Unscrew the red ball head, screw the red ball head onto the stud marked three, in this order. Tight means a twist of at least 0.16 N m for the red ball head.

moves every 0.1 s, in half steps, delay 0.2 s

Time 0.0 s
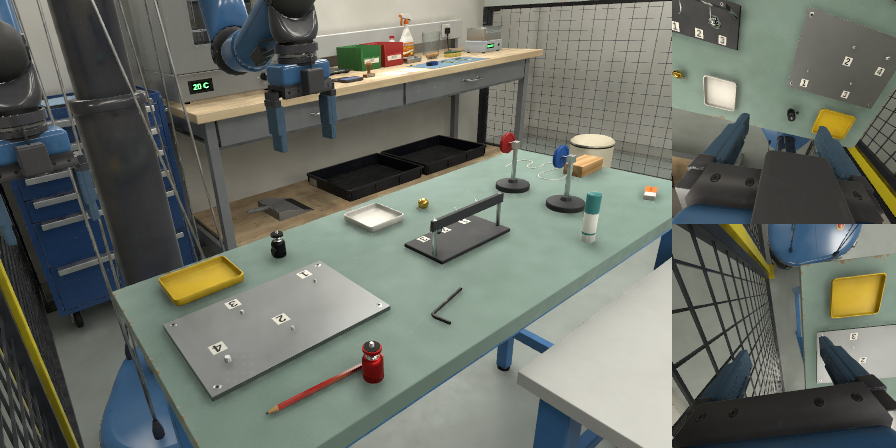C525 R397566396500600500576500565094e353526461 L482556447500600500424500435094e444520514

hold
B502502500
B506508500
B511517500
B516525500
B521532500
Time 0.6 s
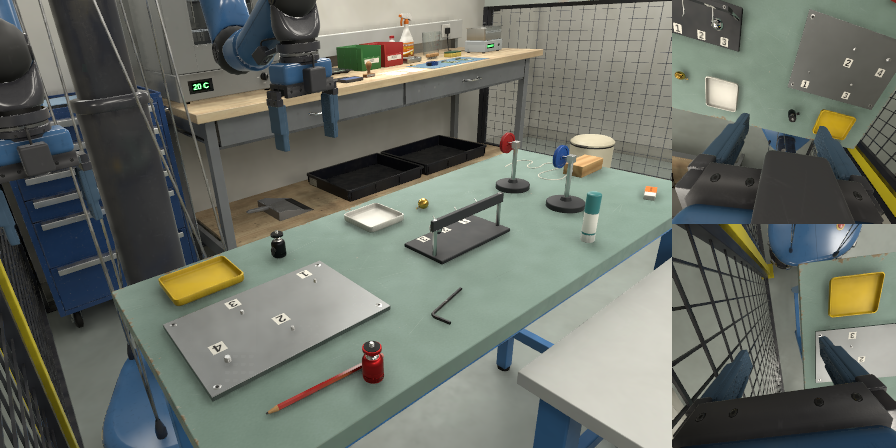C525 R400566397500600500576499565094e358526461 L485555448501600500424501435094e449520514

B526538500
B529544500
B532547501
L500500500 B533549501
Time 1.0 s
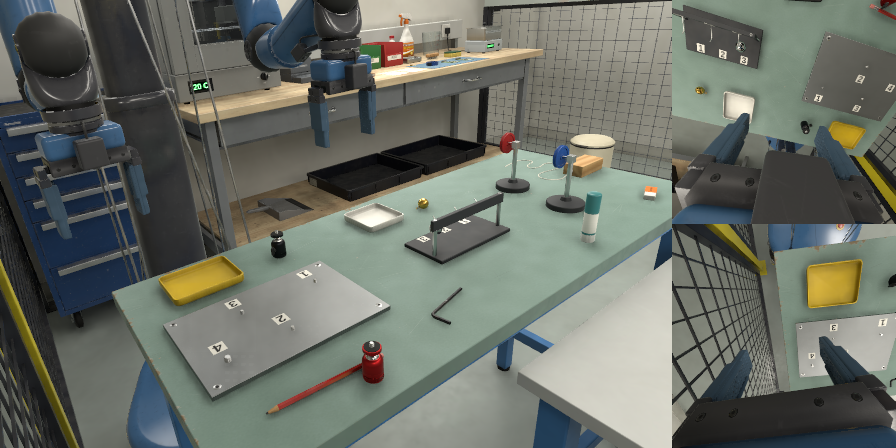C525 R420566399500600500576500565094e377526464 L506556450500600500424500435094e468520516

B534551500
B534551500
B533549500
B531546500
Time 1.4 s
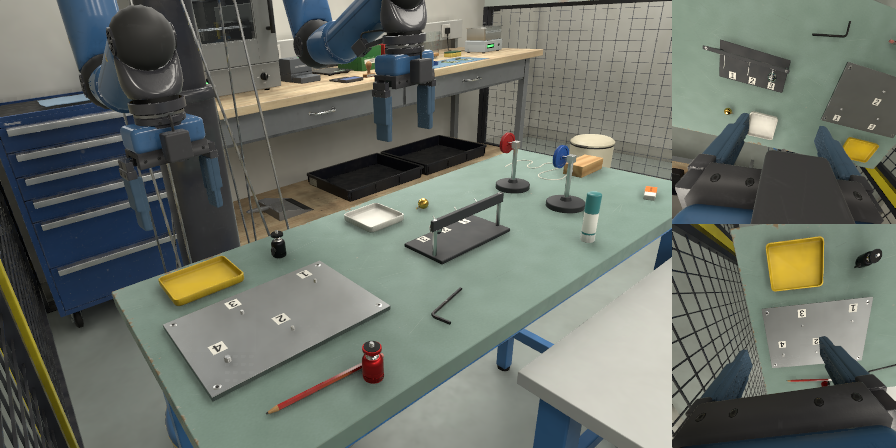C525 R443566402500600500576500565094e397526466 L529556453500600500424500435094e488520519

B528542500
B525537500
B520530500
B516523501
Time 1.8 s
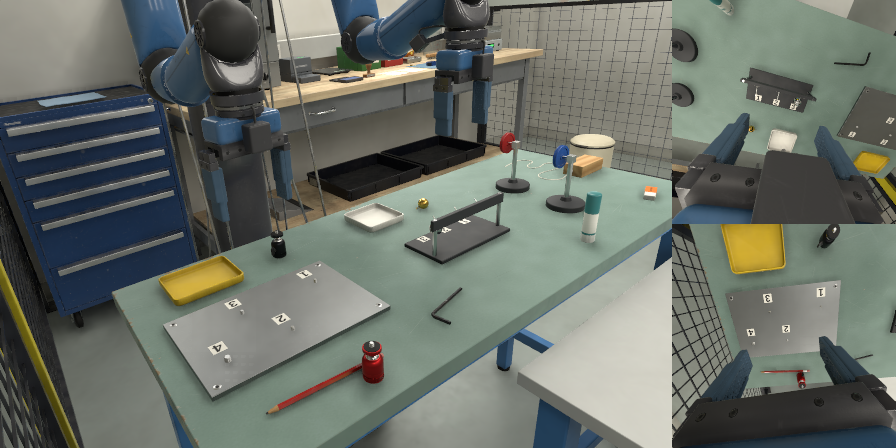C525 R468566405500600500576500565094e421526469 L553556456500600500424500435094e512520522

B510515501
B505507500
hold
hold
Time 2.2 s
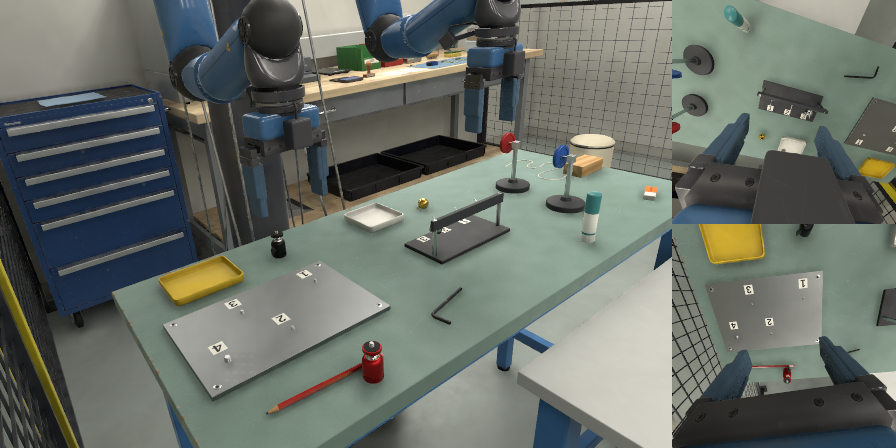C525 R479566406499600500576500565094e434526470 L564556457499600500424500435094e525520523

hold
hold
hold
hold
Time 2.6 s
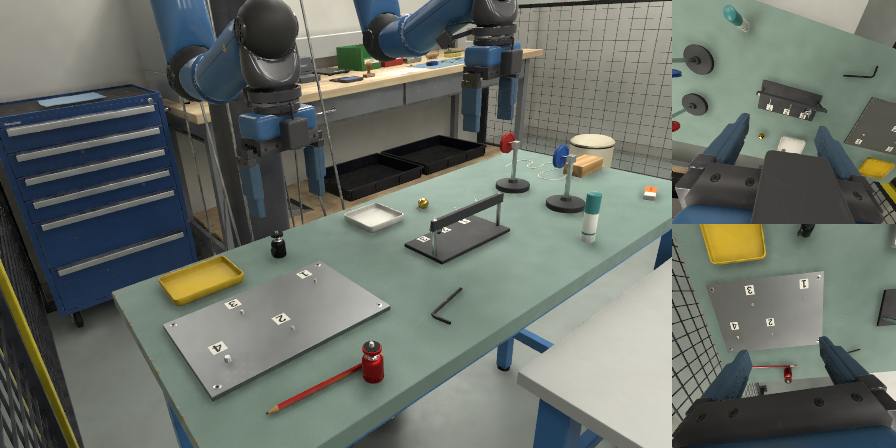C525 R477566406500600500576500565094e435526470 L563555457500600500424500435094e525520523

R501506502e500506500 L501506502e500506500
R497520500e500520500 L497520500e500520500
R497536500e500534500 L497534500e500534500
R499546498e498542501 L499546498e498542501
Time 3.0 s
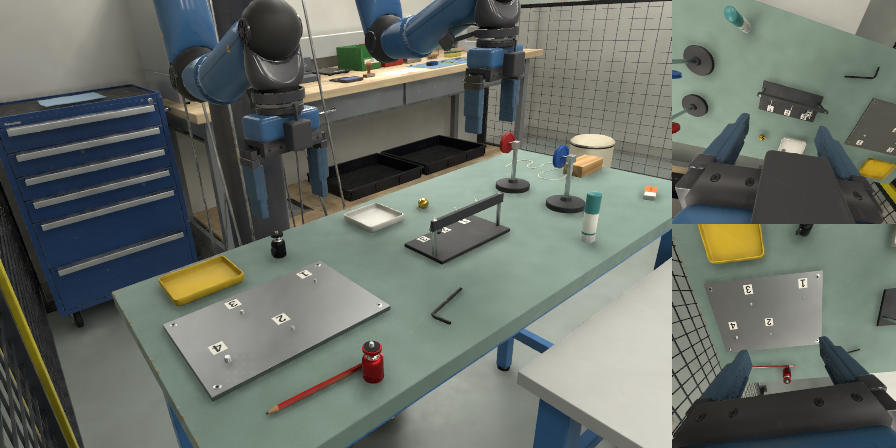C525 R478567406500600500576500565094e435526470 L564557457500600500424500435094e525521523

R500552500e498542501 L500552500e498544501
R501546502e498542501 L501546502e498542501
R501538502e500540500 L501540502e500540500
R500536500e500540500 L500536500e502540499
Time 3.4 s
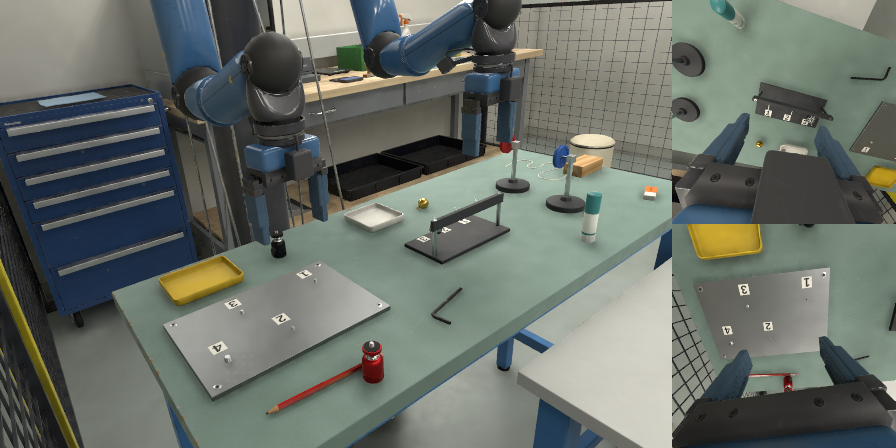C525 R478579406500600500576500565094e434537471 L563568457500600500424500435094e525532524

R498540501e500540500 L500538500e500540500
R498536501e500540500 L499536498e500540500
R500524500e502538496 L500526500e502538496
hold
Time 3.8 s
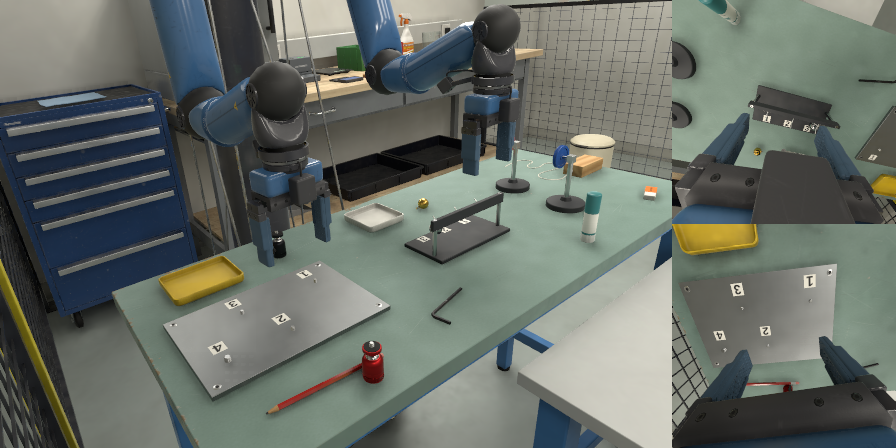C525 R478587406500600500576500565094e434544471 L564576457500600500424500435094e525538524

hold
R500500500 L498498501
hold
hold
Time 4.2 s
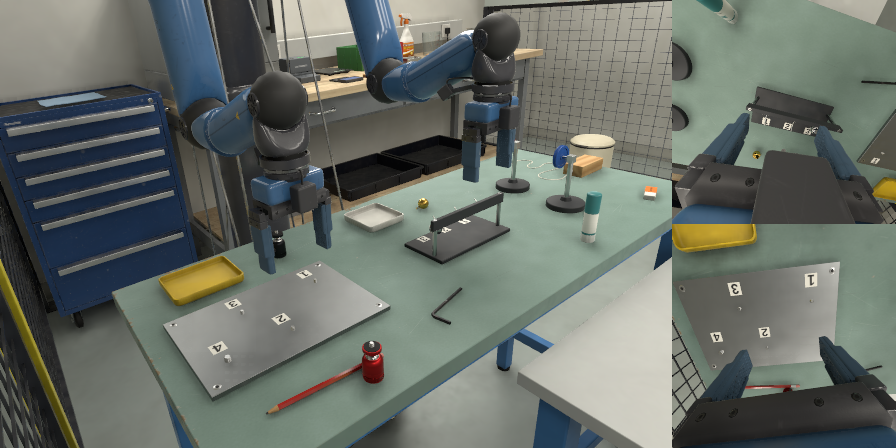C525 R478588406500600500576500565094e435548470 L564578457500600500424500435094e525543523

R515506478500484500500
R534510450500466500500
R549514427500448500500
R556518417500434500500
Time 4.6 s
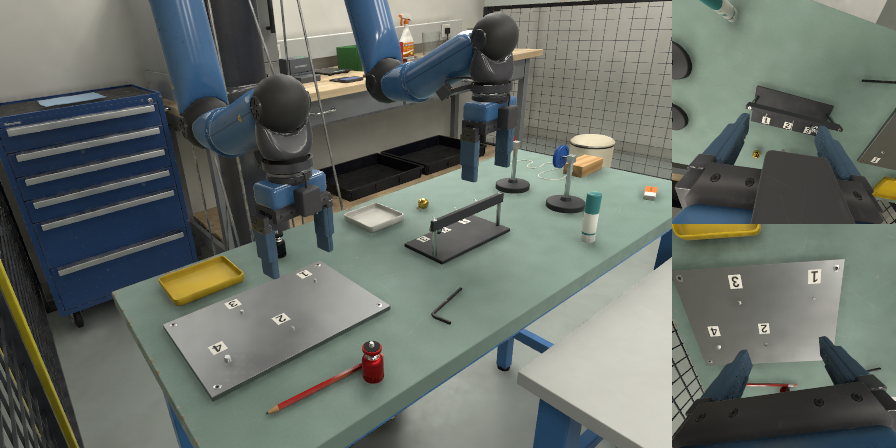C525 R480589402500600500570500571094e436548468 L563578457500600500424500435094e525543523

R560518411500428500500
R560516411499430498500 L500500500
R555514418499442498500
R548512428499458498500
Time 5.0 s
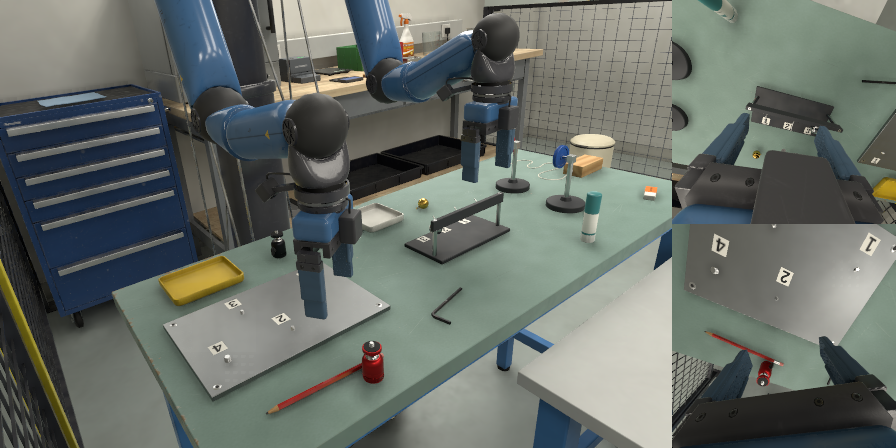C525 R494594382500600501522499598094e450539448 L564578457500600500424500435094e525543523

R536510446497478500500
R524506463
R512502483
hold
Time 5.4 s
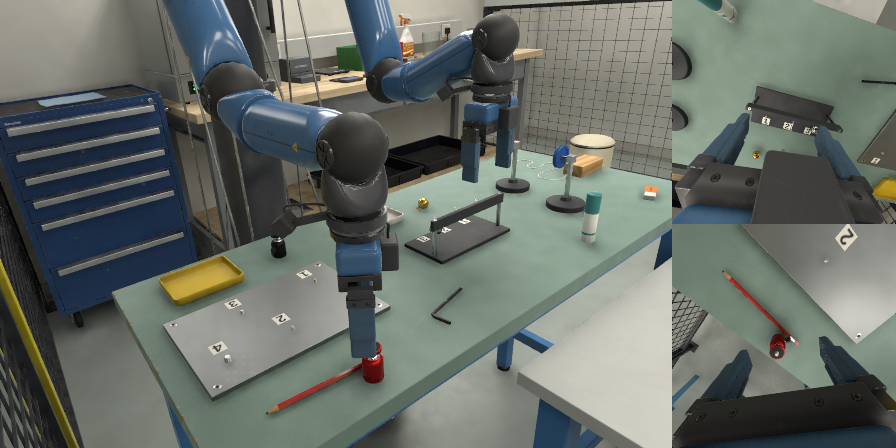C525 R502596370499600501502499600094e457531437 L564578457500600500424500435094e525543523

R500498500
hold
R500500500
hold
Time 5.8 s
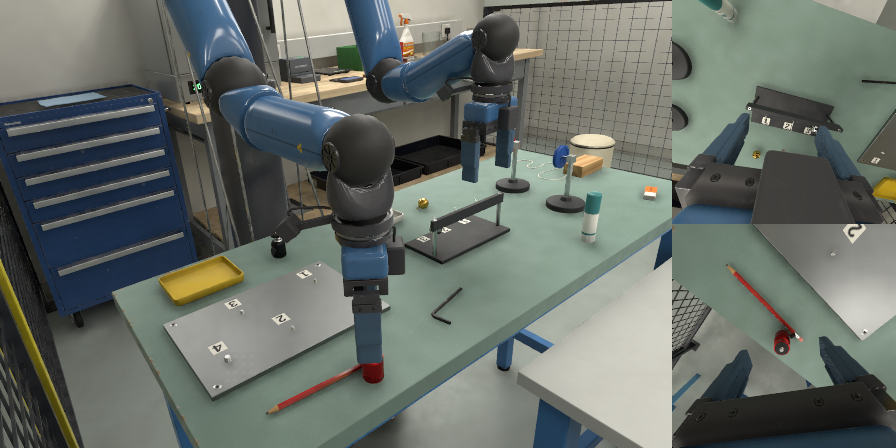C525 R503596368500600500502500600094e459529435 L563578457500600500424500435094e525543523

hold
hold
R502514499500500500462
R503528498
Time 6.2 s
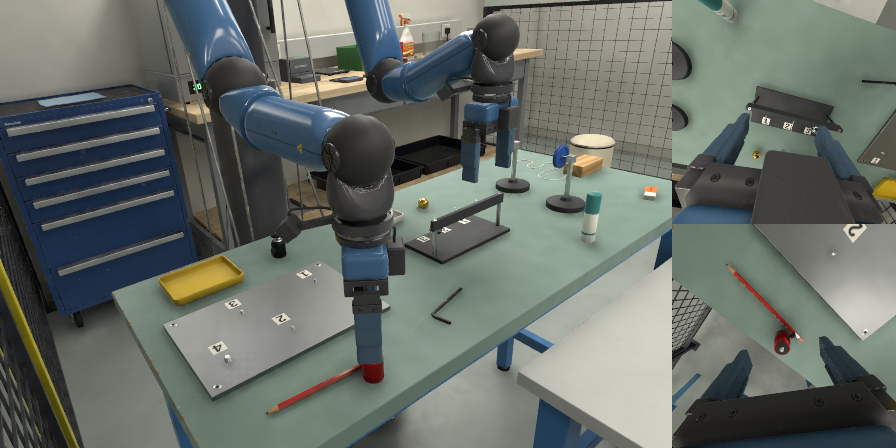C525 R503597368500600500502500600094e458529435 L564578457500600500424500435094e525543523

R502534496
R502532496
R503524498
R502516499
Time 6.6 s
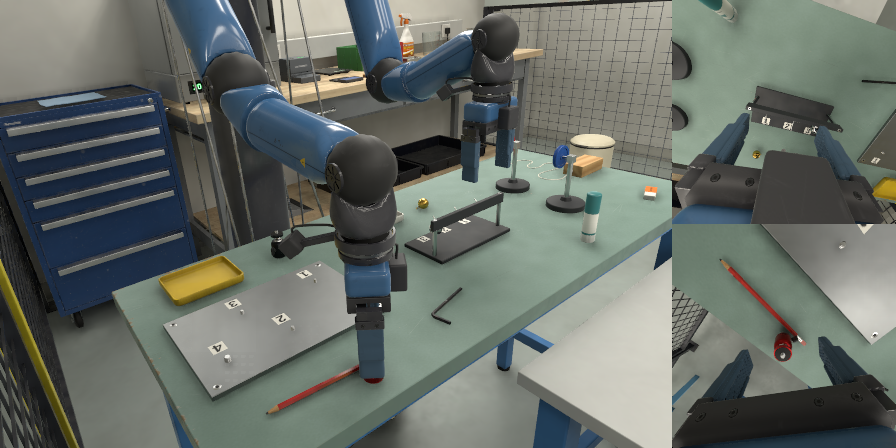C525 R503603368500600500502500600085e460527433 L563578457500600500424500435094e525543523

hold
hold
hold
R500500500
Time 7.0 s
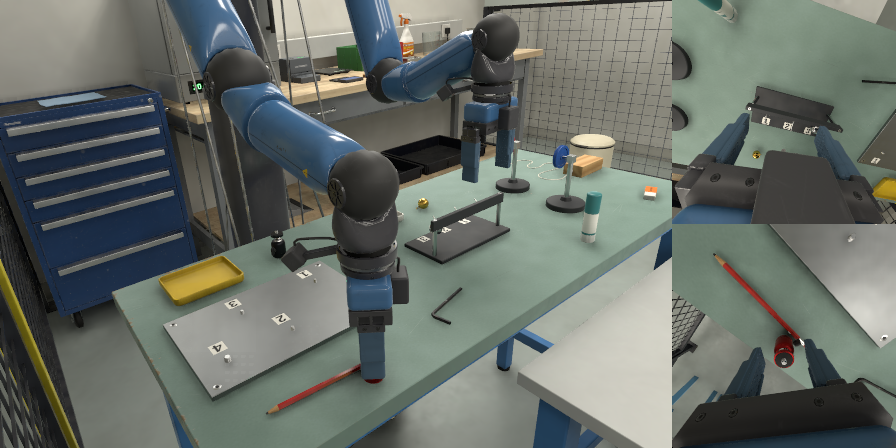C525 R503606367500600500502500600056e461526432 L563578457500600500424500435094e525543523

hold
R500500500500500500460
R500498500500500500460
R500498500500500500460
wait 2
R500500500500500500460
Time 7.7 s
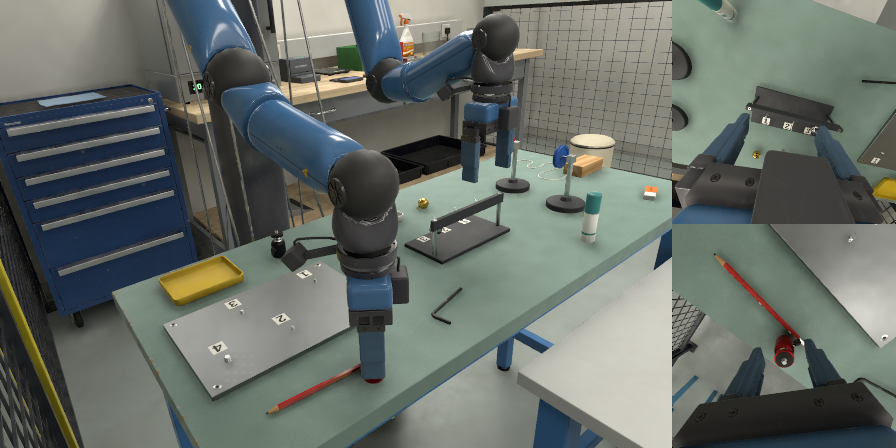C525 R503606367500600500502500600052e461526432 L563578457500600500424500435094e525543523

R500500500500500500469
hold
hold
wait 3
R495476504500484500500
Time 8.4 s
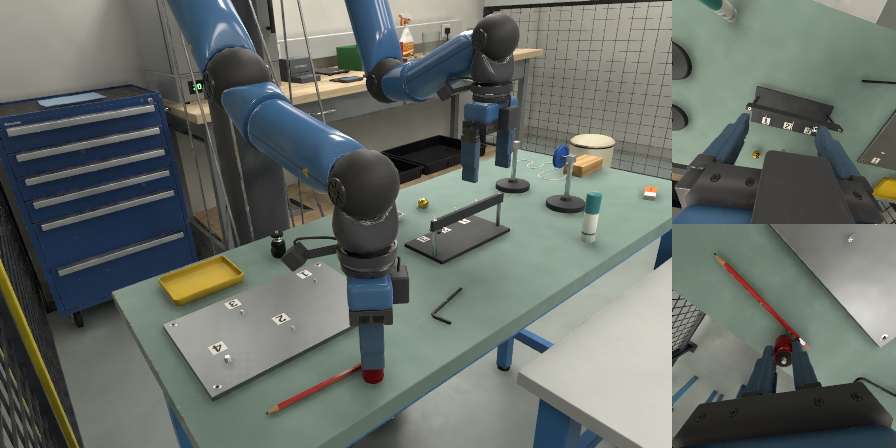C525 R503605367500600500502500600024e461526431 L563578457500600500424500435094e525543523

R488452510500466500500
R465454530500448500500
R442470552500432500500
R427486566500426500500
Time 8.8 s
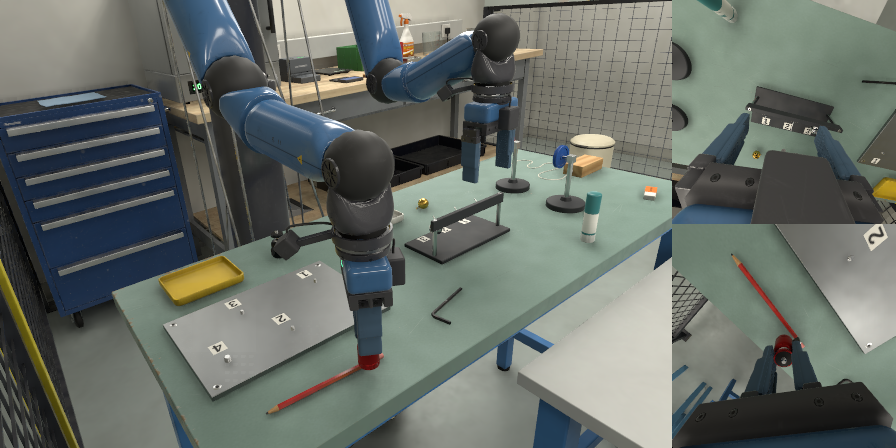C525 R500598370500600500479500598024e456532437 L564578457500600500424500435094e525543523

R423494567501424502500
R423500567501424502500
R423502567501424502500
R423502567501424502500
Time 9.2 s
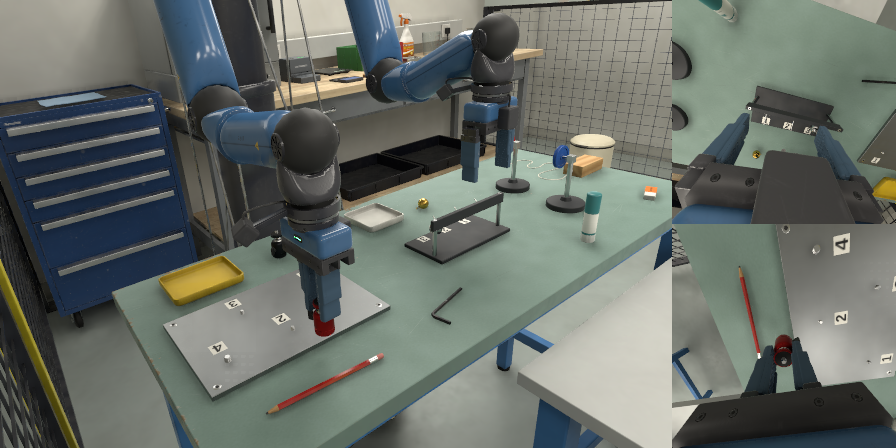C525 R486596383500600499435501576024e447541449 L563578457500600500424500435094e525543523

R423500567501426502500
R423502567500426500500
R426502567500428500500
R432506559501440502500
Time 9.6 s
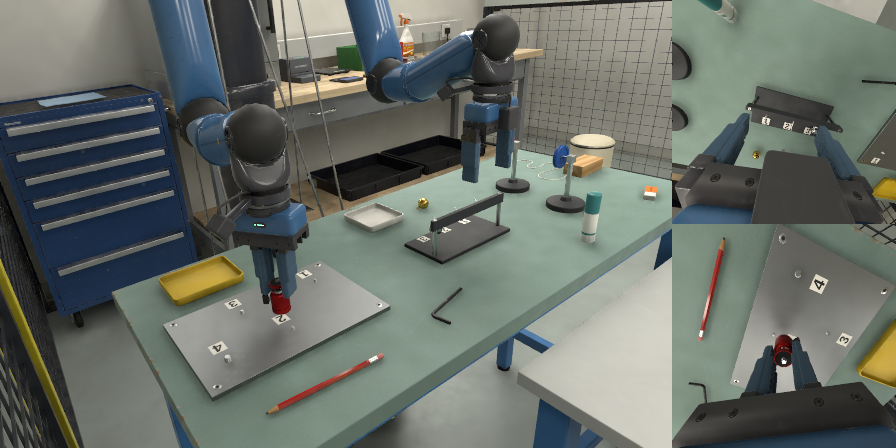C525 R467597399500600499403501522024e432549470 L564578457500600500424500435094e525543523

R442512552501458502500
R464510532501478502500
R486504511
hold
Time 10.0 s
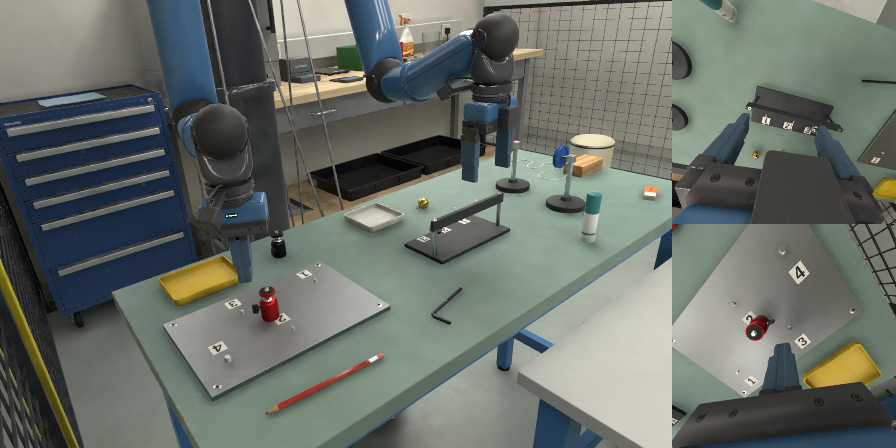C525 R456598410500600500400500490000e427550482 L563578457500600500424500435094e525543523

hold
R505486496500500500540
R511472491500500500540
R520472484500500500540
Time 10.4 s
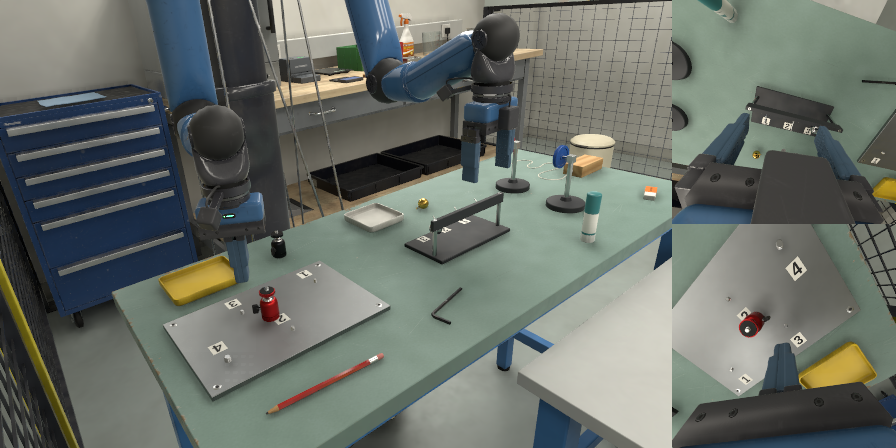C525 R455597410500600500401500489000e426550483 L564578457500600500424500435094e525543523

R528478478500500500540
R534490473500500500540
R534502473500500500537
R525516477
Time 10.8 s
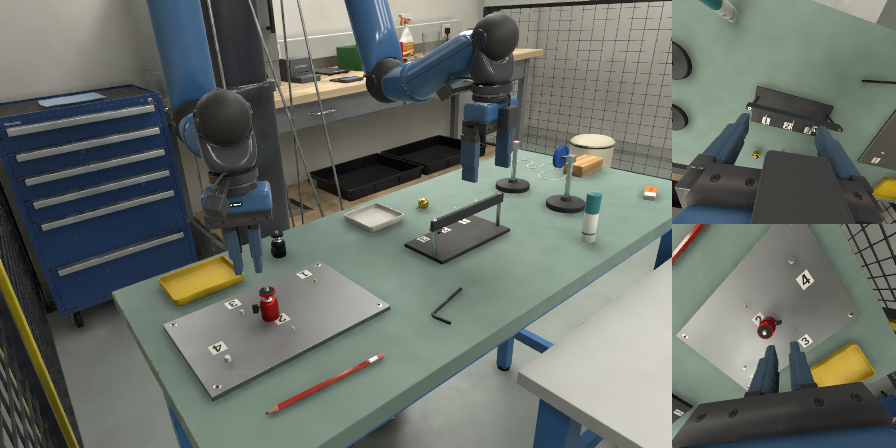C525 R460593406500600500401500489026e428549479 L563578457500600500424500435094e525543523

R517528483
R509536493
R503538500
R500532503
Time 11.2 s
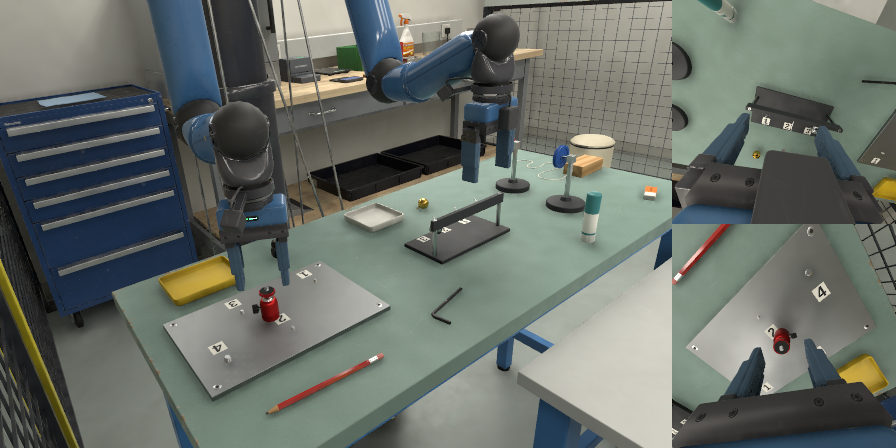C525 R465597401500600500401500489056e431549473 L564578457500600500424500435094e525543523

R500522500
hold
R500502500
hold
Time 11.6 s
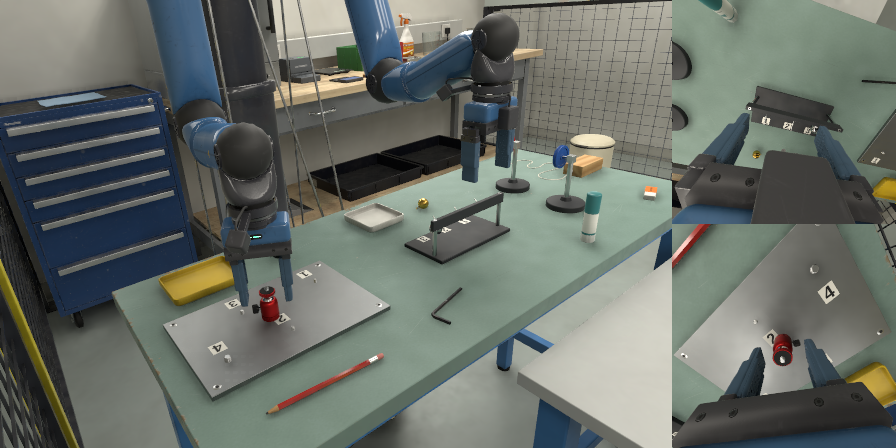C525 R465604401500600500401500489056e431549473 L563578457500600500424500435094e525543523

hold
R500498500500500500460
R500498500500500500460
R500500500500500500460
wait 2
R500498500500500500460
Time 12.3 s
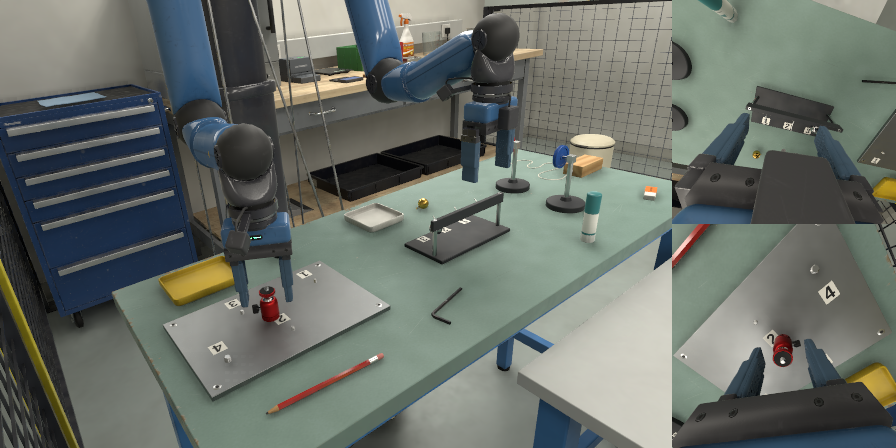C525 R465604401500600500401500489052e431549473 L563578457500600500424500435094e525543523

R500498500500500500469
hold
R500500500
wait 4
R496484501
R488470504
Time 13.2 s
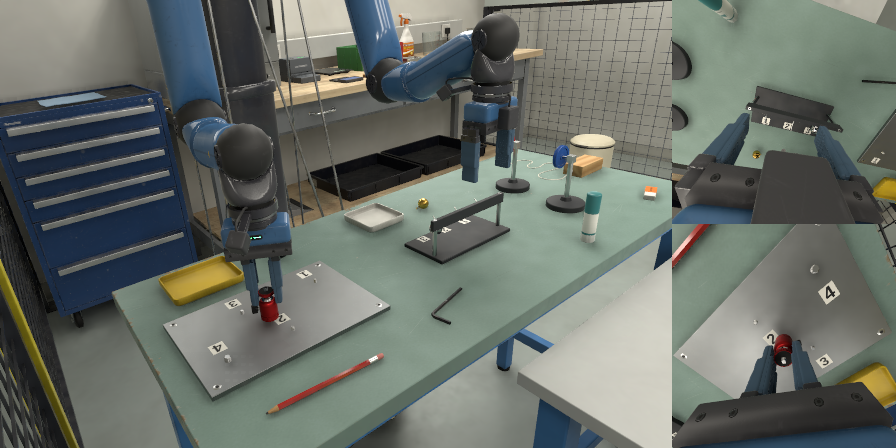C525 R465604401500600500401500489024e431549473 L563578457500600500424500435094e525543523

R473474508
R459486512
R454496513
R460504511
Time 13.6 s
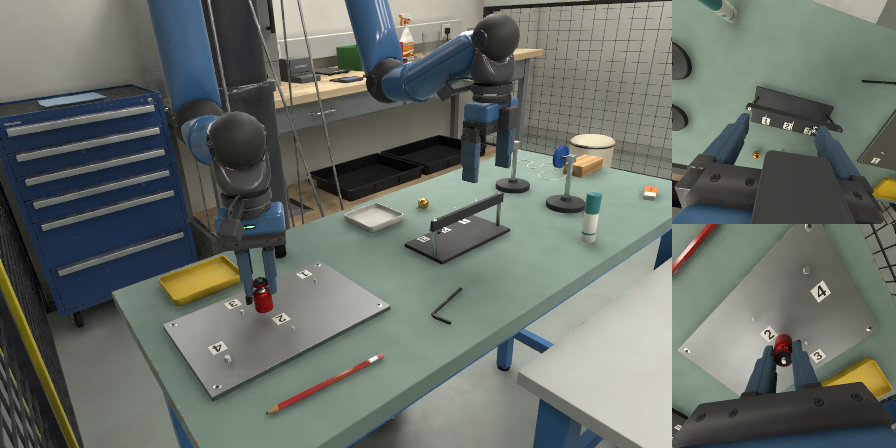C525 R462599402500600500401500489024e430549475 L564578457500600500424500435094e525543523

R475512507
R488514502
R496510501
hold
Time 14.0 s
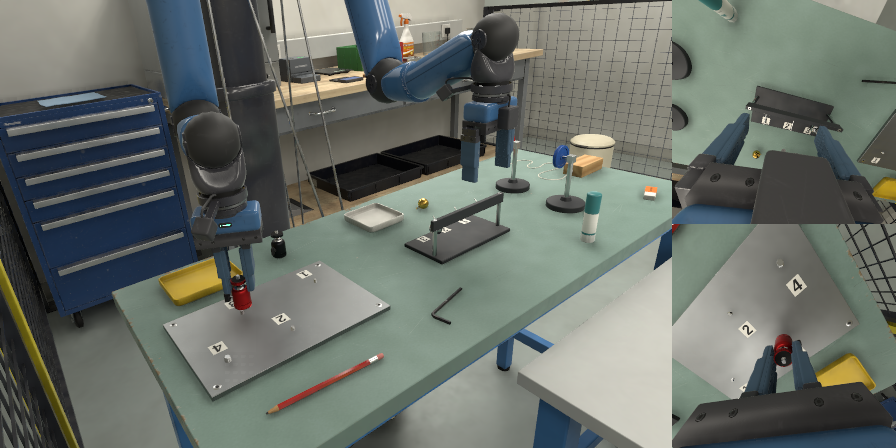C525 R454600405500600500401500489024e428550479 L563578457500600500424500435094e525543523

hold
hold
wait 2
R500500500
R500502500
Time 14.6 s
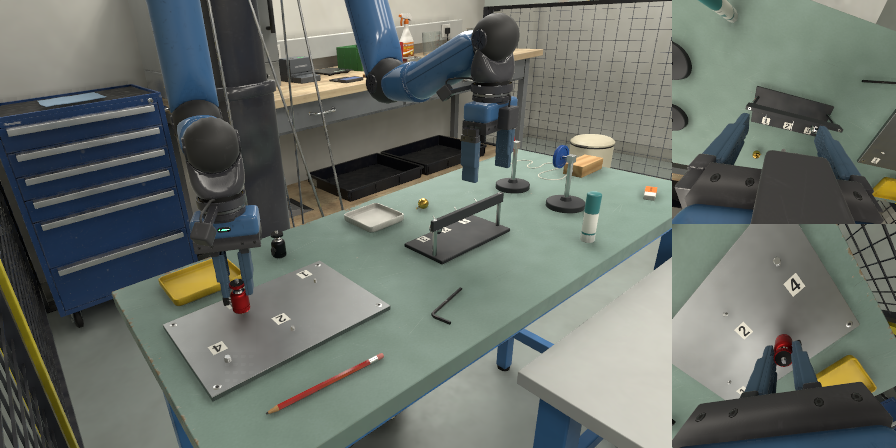C525 R454601405500600500401500489024e427550480 L563578457500600500424500435094e525543523

hold
R500502500
R500502500
R500504500
R500506500
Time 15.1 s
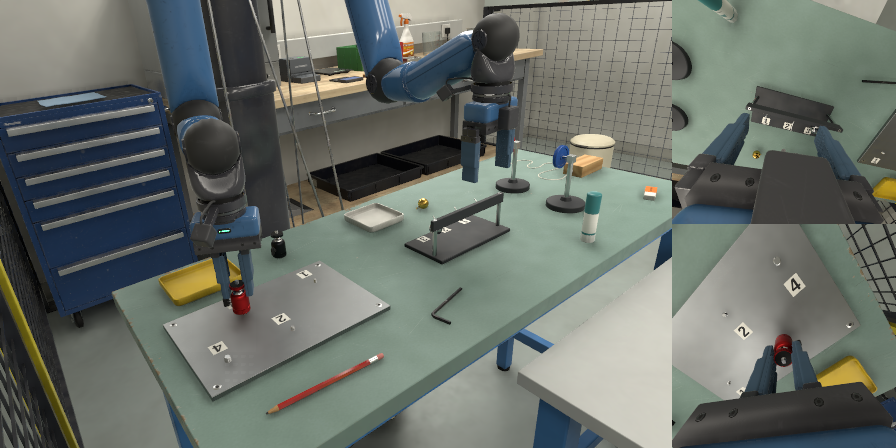C525 R454602405500600500401500489024e427550480 L563578457500600500424500435094e525543523

hold
hold
R500504500500550500500
R500504500500600500500
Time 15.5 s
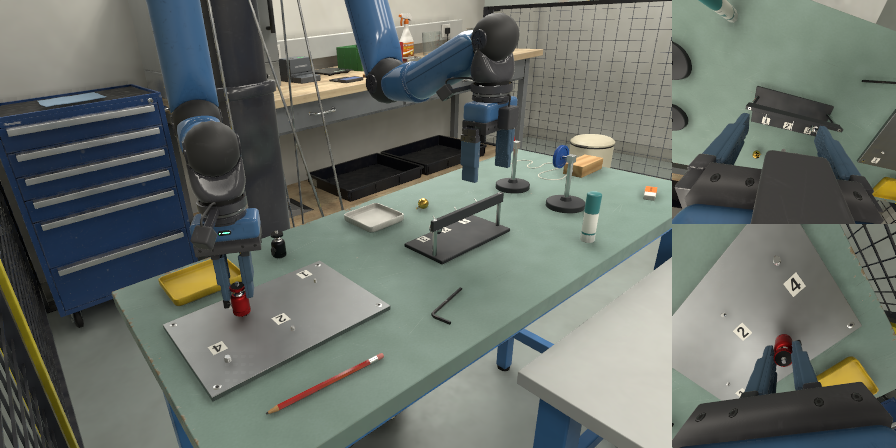C525 R454603405500600500401500489024e427549480 L563578457500600500424500435094e525543523

R500504500500618500500
R500504500500618500500
R500502500500620500500
R500502500500620500500
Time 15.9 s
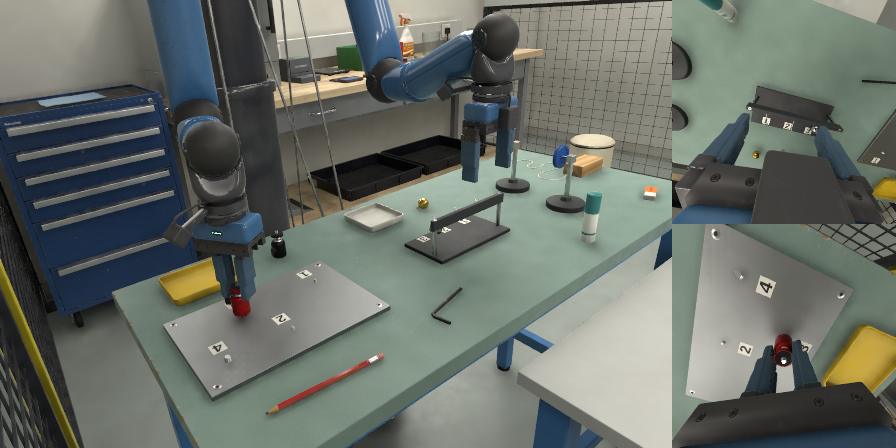C525 R454603405500600500417500555024e427550480 L564578457500600500424500435094e525543523

R500502500500620500500
R500502500500620500500
R500502500500620500500
R500502500500618500500
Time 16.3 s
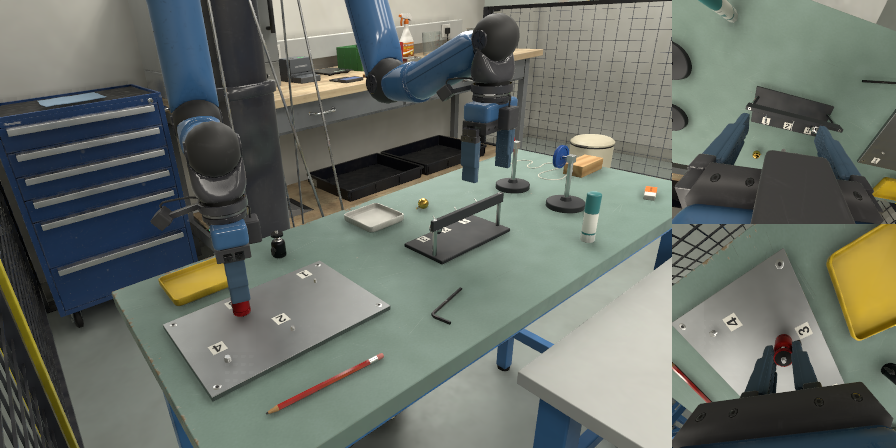C525 R454603404500600500480500598024e428550479 L563578457500600500424500435094e525543523

R500502500500618500500
R500502500500620500500
R500502500500620500500
R500502500500620500500
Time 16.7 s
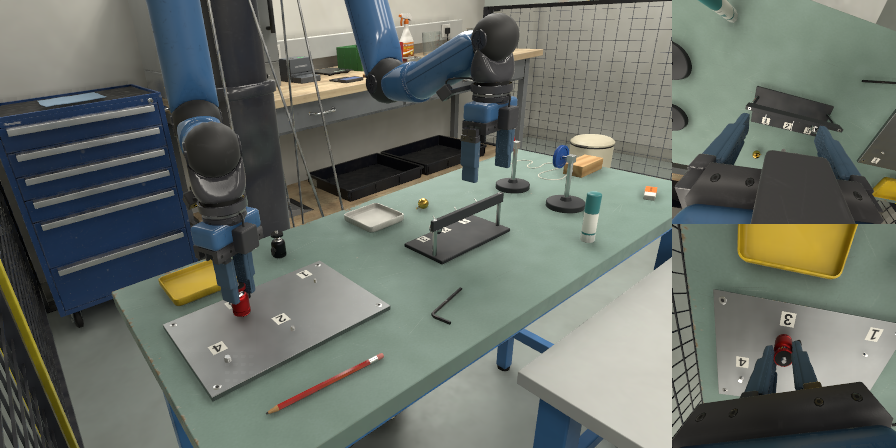C525 R454603404500600500564500577024e428550479 L563578457500600500424500435094e525543523

R498502501500620500500
R498502501500620500500
R498502501500620500500
R500502500500618500500
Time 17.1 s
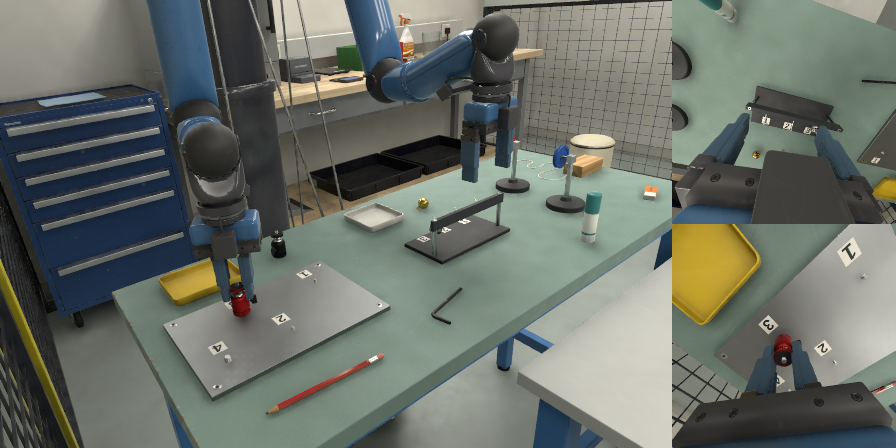C525 R454603404500600500600500498024e428550479 L563578457500600500424500435094e525543523

R501502502500618500500
R501502502500618500500
R501502502500620500500
R501502502500620500500
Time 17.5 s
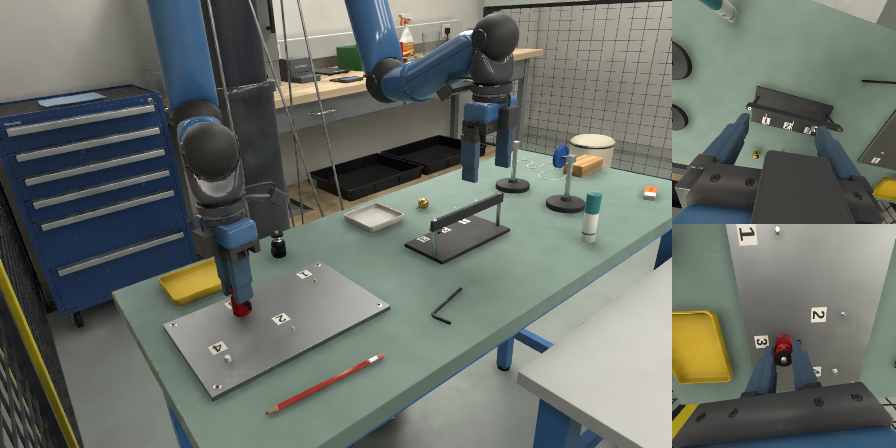C525 R454603404500600500551500414024e428550479 L563578457500600500424500435094e525543523

R501502502500618500500
R501502502500618500500
R501502502500618500500
R501502502500610500500
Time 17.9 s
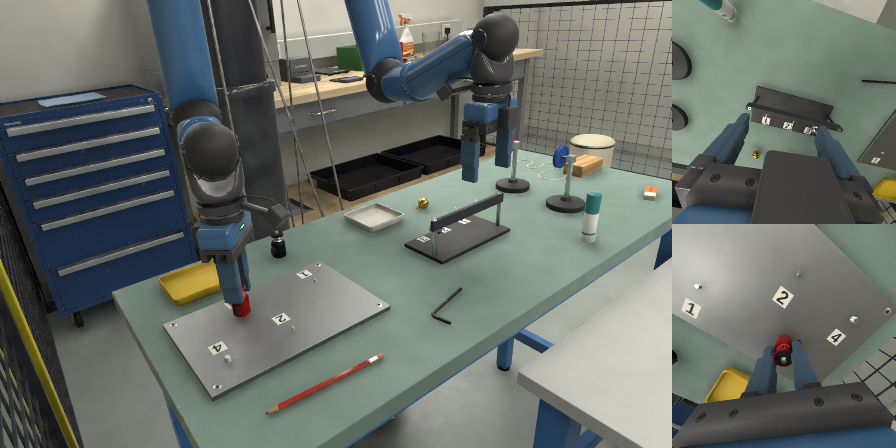C525 R454603404500600500475500403024e427550480 L563578457500600500424500435094e525543523

R501500502500570500500
hold
R500500500500504500500
hold
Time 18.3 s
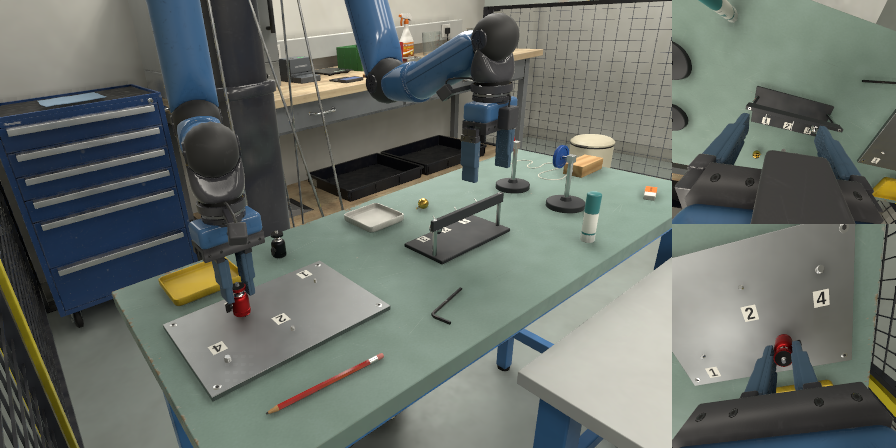C525 R454603405500600500416500446024e427550480 L563578457500600500424500435094e525543523

R500502500500500500515
R500502500500500500512
hold
hold
R500500500500498500500
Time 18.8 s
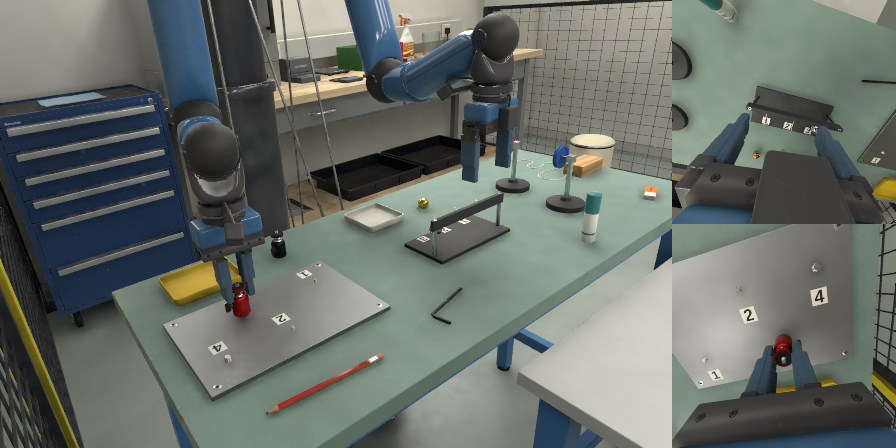C525 R454603405500600500416500447025e427550480 L563578457500600500424500435094e525543523

hold
R500498500500492500500
R500500500500454500500
R500500500500414500500
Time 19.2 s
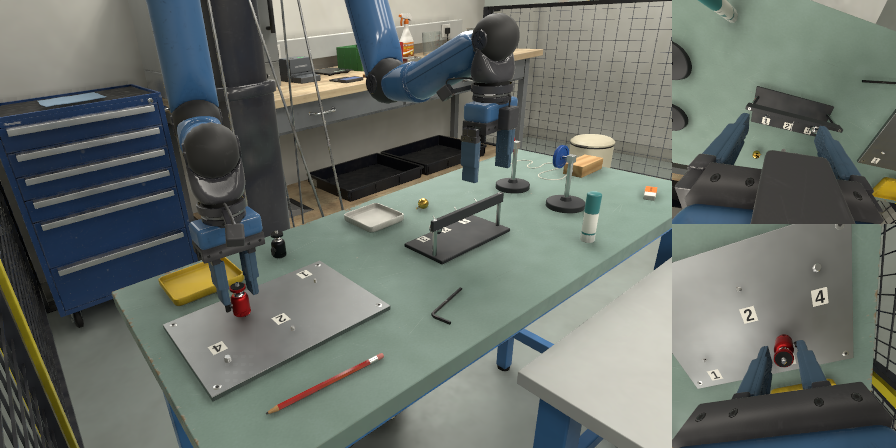C525 R454603405500600500416500445036e427550480 L563578457500600500424500435094e525543523

R500500500500394500500
R500500500500390500500
R500500500500390500500
R500498500500390500500
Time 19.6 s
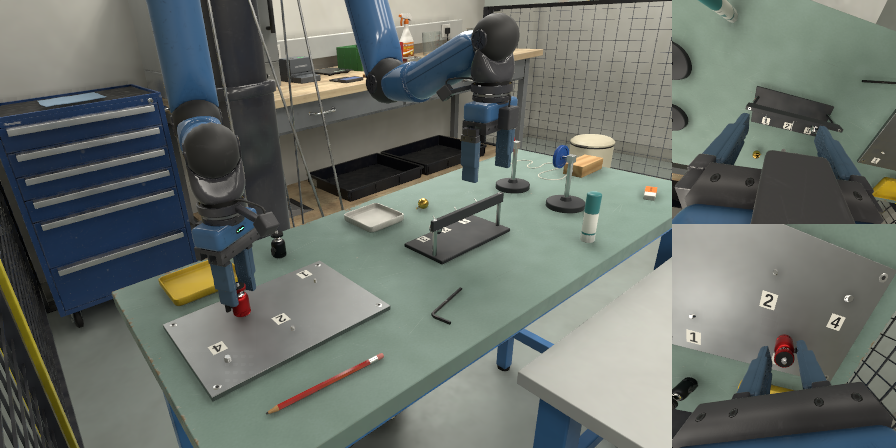C525 R454603404500600500476500403036e427550480 L563578457500600500424500435094e525543523

R500498500500390500500
R500500500500390500500
R500500500500390500500
R500500500500390500500
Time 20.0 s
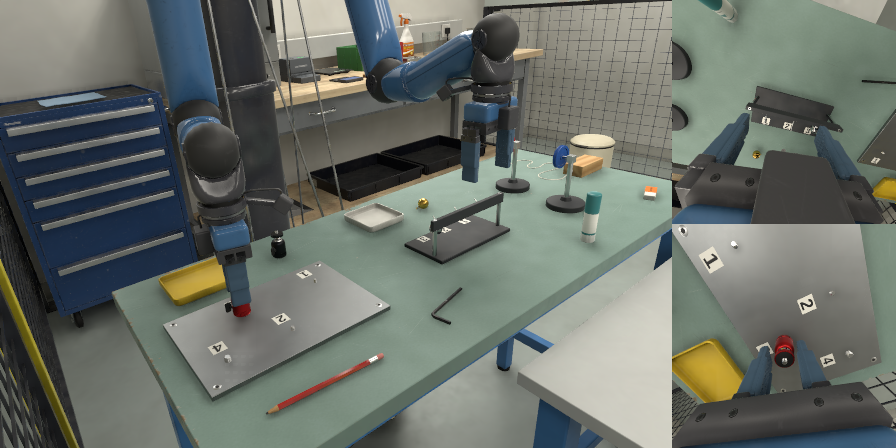C525 R454603404500600500547500412036e427550480 L563578457500600500424500435094e525543523

R500500500500390500500
R500500500500390500500
R500498500500390500500
R500498500500390500500
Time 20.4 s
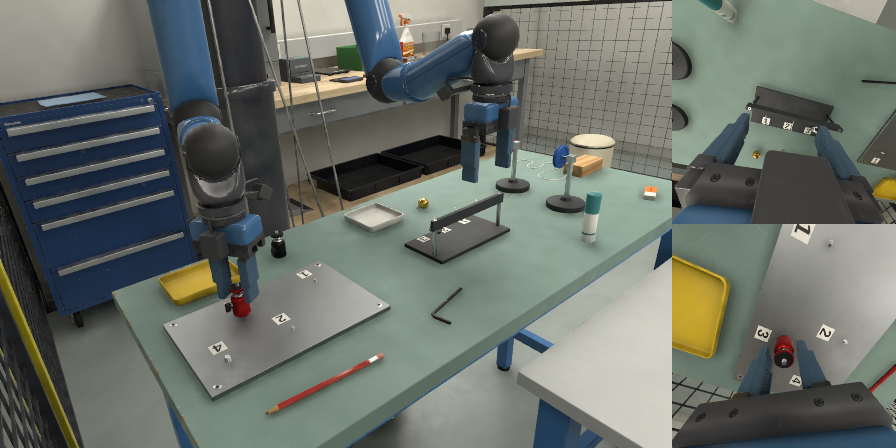C525 R454603404500600500597500475036e427550480 L563578457500600500424500435094e525543523

R500500500500390500500
R500500500500390500500
R500500500500390500500
R500500500498390501500
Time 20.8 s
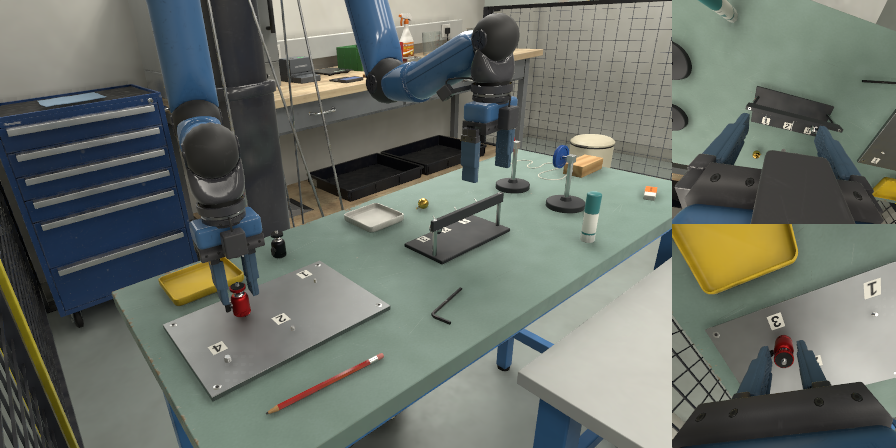C525 R454603404500600500577500564036e427550480 L563578457500600500424500435094e525543523

R500500500498390501500
R498498501500390500500
R500498500500390500500
R500500500500398500500
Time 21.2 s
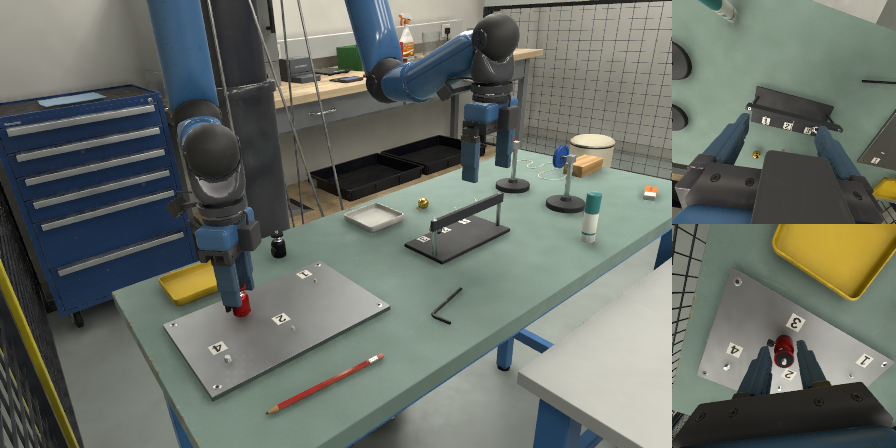C525 R454603404500600500515500599036e427550480 L563578457500600500424500435094e525543523

R500500500500436500500
R500500500500476500500
hold
hold
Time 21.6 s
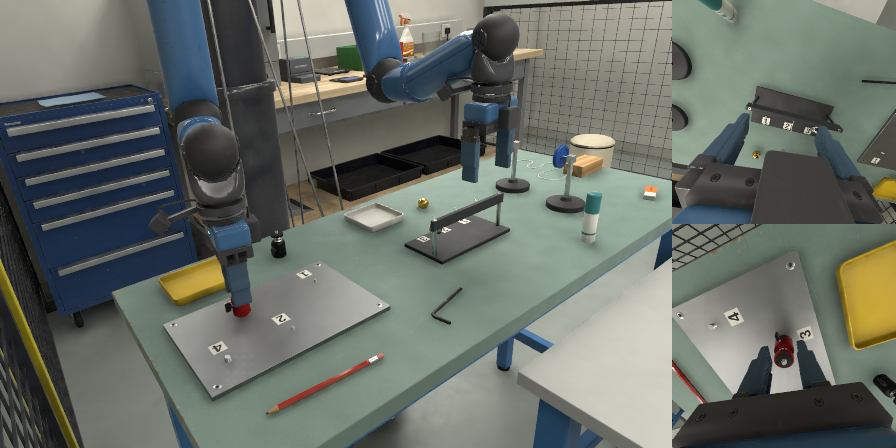C525 R454603404500600500456500590036e428550479 L563578457500600500424500435094e525543523

R500500500500502500464
hold
hold
hold
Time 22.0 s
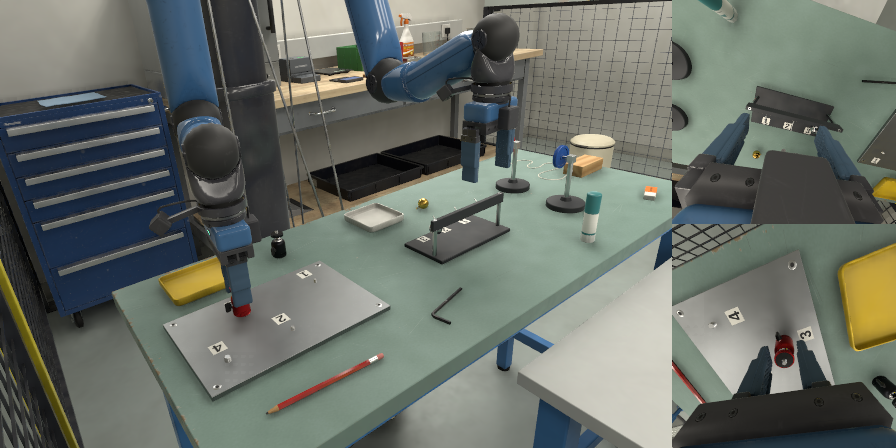C525 R454603404500600500456500590036e428550479 L563578457500600500424500435094e525543523

R500500500
hold
R500500500500508500500
R500500500500546500500
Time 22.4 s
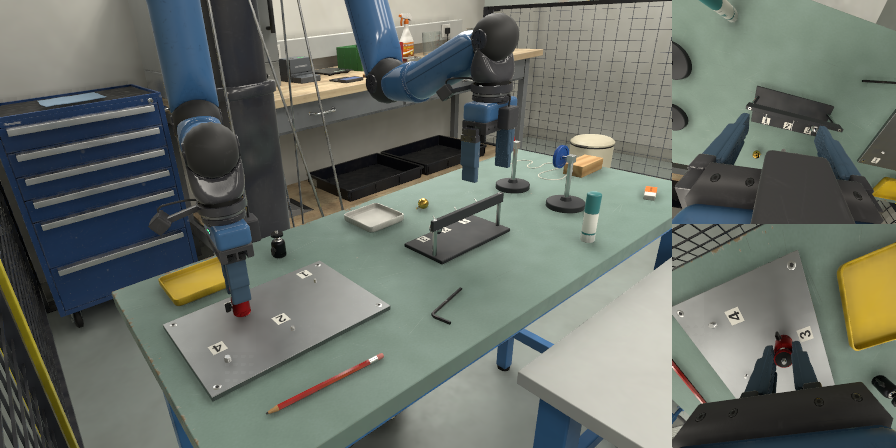C525 R454603404500600500456500590024e428550479 L563578457500600500424500435094e525543523

R500502500500588500500
R500502500500606500500
R500502500500610500500
R500502500500610500500
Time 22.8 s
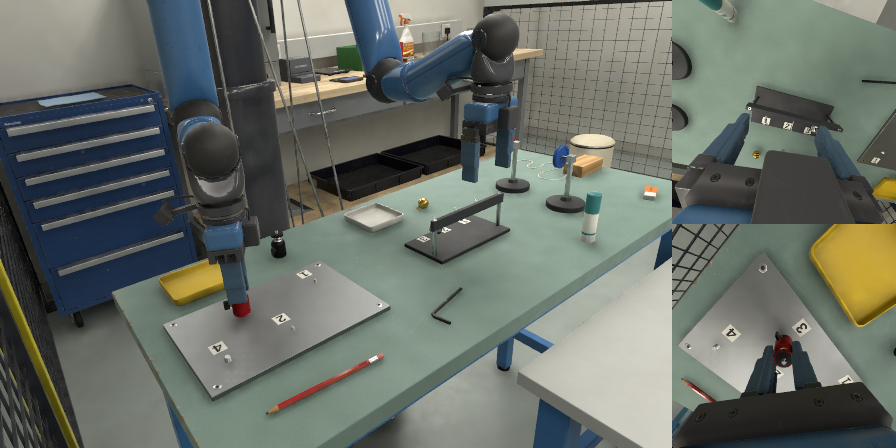C525 R454603404500600500499500600024e427550480 L563578457500600500424500435094e525543523

R500502500500610500500
R500502500500610500500
R500502500500610500500
R500502500500610500500
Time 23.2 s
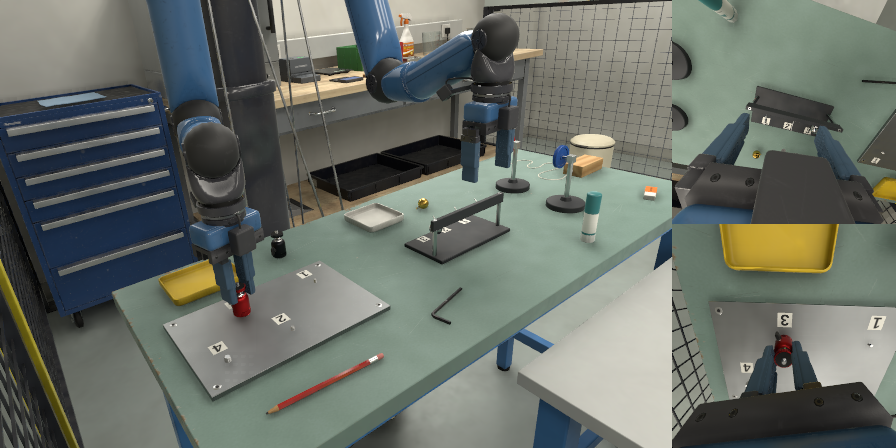C525 R454603404500600500580500560024e427550480 L563578457500600500424500435094e525543523

R500502500500612500500
R500502500500610500500
R500502500500610500500
R500502500500610500500
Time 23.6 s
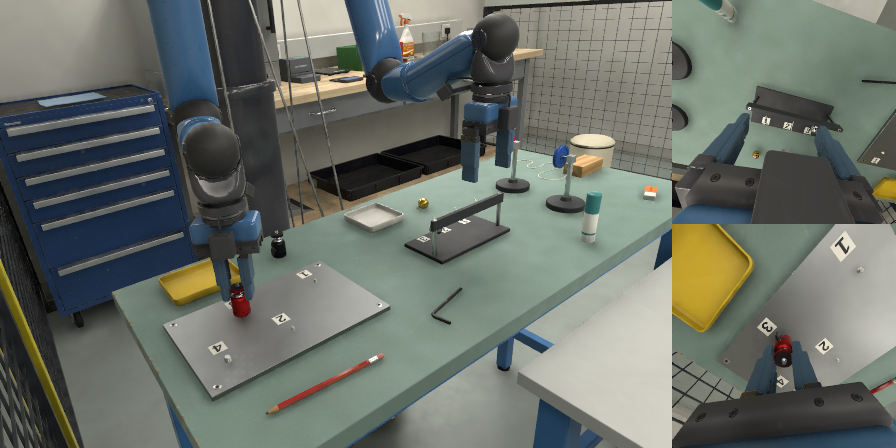C525 R454603404500600500600500490024e427550480 L563578457500600500424500435094e525543523

R500502500500610500500
R500502500500610500500
R500502500500612500500
R500502500500612500500
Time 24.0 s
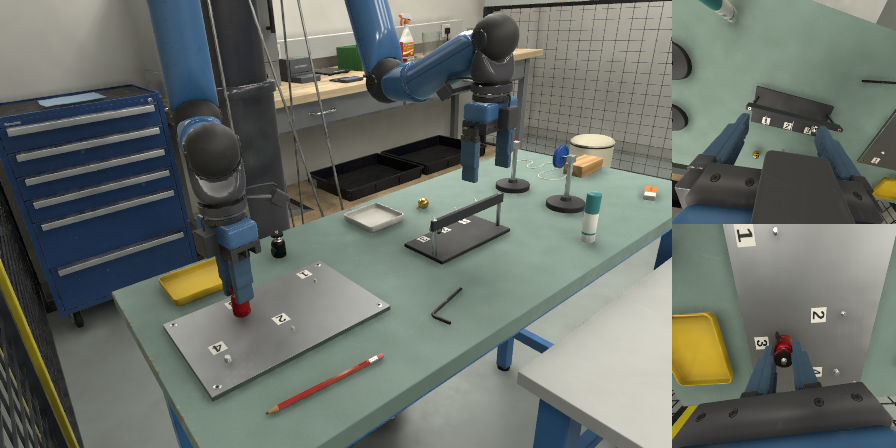C525 R454603404500600500551500414024e428550479 L563578457500600500424500435094e525543523

R500502500500610500500
R500502500500610500500
R500502500500610500500
R500502500500610500500
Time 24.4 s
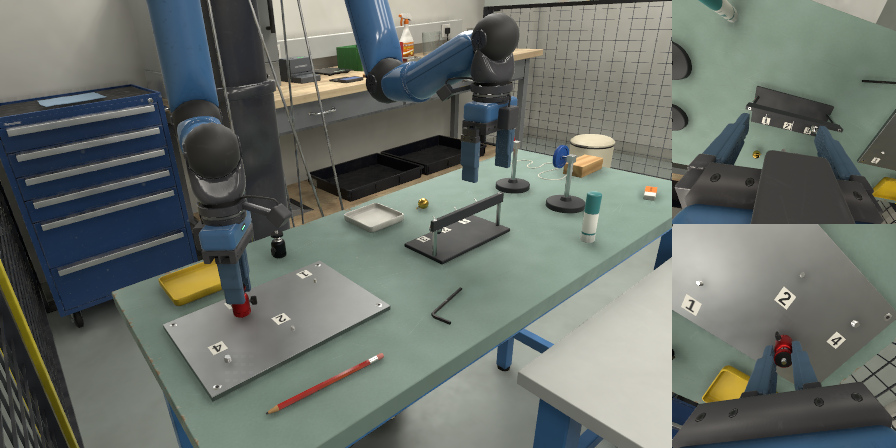C525 R454603404500600500480500402024e428550479 L563578457500600500424500435094e525543523

R500502500500604500500
R500502500500564500500
R500502500500522500500
hold
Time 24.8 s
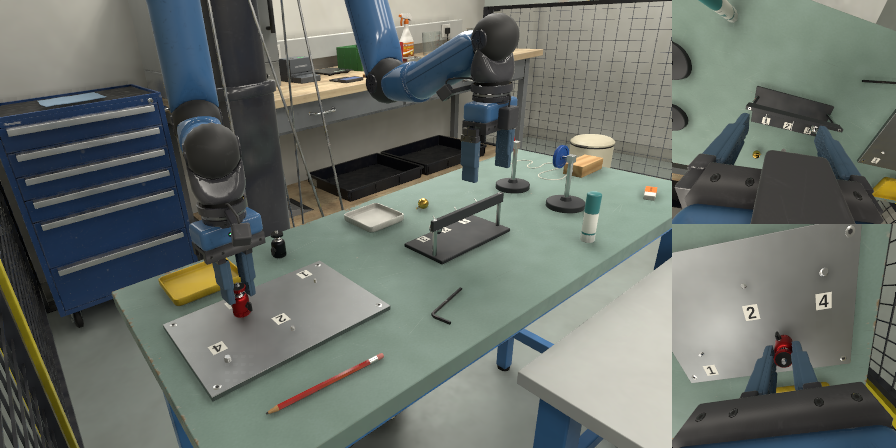C525 R454603404500600500416500445024e428550479 L563578457500600500424500435094e525543523

hold
R500502500500500500514
R500502500500498500512
hold
hold
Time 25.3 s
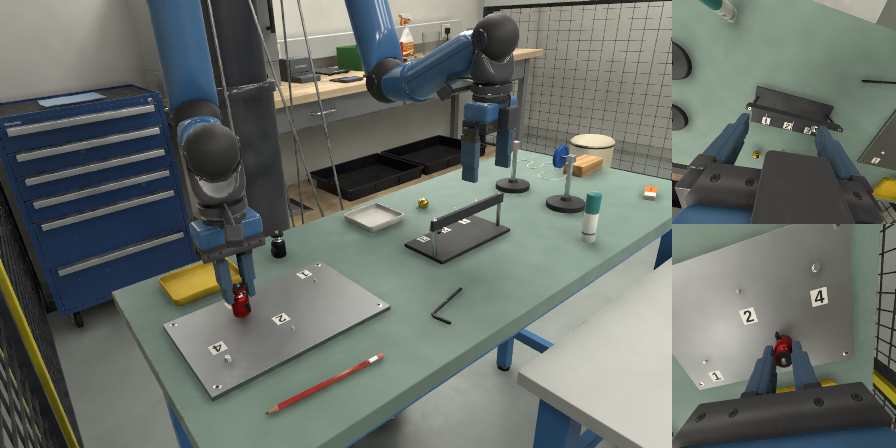C525 R454603404500600500415500447025e428550479 L563578457500600500424500435094e525543523

hold
R500498500500492500500
R500498500500454500500
R500500500499412498500
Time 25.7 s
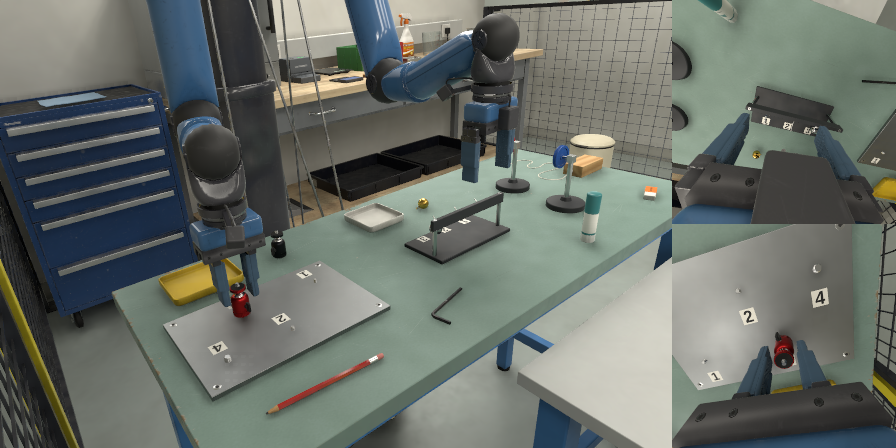C525 R454603404500600500417500445036e428550479 L563578457500600500424500435094e525543523

R500500500499394498500
R498500501500390500500
R500498500500390500500
R500498500500390500500
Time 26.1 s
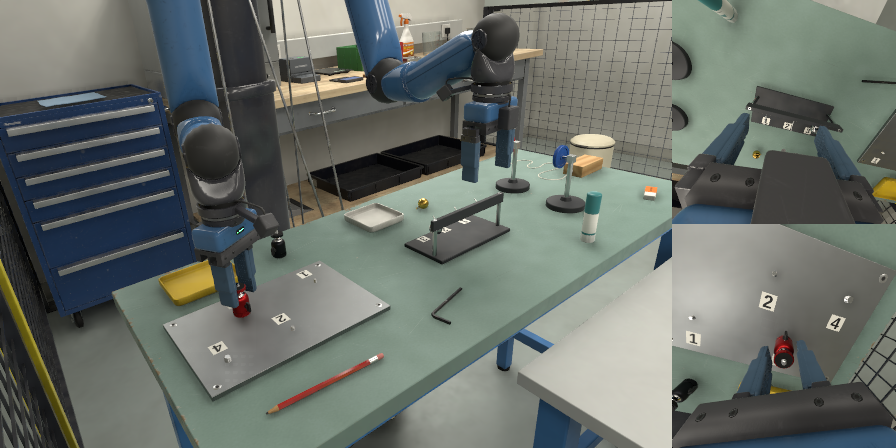C525 R454603404500600500466500406036e427550480 L563578457500600500424500435094e525543523

R500500500500390500500
R500500500500390500500
R500500500500390500500
R500500500500390500500
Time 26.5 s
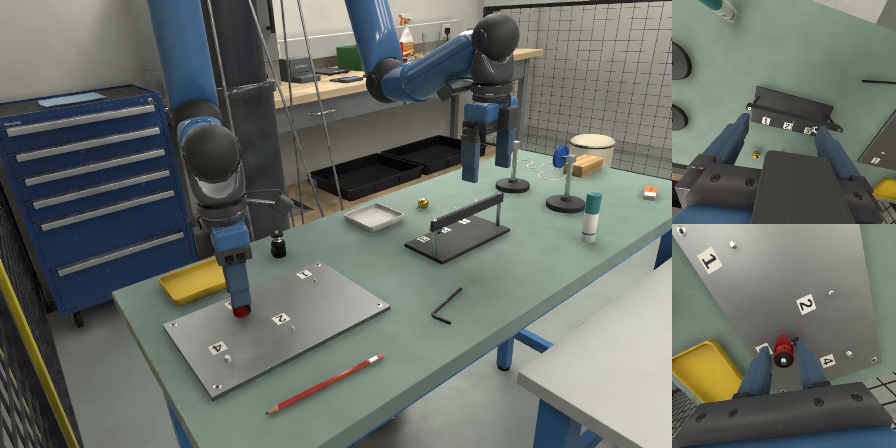C525 R454603404500600500547500411036e428550479 L563578457500600500424500435094e525543523

R501500502500390500500
R501498502500390500500
R498498501500390500500
R498500501500390500500
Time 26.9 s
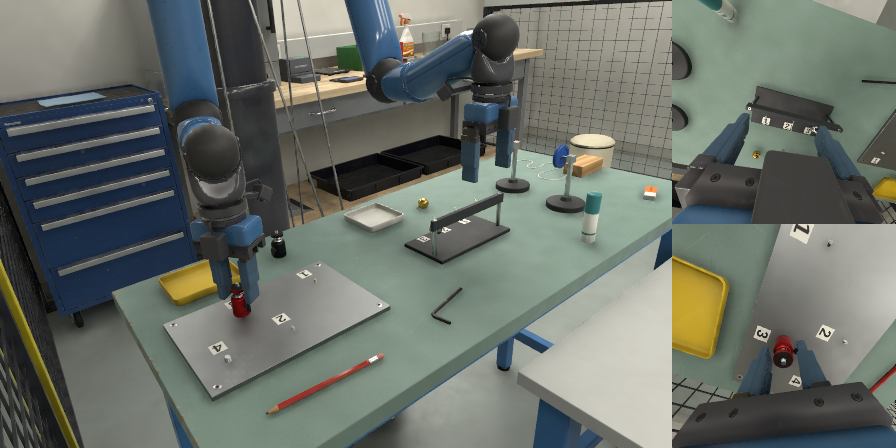C525 R454603404500600500597500475036e428550479 L563578457500600500424500435094e525543523

R500500500500390500500
R500500500500390500500
R500500500500390500500
R500500500500390500500
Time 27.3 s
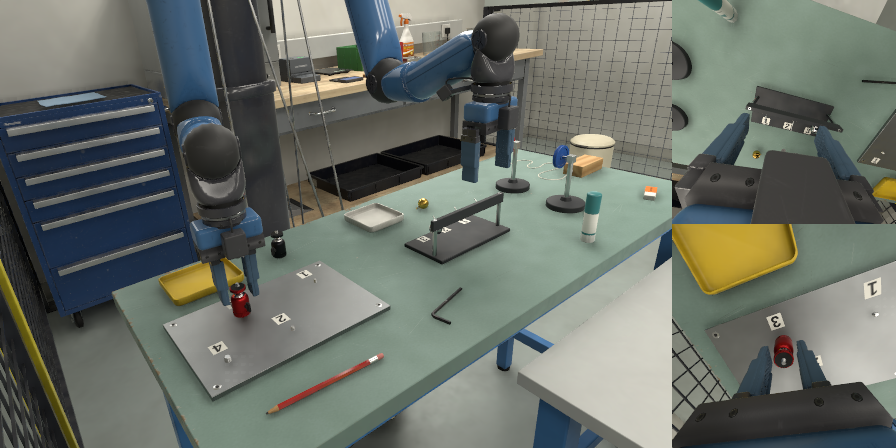C525 R454603404500600500583500555036e428550479 L563578457500600500424500435094e525543523

R500500500500390500500
R500500500500390500500
R500498500500390500500
R500498500500396500500
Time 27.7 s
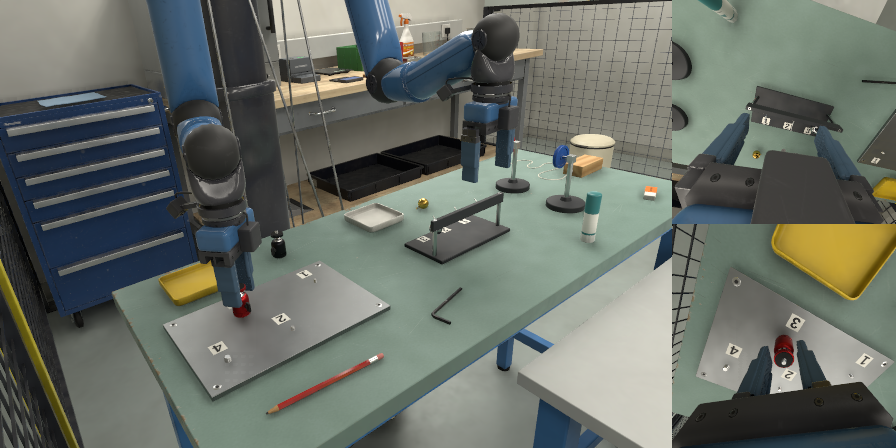C525 R454603404500600501515499599036e428550479 L563578457500600500424500435094e525543523

R500500500499436498500
R498500501499478498500
hold
hold
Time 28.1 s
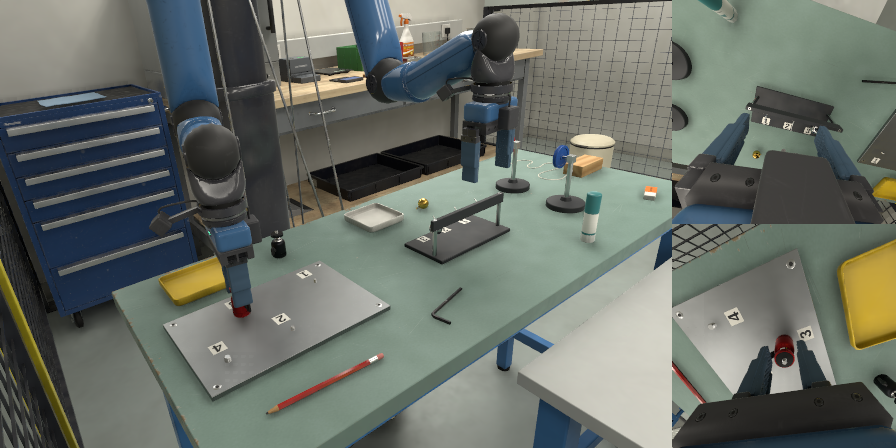C525 R454603404500600500457500590036e428550479 L563578457500600500424500435094e525543523

R500500500498500501464
hold
hold
hold
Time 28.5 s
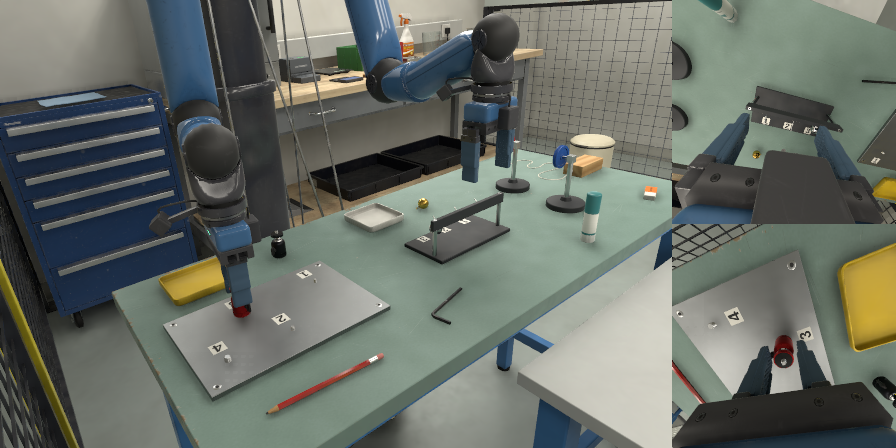C525 R454603404500600500456500590036e427550480 L563578457500600500424500435094e525543523

hold
R500502500
R500502500502508499500
R500502500502546499500
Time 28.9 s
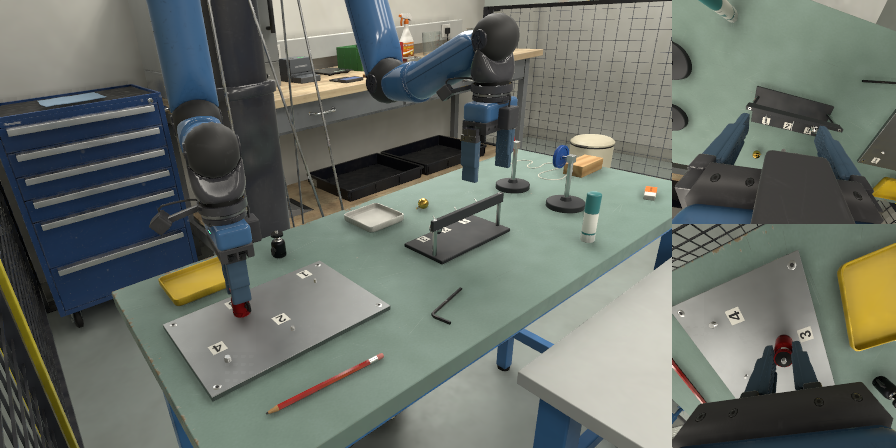C525 R454603404500600499456500590025e427549480 L563578457500600500424500435094e525543523

R500502500500588500500
R500502500500608500500
R500502500500612500500
R500502500500612500500
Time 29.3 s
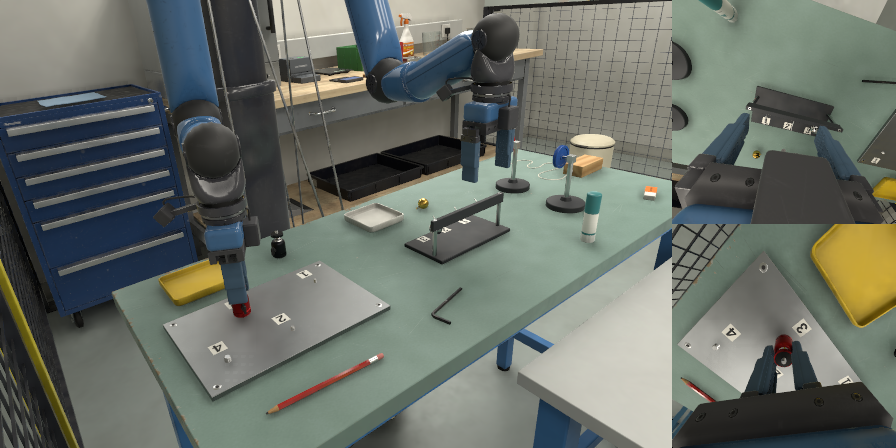C525 R454603404500600500509500600024e427550480 L563578457500600500424500435094e525543523

R500502500500612500500
R500502500500612500500
R500502500502612499500
R500502500502612499500
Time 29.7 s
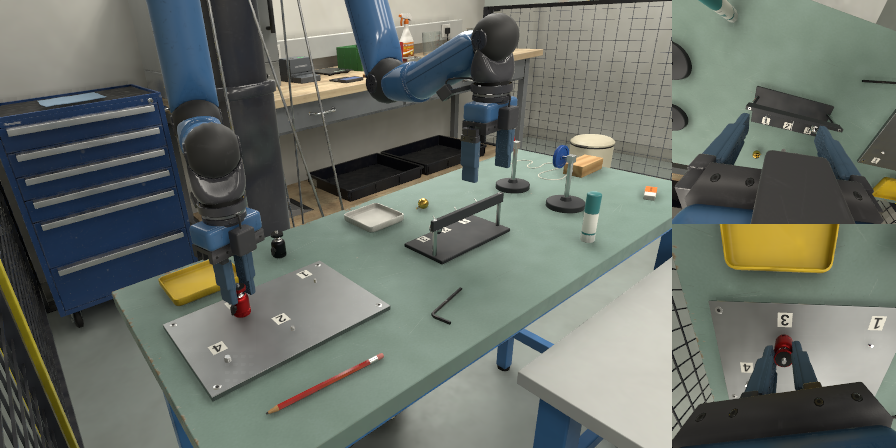C525 R454603404500600500580500560024e427550480 L563578457500600500424500435094e525543523

R500502500500610500500
R500502500500610500500
R500502500500612500500
R500502500500612500500
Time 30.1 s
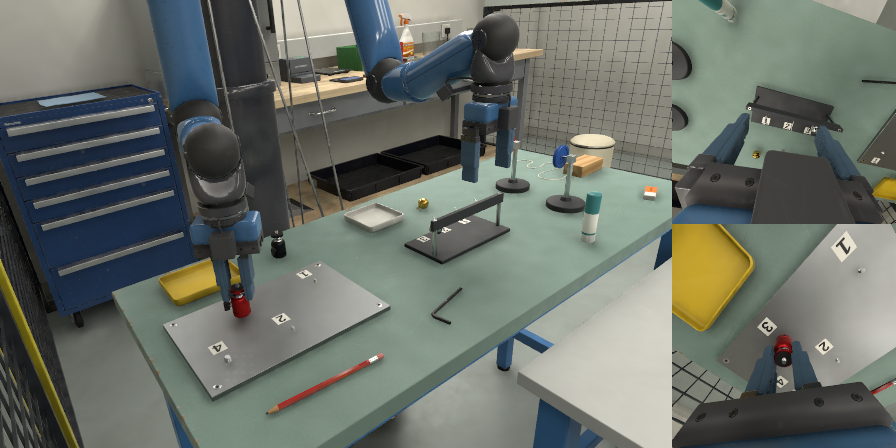C525 R454603404500600500600500491024e428550479 L563578457500600500424500435094e525543523

R500502500500612500500
R500502500500612500500
R500502500500610500500
R500502500500610500500
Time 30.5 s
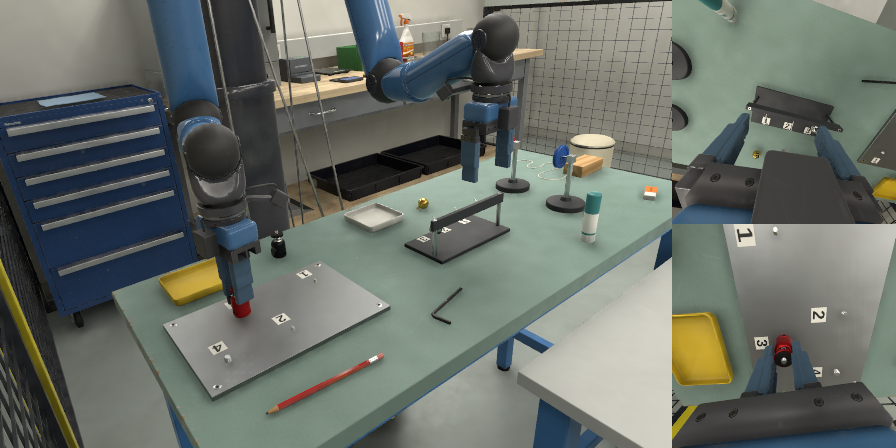C525 R454603404500600500560500420024e428550479 L563578457500600500424500435094e525543523

R500502500500612500500
R500502500500612500500
R500502500500610500500
R500502500500610500500
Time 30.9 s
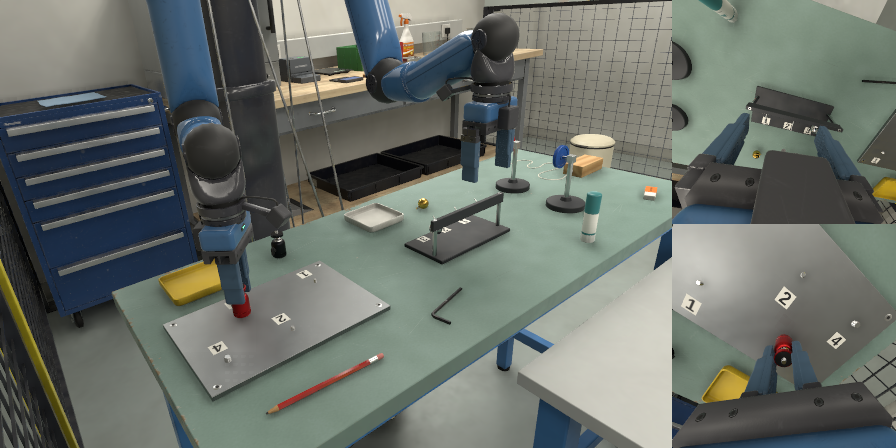C525 R454603404500600500480500402024e428550479 L563578457500600500424500435094e525543523

R500502500500604500500
R500502500500564500500
R500502500500522500500
hold
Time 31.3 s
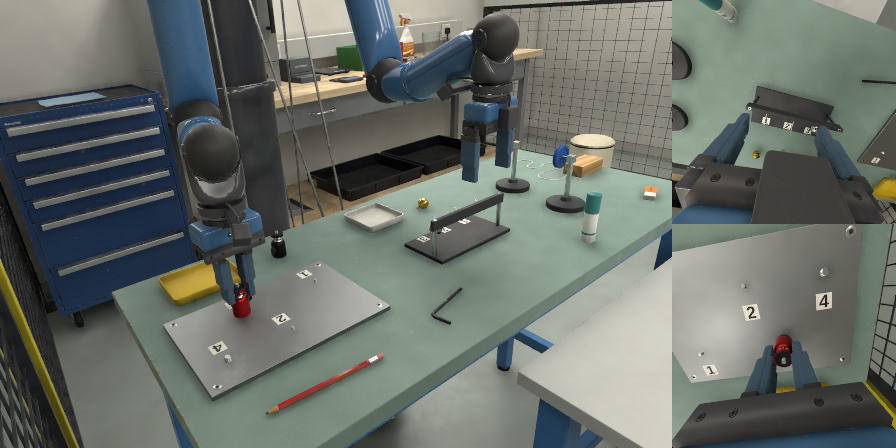C525 R454603404500600500416500445024e428550479 L563578457500600500424500435094e525543523

hold
R500502500500500500514
R500502500500498500512
hold
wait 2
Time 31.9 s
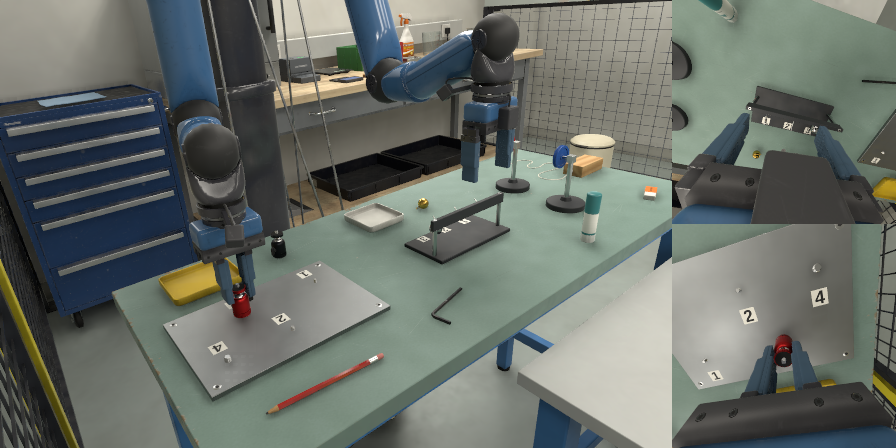C525 R454603404500600500416500446025e428550479 L563578457500600500424500435094e525543523

R500500500500492500500
R500500500500454500500
R500500500500412500500
R500500500500394500500
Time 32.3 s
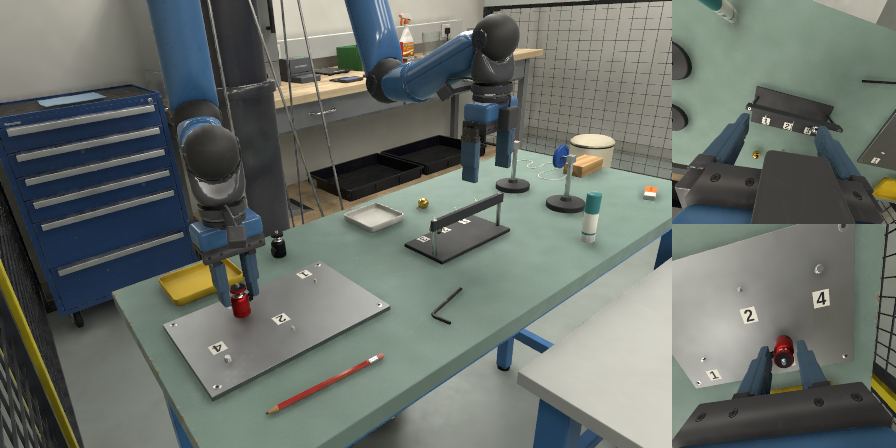C525 R454604404500600500420500440036e428550479 L563578457500600500424500435094e525543523

R500500500500390500500
R500500500500390500500
R500498500500390500500
R500498503500390500500
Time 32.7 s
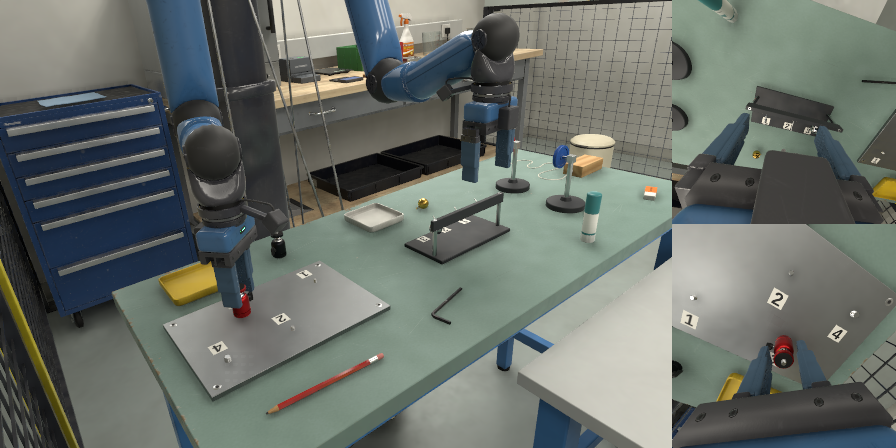C525 R454604404500600500486500401036e428550479 L563578457500600500424500435094e525543523

R500500503500390500500
R500500500500390500500
R499500498500390500500
R500500500500388500500
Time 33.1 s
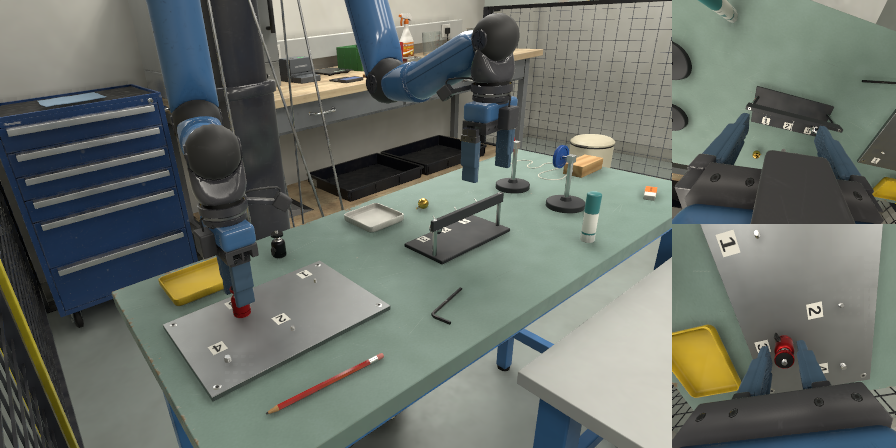C525 R454604405500600500564500423036e427550480 L563578457500600500424500435094e525543523

R500500500500388500500
R500498500500390500500
R500498500500390500500
R500500500500390500500
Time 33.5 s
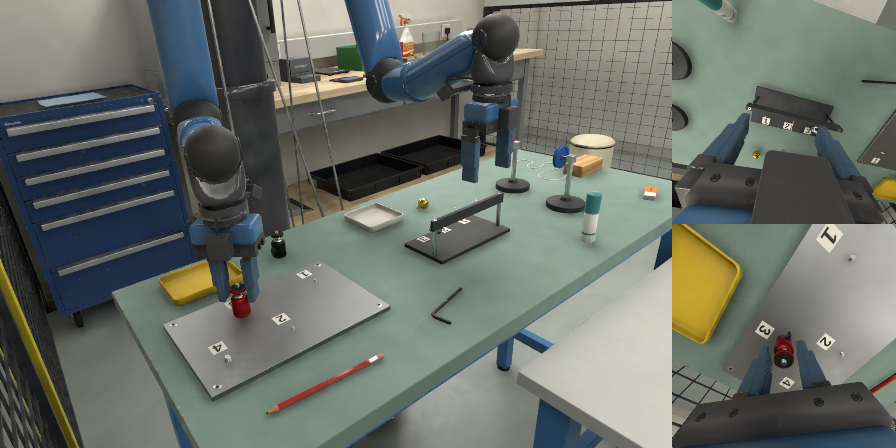C525 R454604404500600500600500507036e427550480 L563578457500600500424500435094e525543523

R500500500500390500500
R500500500500390500500
R500500500500390500500
R500500500500390500500
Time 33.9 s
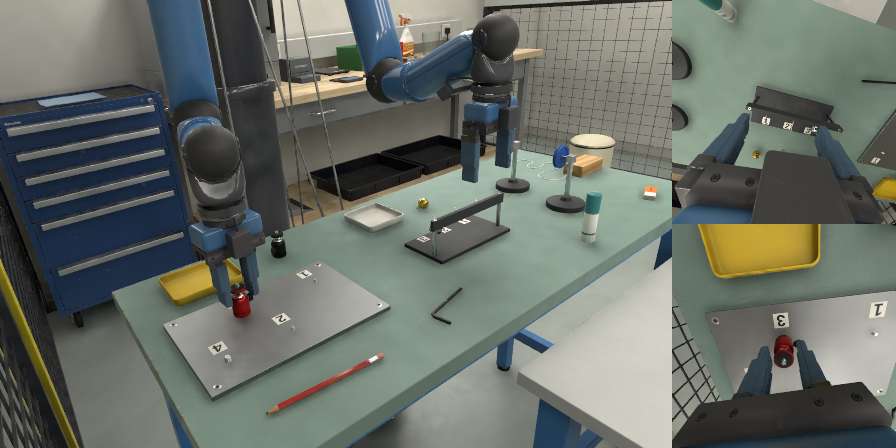C525 R454604404500600500561500579036e427550480 L563578457500600500424500435094e525543523

R500498500500390500500
R498498501498390501500
R498500501498390501500
R501500502500390500500
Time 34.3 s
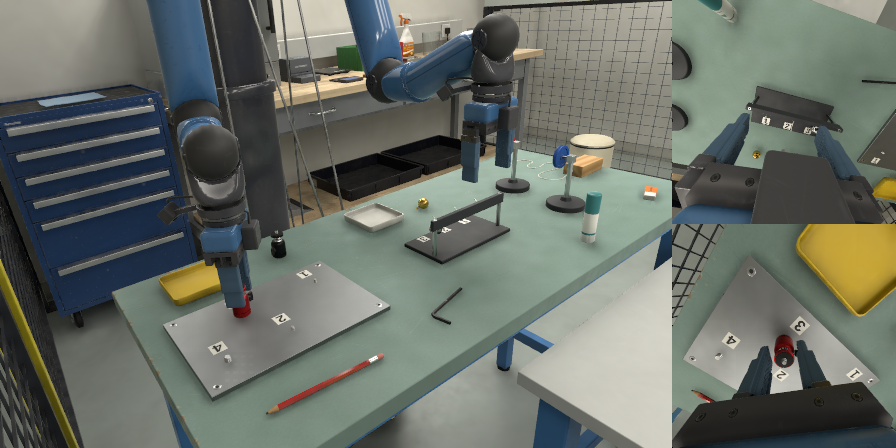C525 R454603404500600500493500600036e428550479 L563578457500600500424500435094e525543523

R500500500500396500500
R500500500500436500500
R500500500500478500500
hold
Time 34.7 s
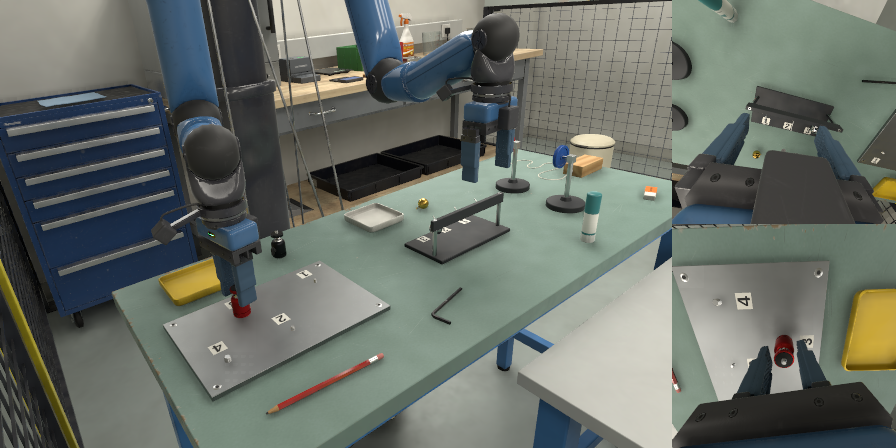C525 R454604404500600500425500567036e427550480 L563578457500600500424500435094e525543523

hold
R500498500500500500464
hold
R500500500
hold
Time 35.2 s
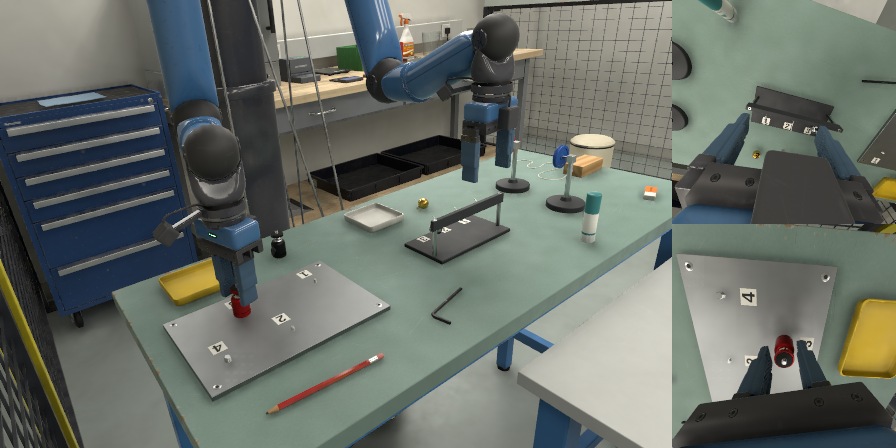C525 R454603404500600500423500563036e427550480 L563578457500600500424500435094e525543523

R500502500
hold
R500502500500510500500
R500502500500550500500
R500502500500592500500
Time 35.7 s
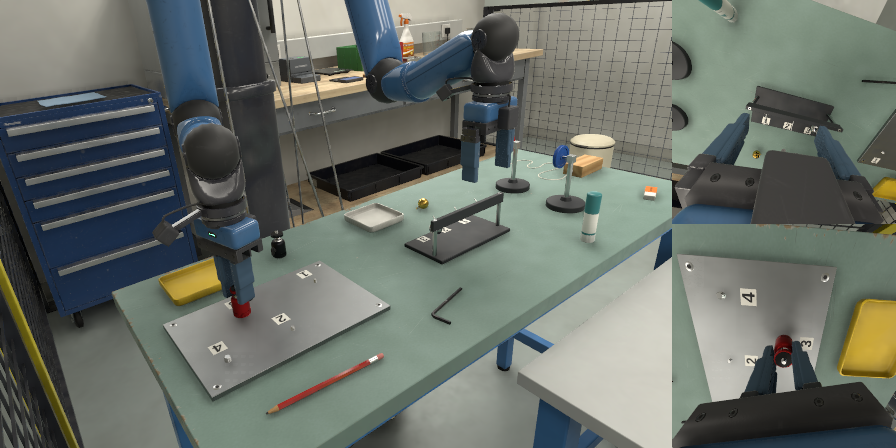C525 R454603404500600500423500563024e428550479 L563578457500600500424500435094e525543523

R500502500500612500500
R500502500500616500500
R500502500500618500500
R500502500500618500500
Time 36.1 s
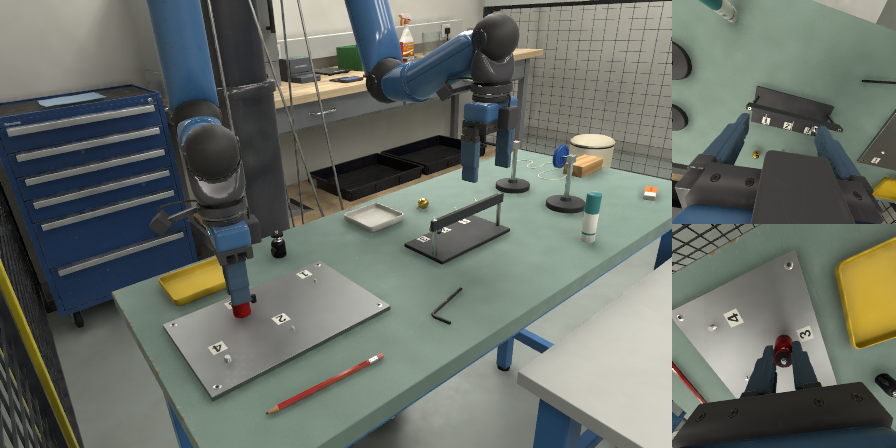C525 R454603404500600500480500598024e427550480 L563578457500600500424500435094e525543523

R500502500500618500500
R500502500500618500500
R500502500500618500500
R500502500500618500500
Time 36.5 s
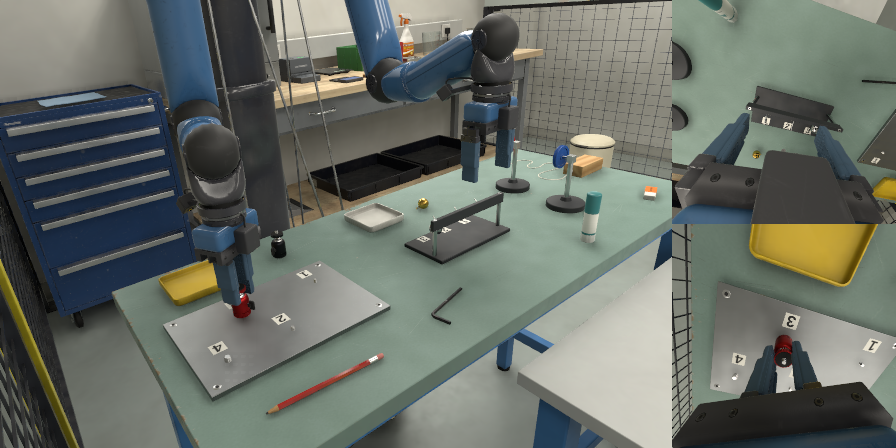C525 R454603404500600500554500584024e427550480 L563578457500600500424500435094e525543523

R500502500500618500500
R500502500500618500500
R500502500500618500500
R500502500500618500500
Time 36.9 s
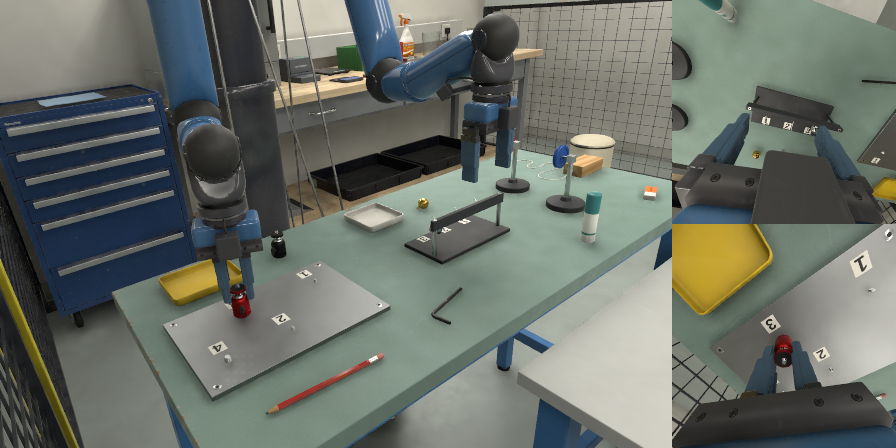C525 R454603404500600500599500512024e428550479 L563578457500600500424500435094e525543523

R500502500500618500500
R500502500500618500500
R500502500500616500500
R500502500500614500500
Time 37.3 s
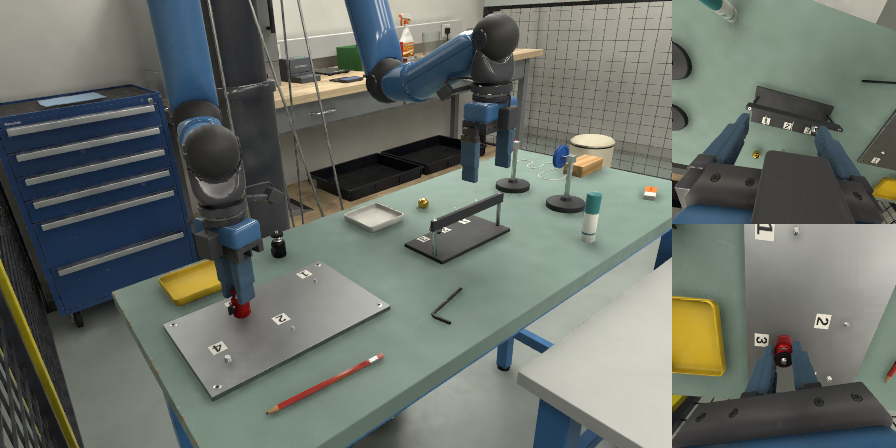C525 R454603404500600500572500431024e428550479 L563578457500600500424500435094e525543523

R500502500500602500500
R500502500500584500500
R500504500500570500500
R500502500500560500500
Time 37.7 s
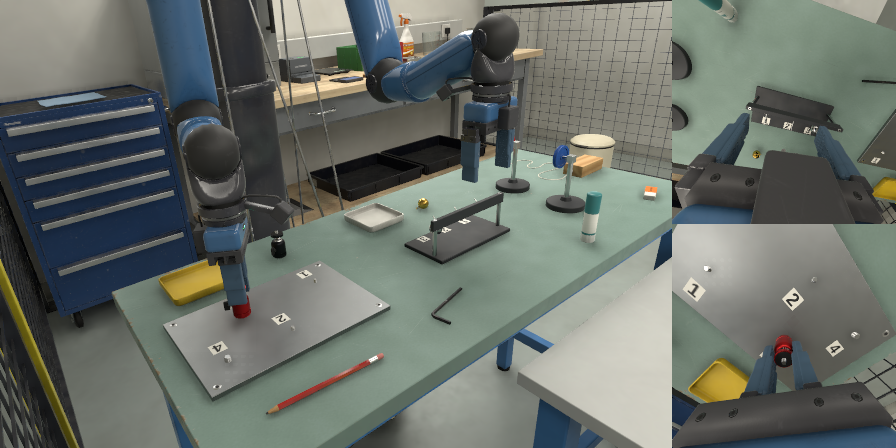C525 R454603404500600500491500400025e428550479 L563578457500600500424500435094e525543523

R500504500500552500500
R498504501500540500500
R498502501500524500500
hold
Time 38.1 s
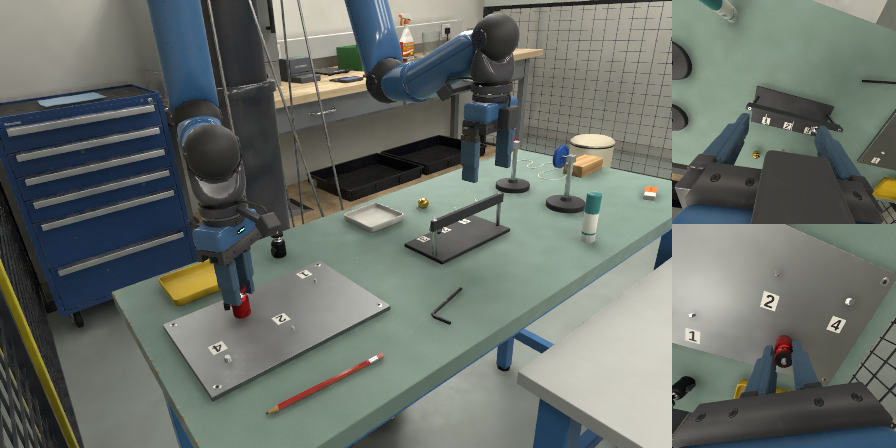C525 R454603404500600500452500412025e428550479 L563578457500600500424500435094e525543523

hold
R498504501500502500536
hold
hold
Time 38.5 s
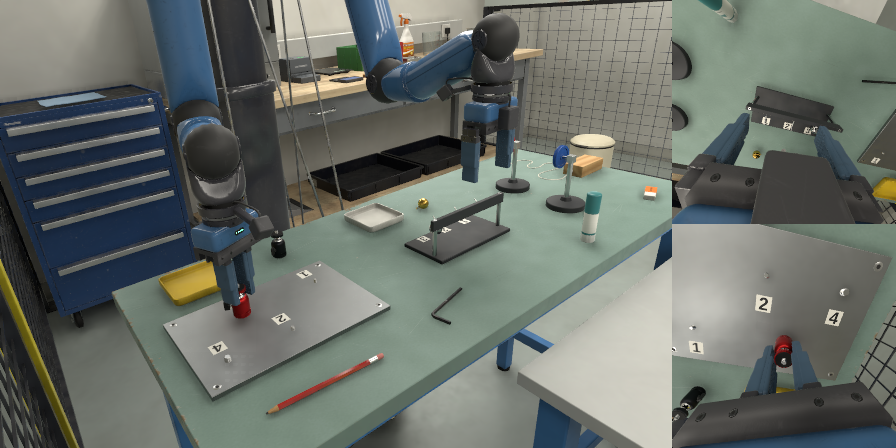C525 R454603404500600500446500416024e427550480 L563578457500600500424500435094e525543523

hold
hold
R500498500
hold
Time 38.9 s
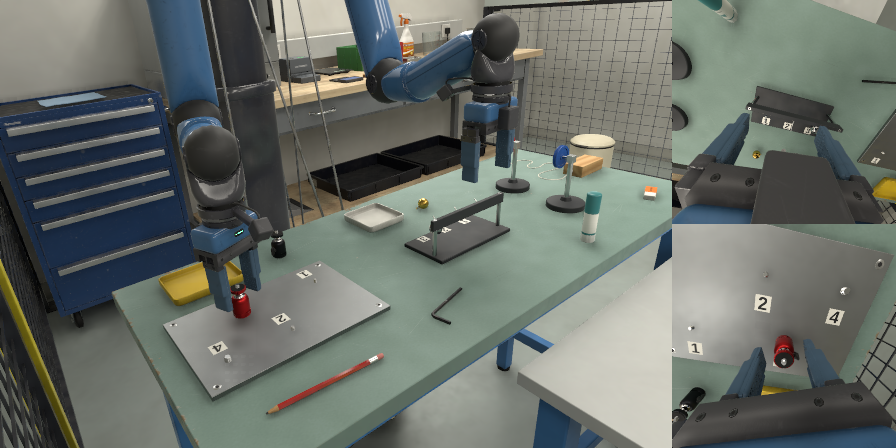C525 R454604404500600500446500416060e427550480 L563578457500600500424500435094e525543523

hold
hold
R500472500
R500442500
R500424500
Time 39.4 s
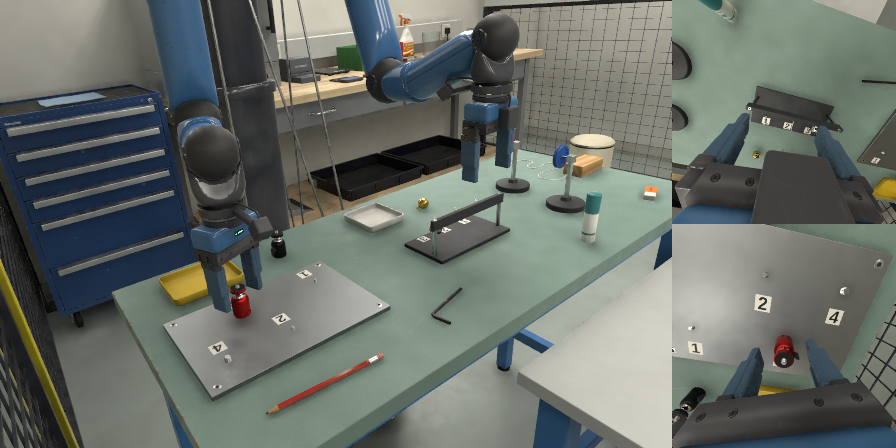C525 R454603404500600500446500416060e427550480 L563578457500600500424500435094e525543523

R500422500
R502434499493500498500
R502452496488500494500
R502476499492500496500
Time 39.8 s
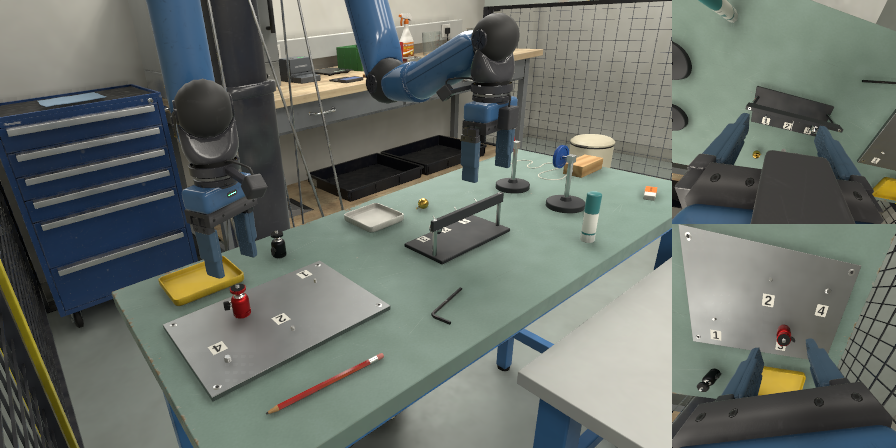C525 R454587404501600499446499416060e428549478 L563578457500600500424500435094e525543523

R500492500
hold
hold
hold
hold
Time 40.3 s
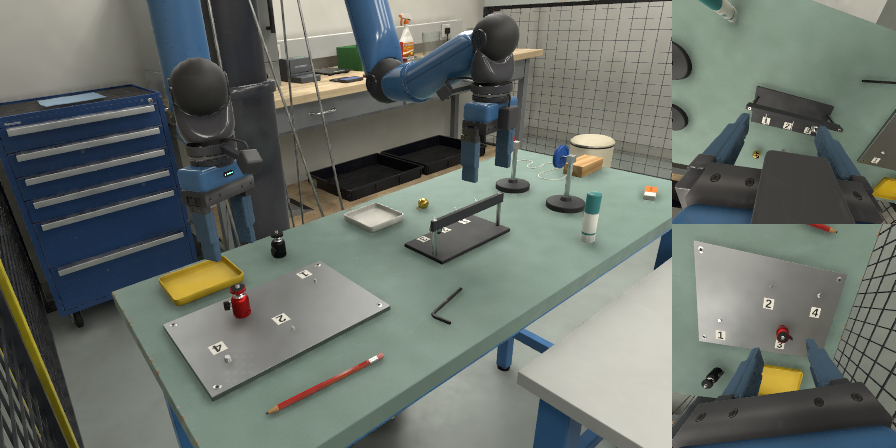C525 R454582404503600494446496416060e428549479 L563578457500600500424500435094e525543523

hold
hold
hold
hold
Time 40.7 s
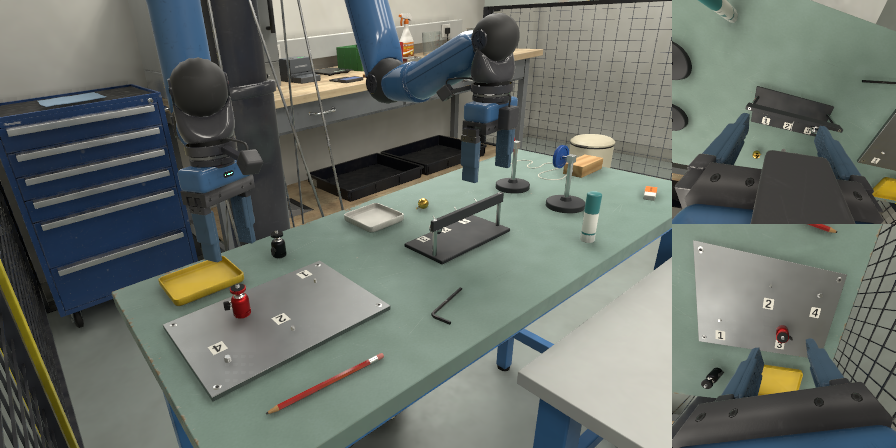C525 R454582404503600494446496416060e428549479 L563578457500600500424500435094e525543523

hold
hold
hold
hold
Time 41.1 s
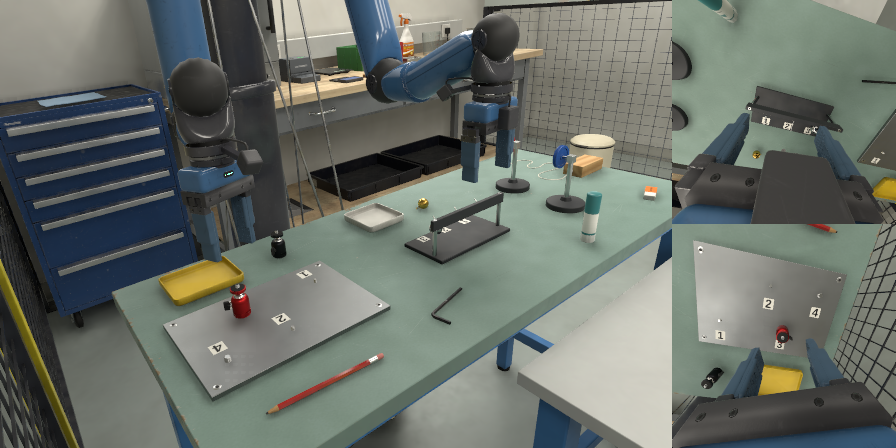C525 R454582404503600494446496416060e428549479 L563578457500600500424500435094e525543523

done
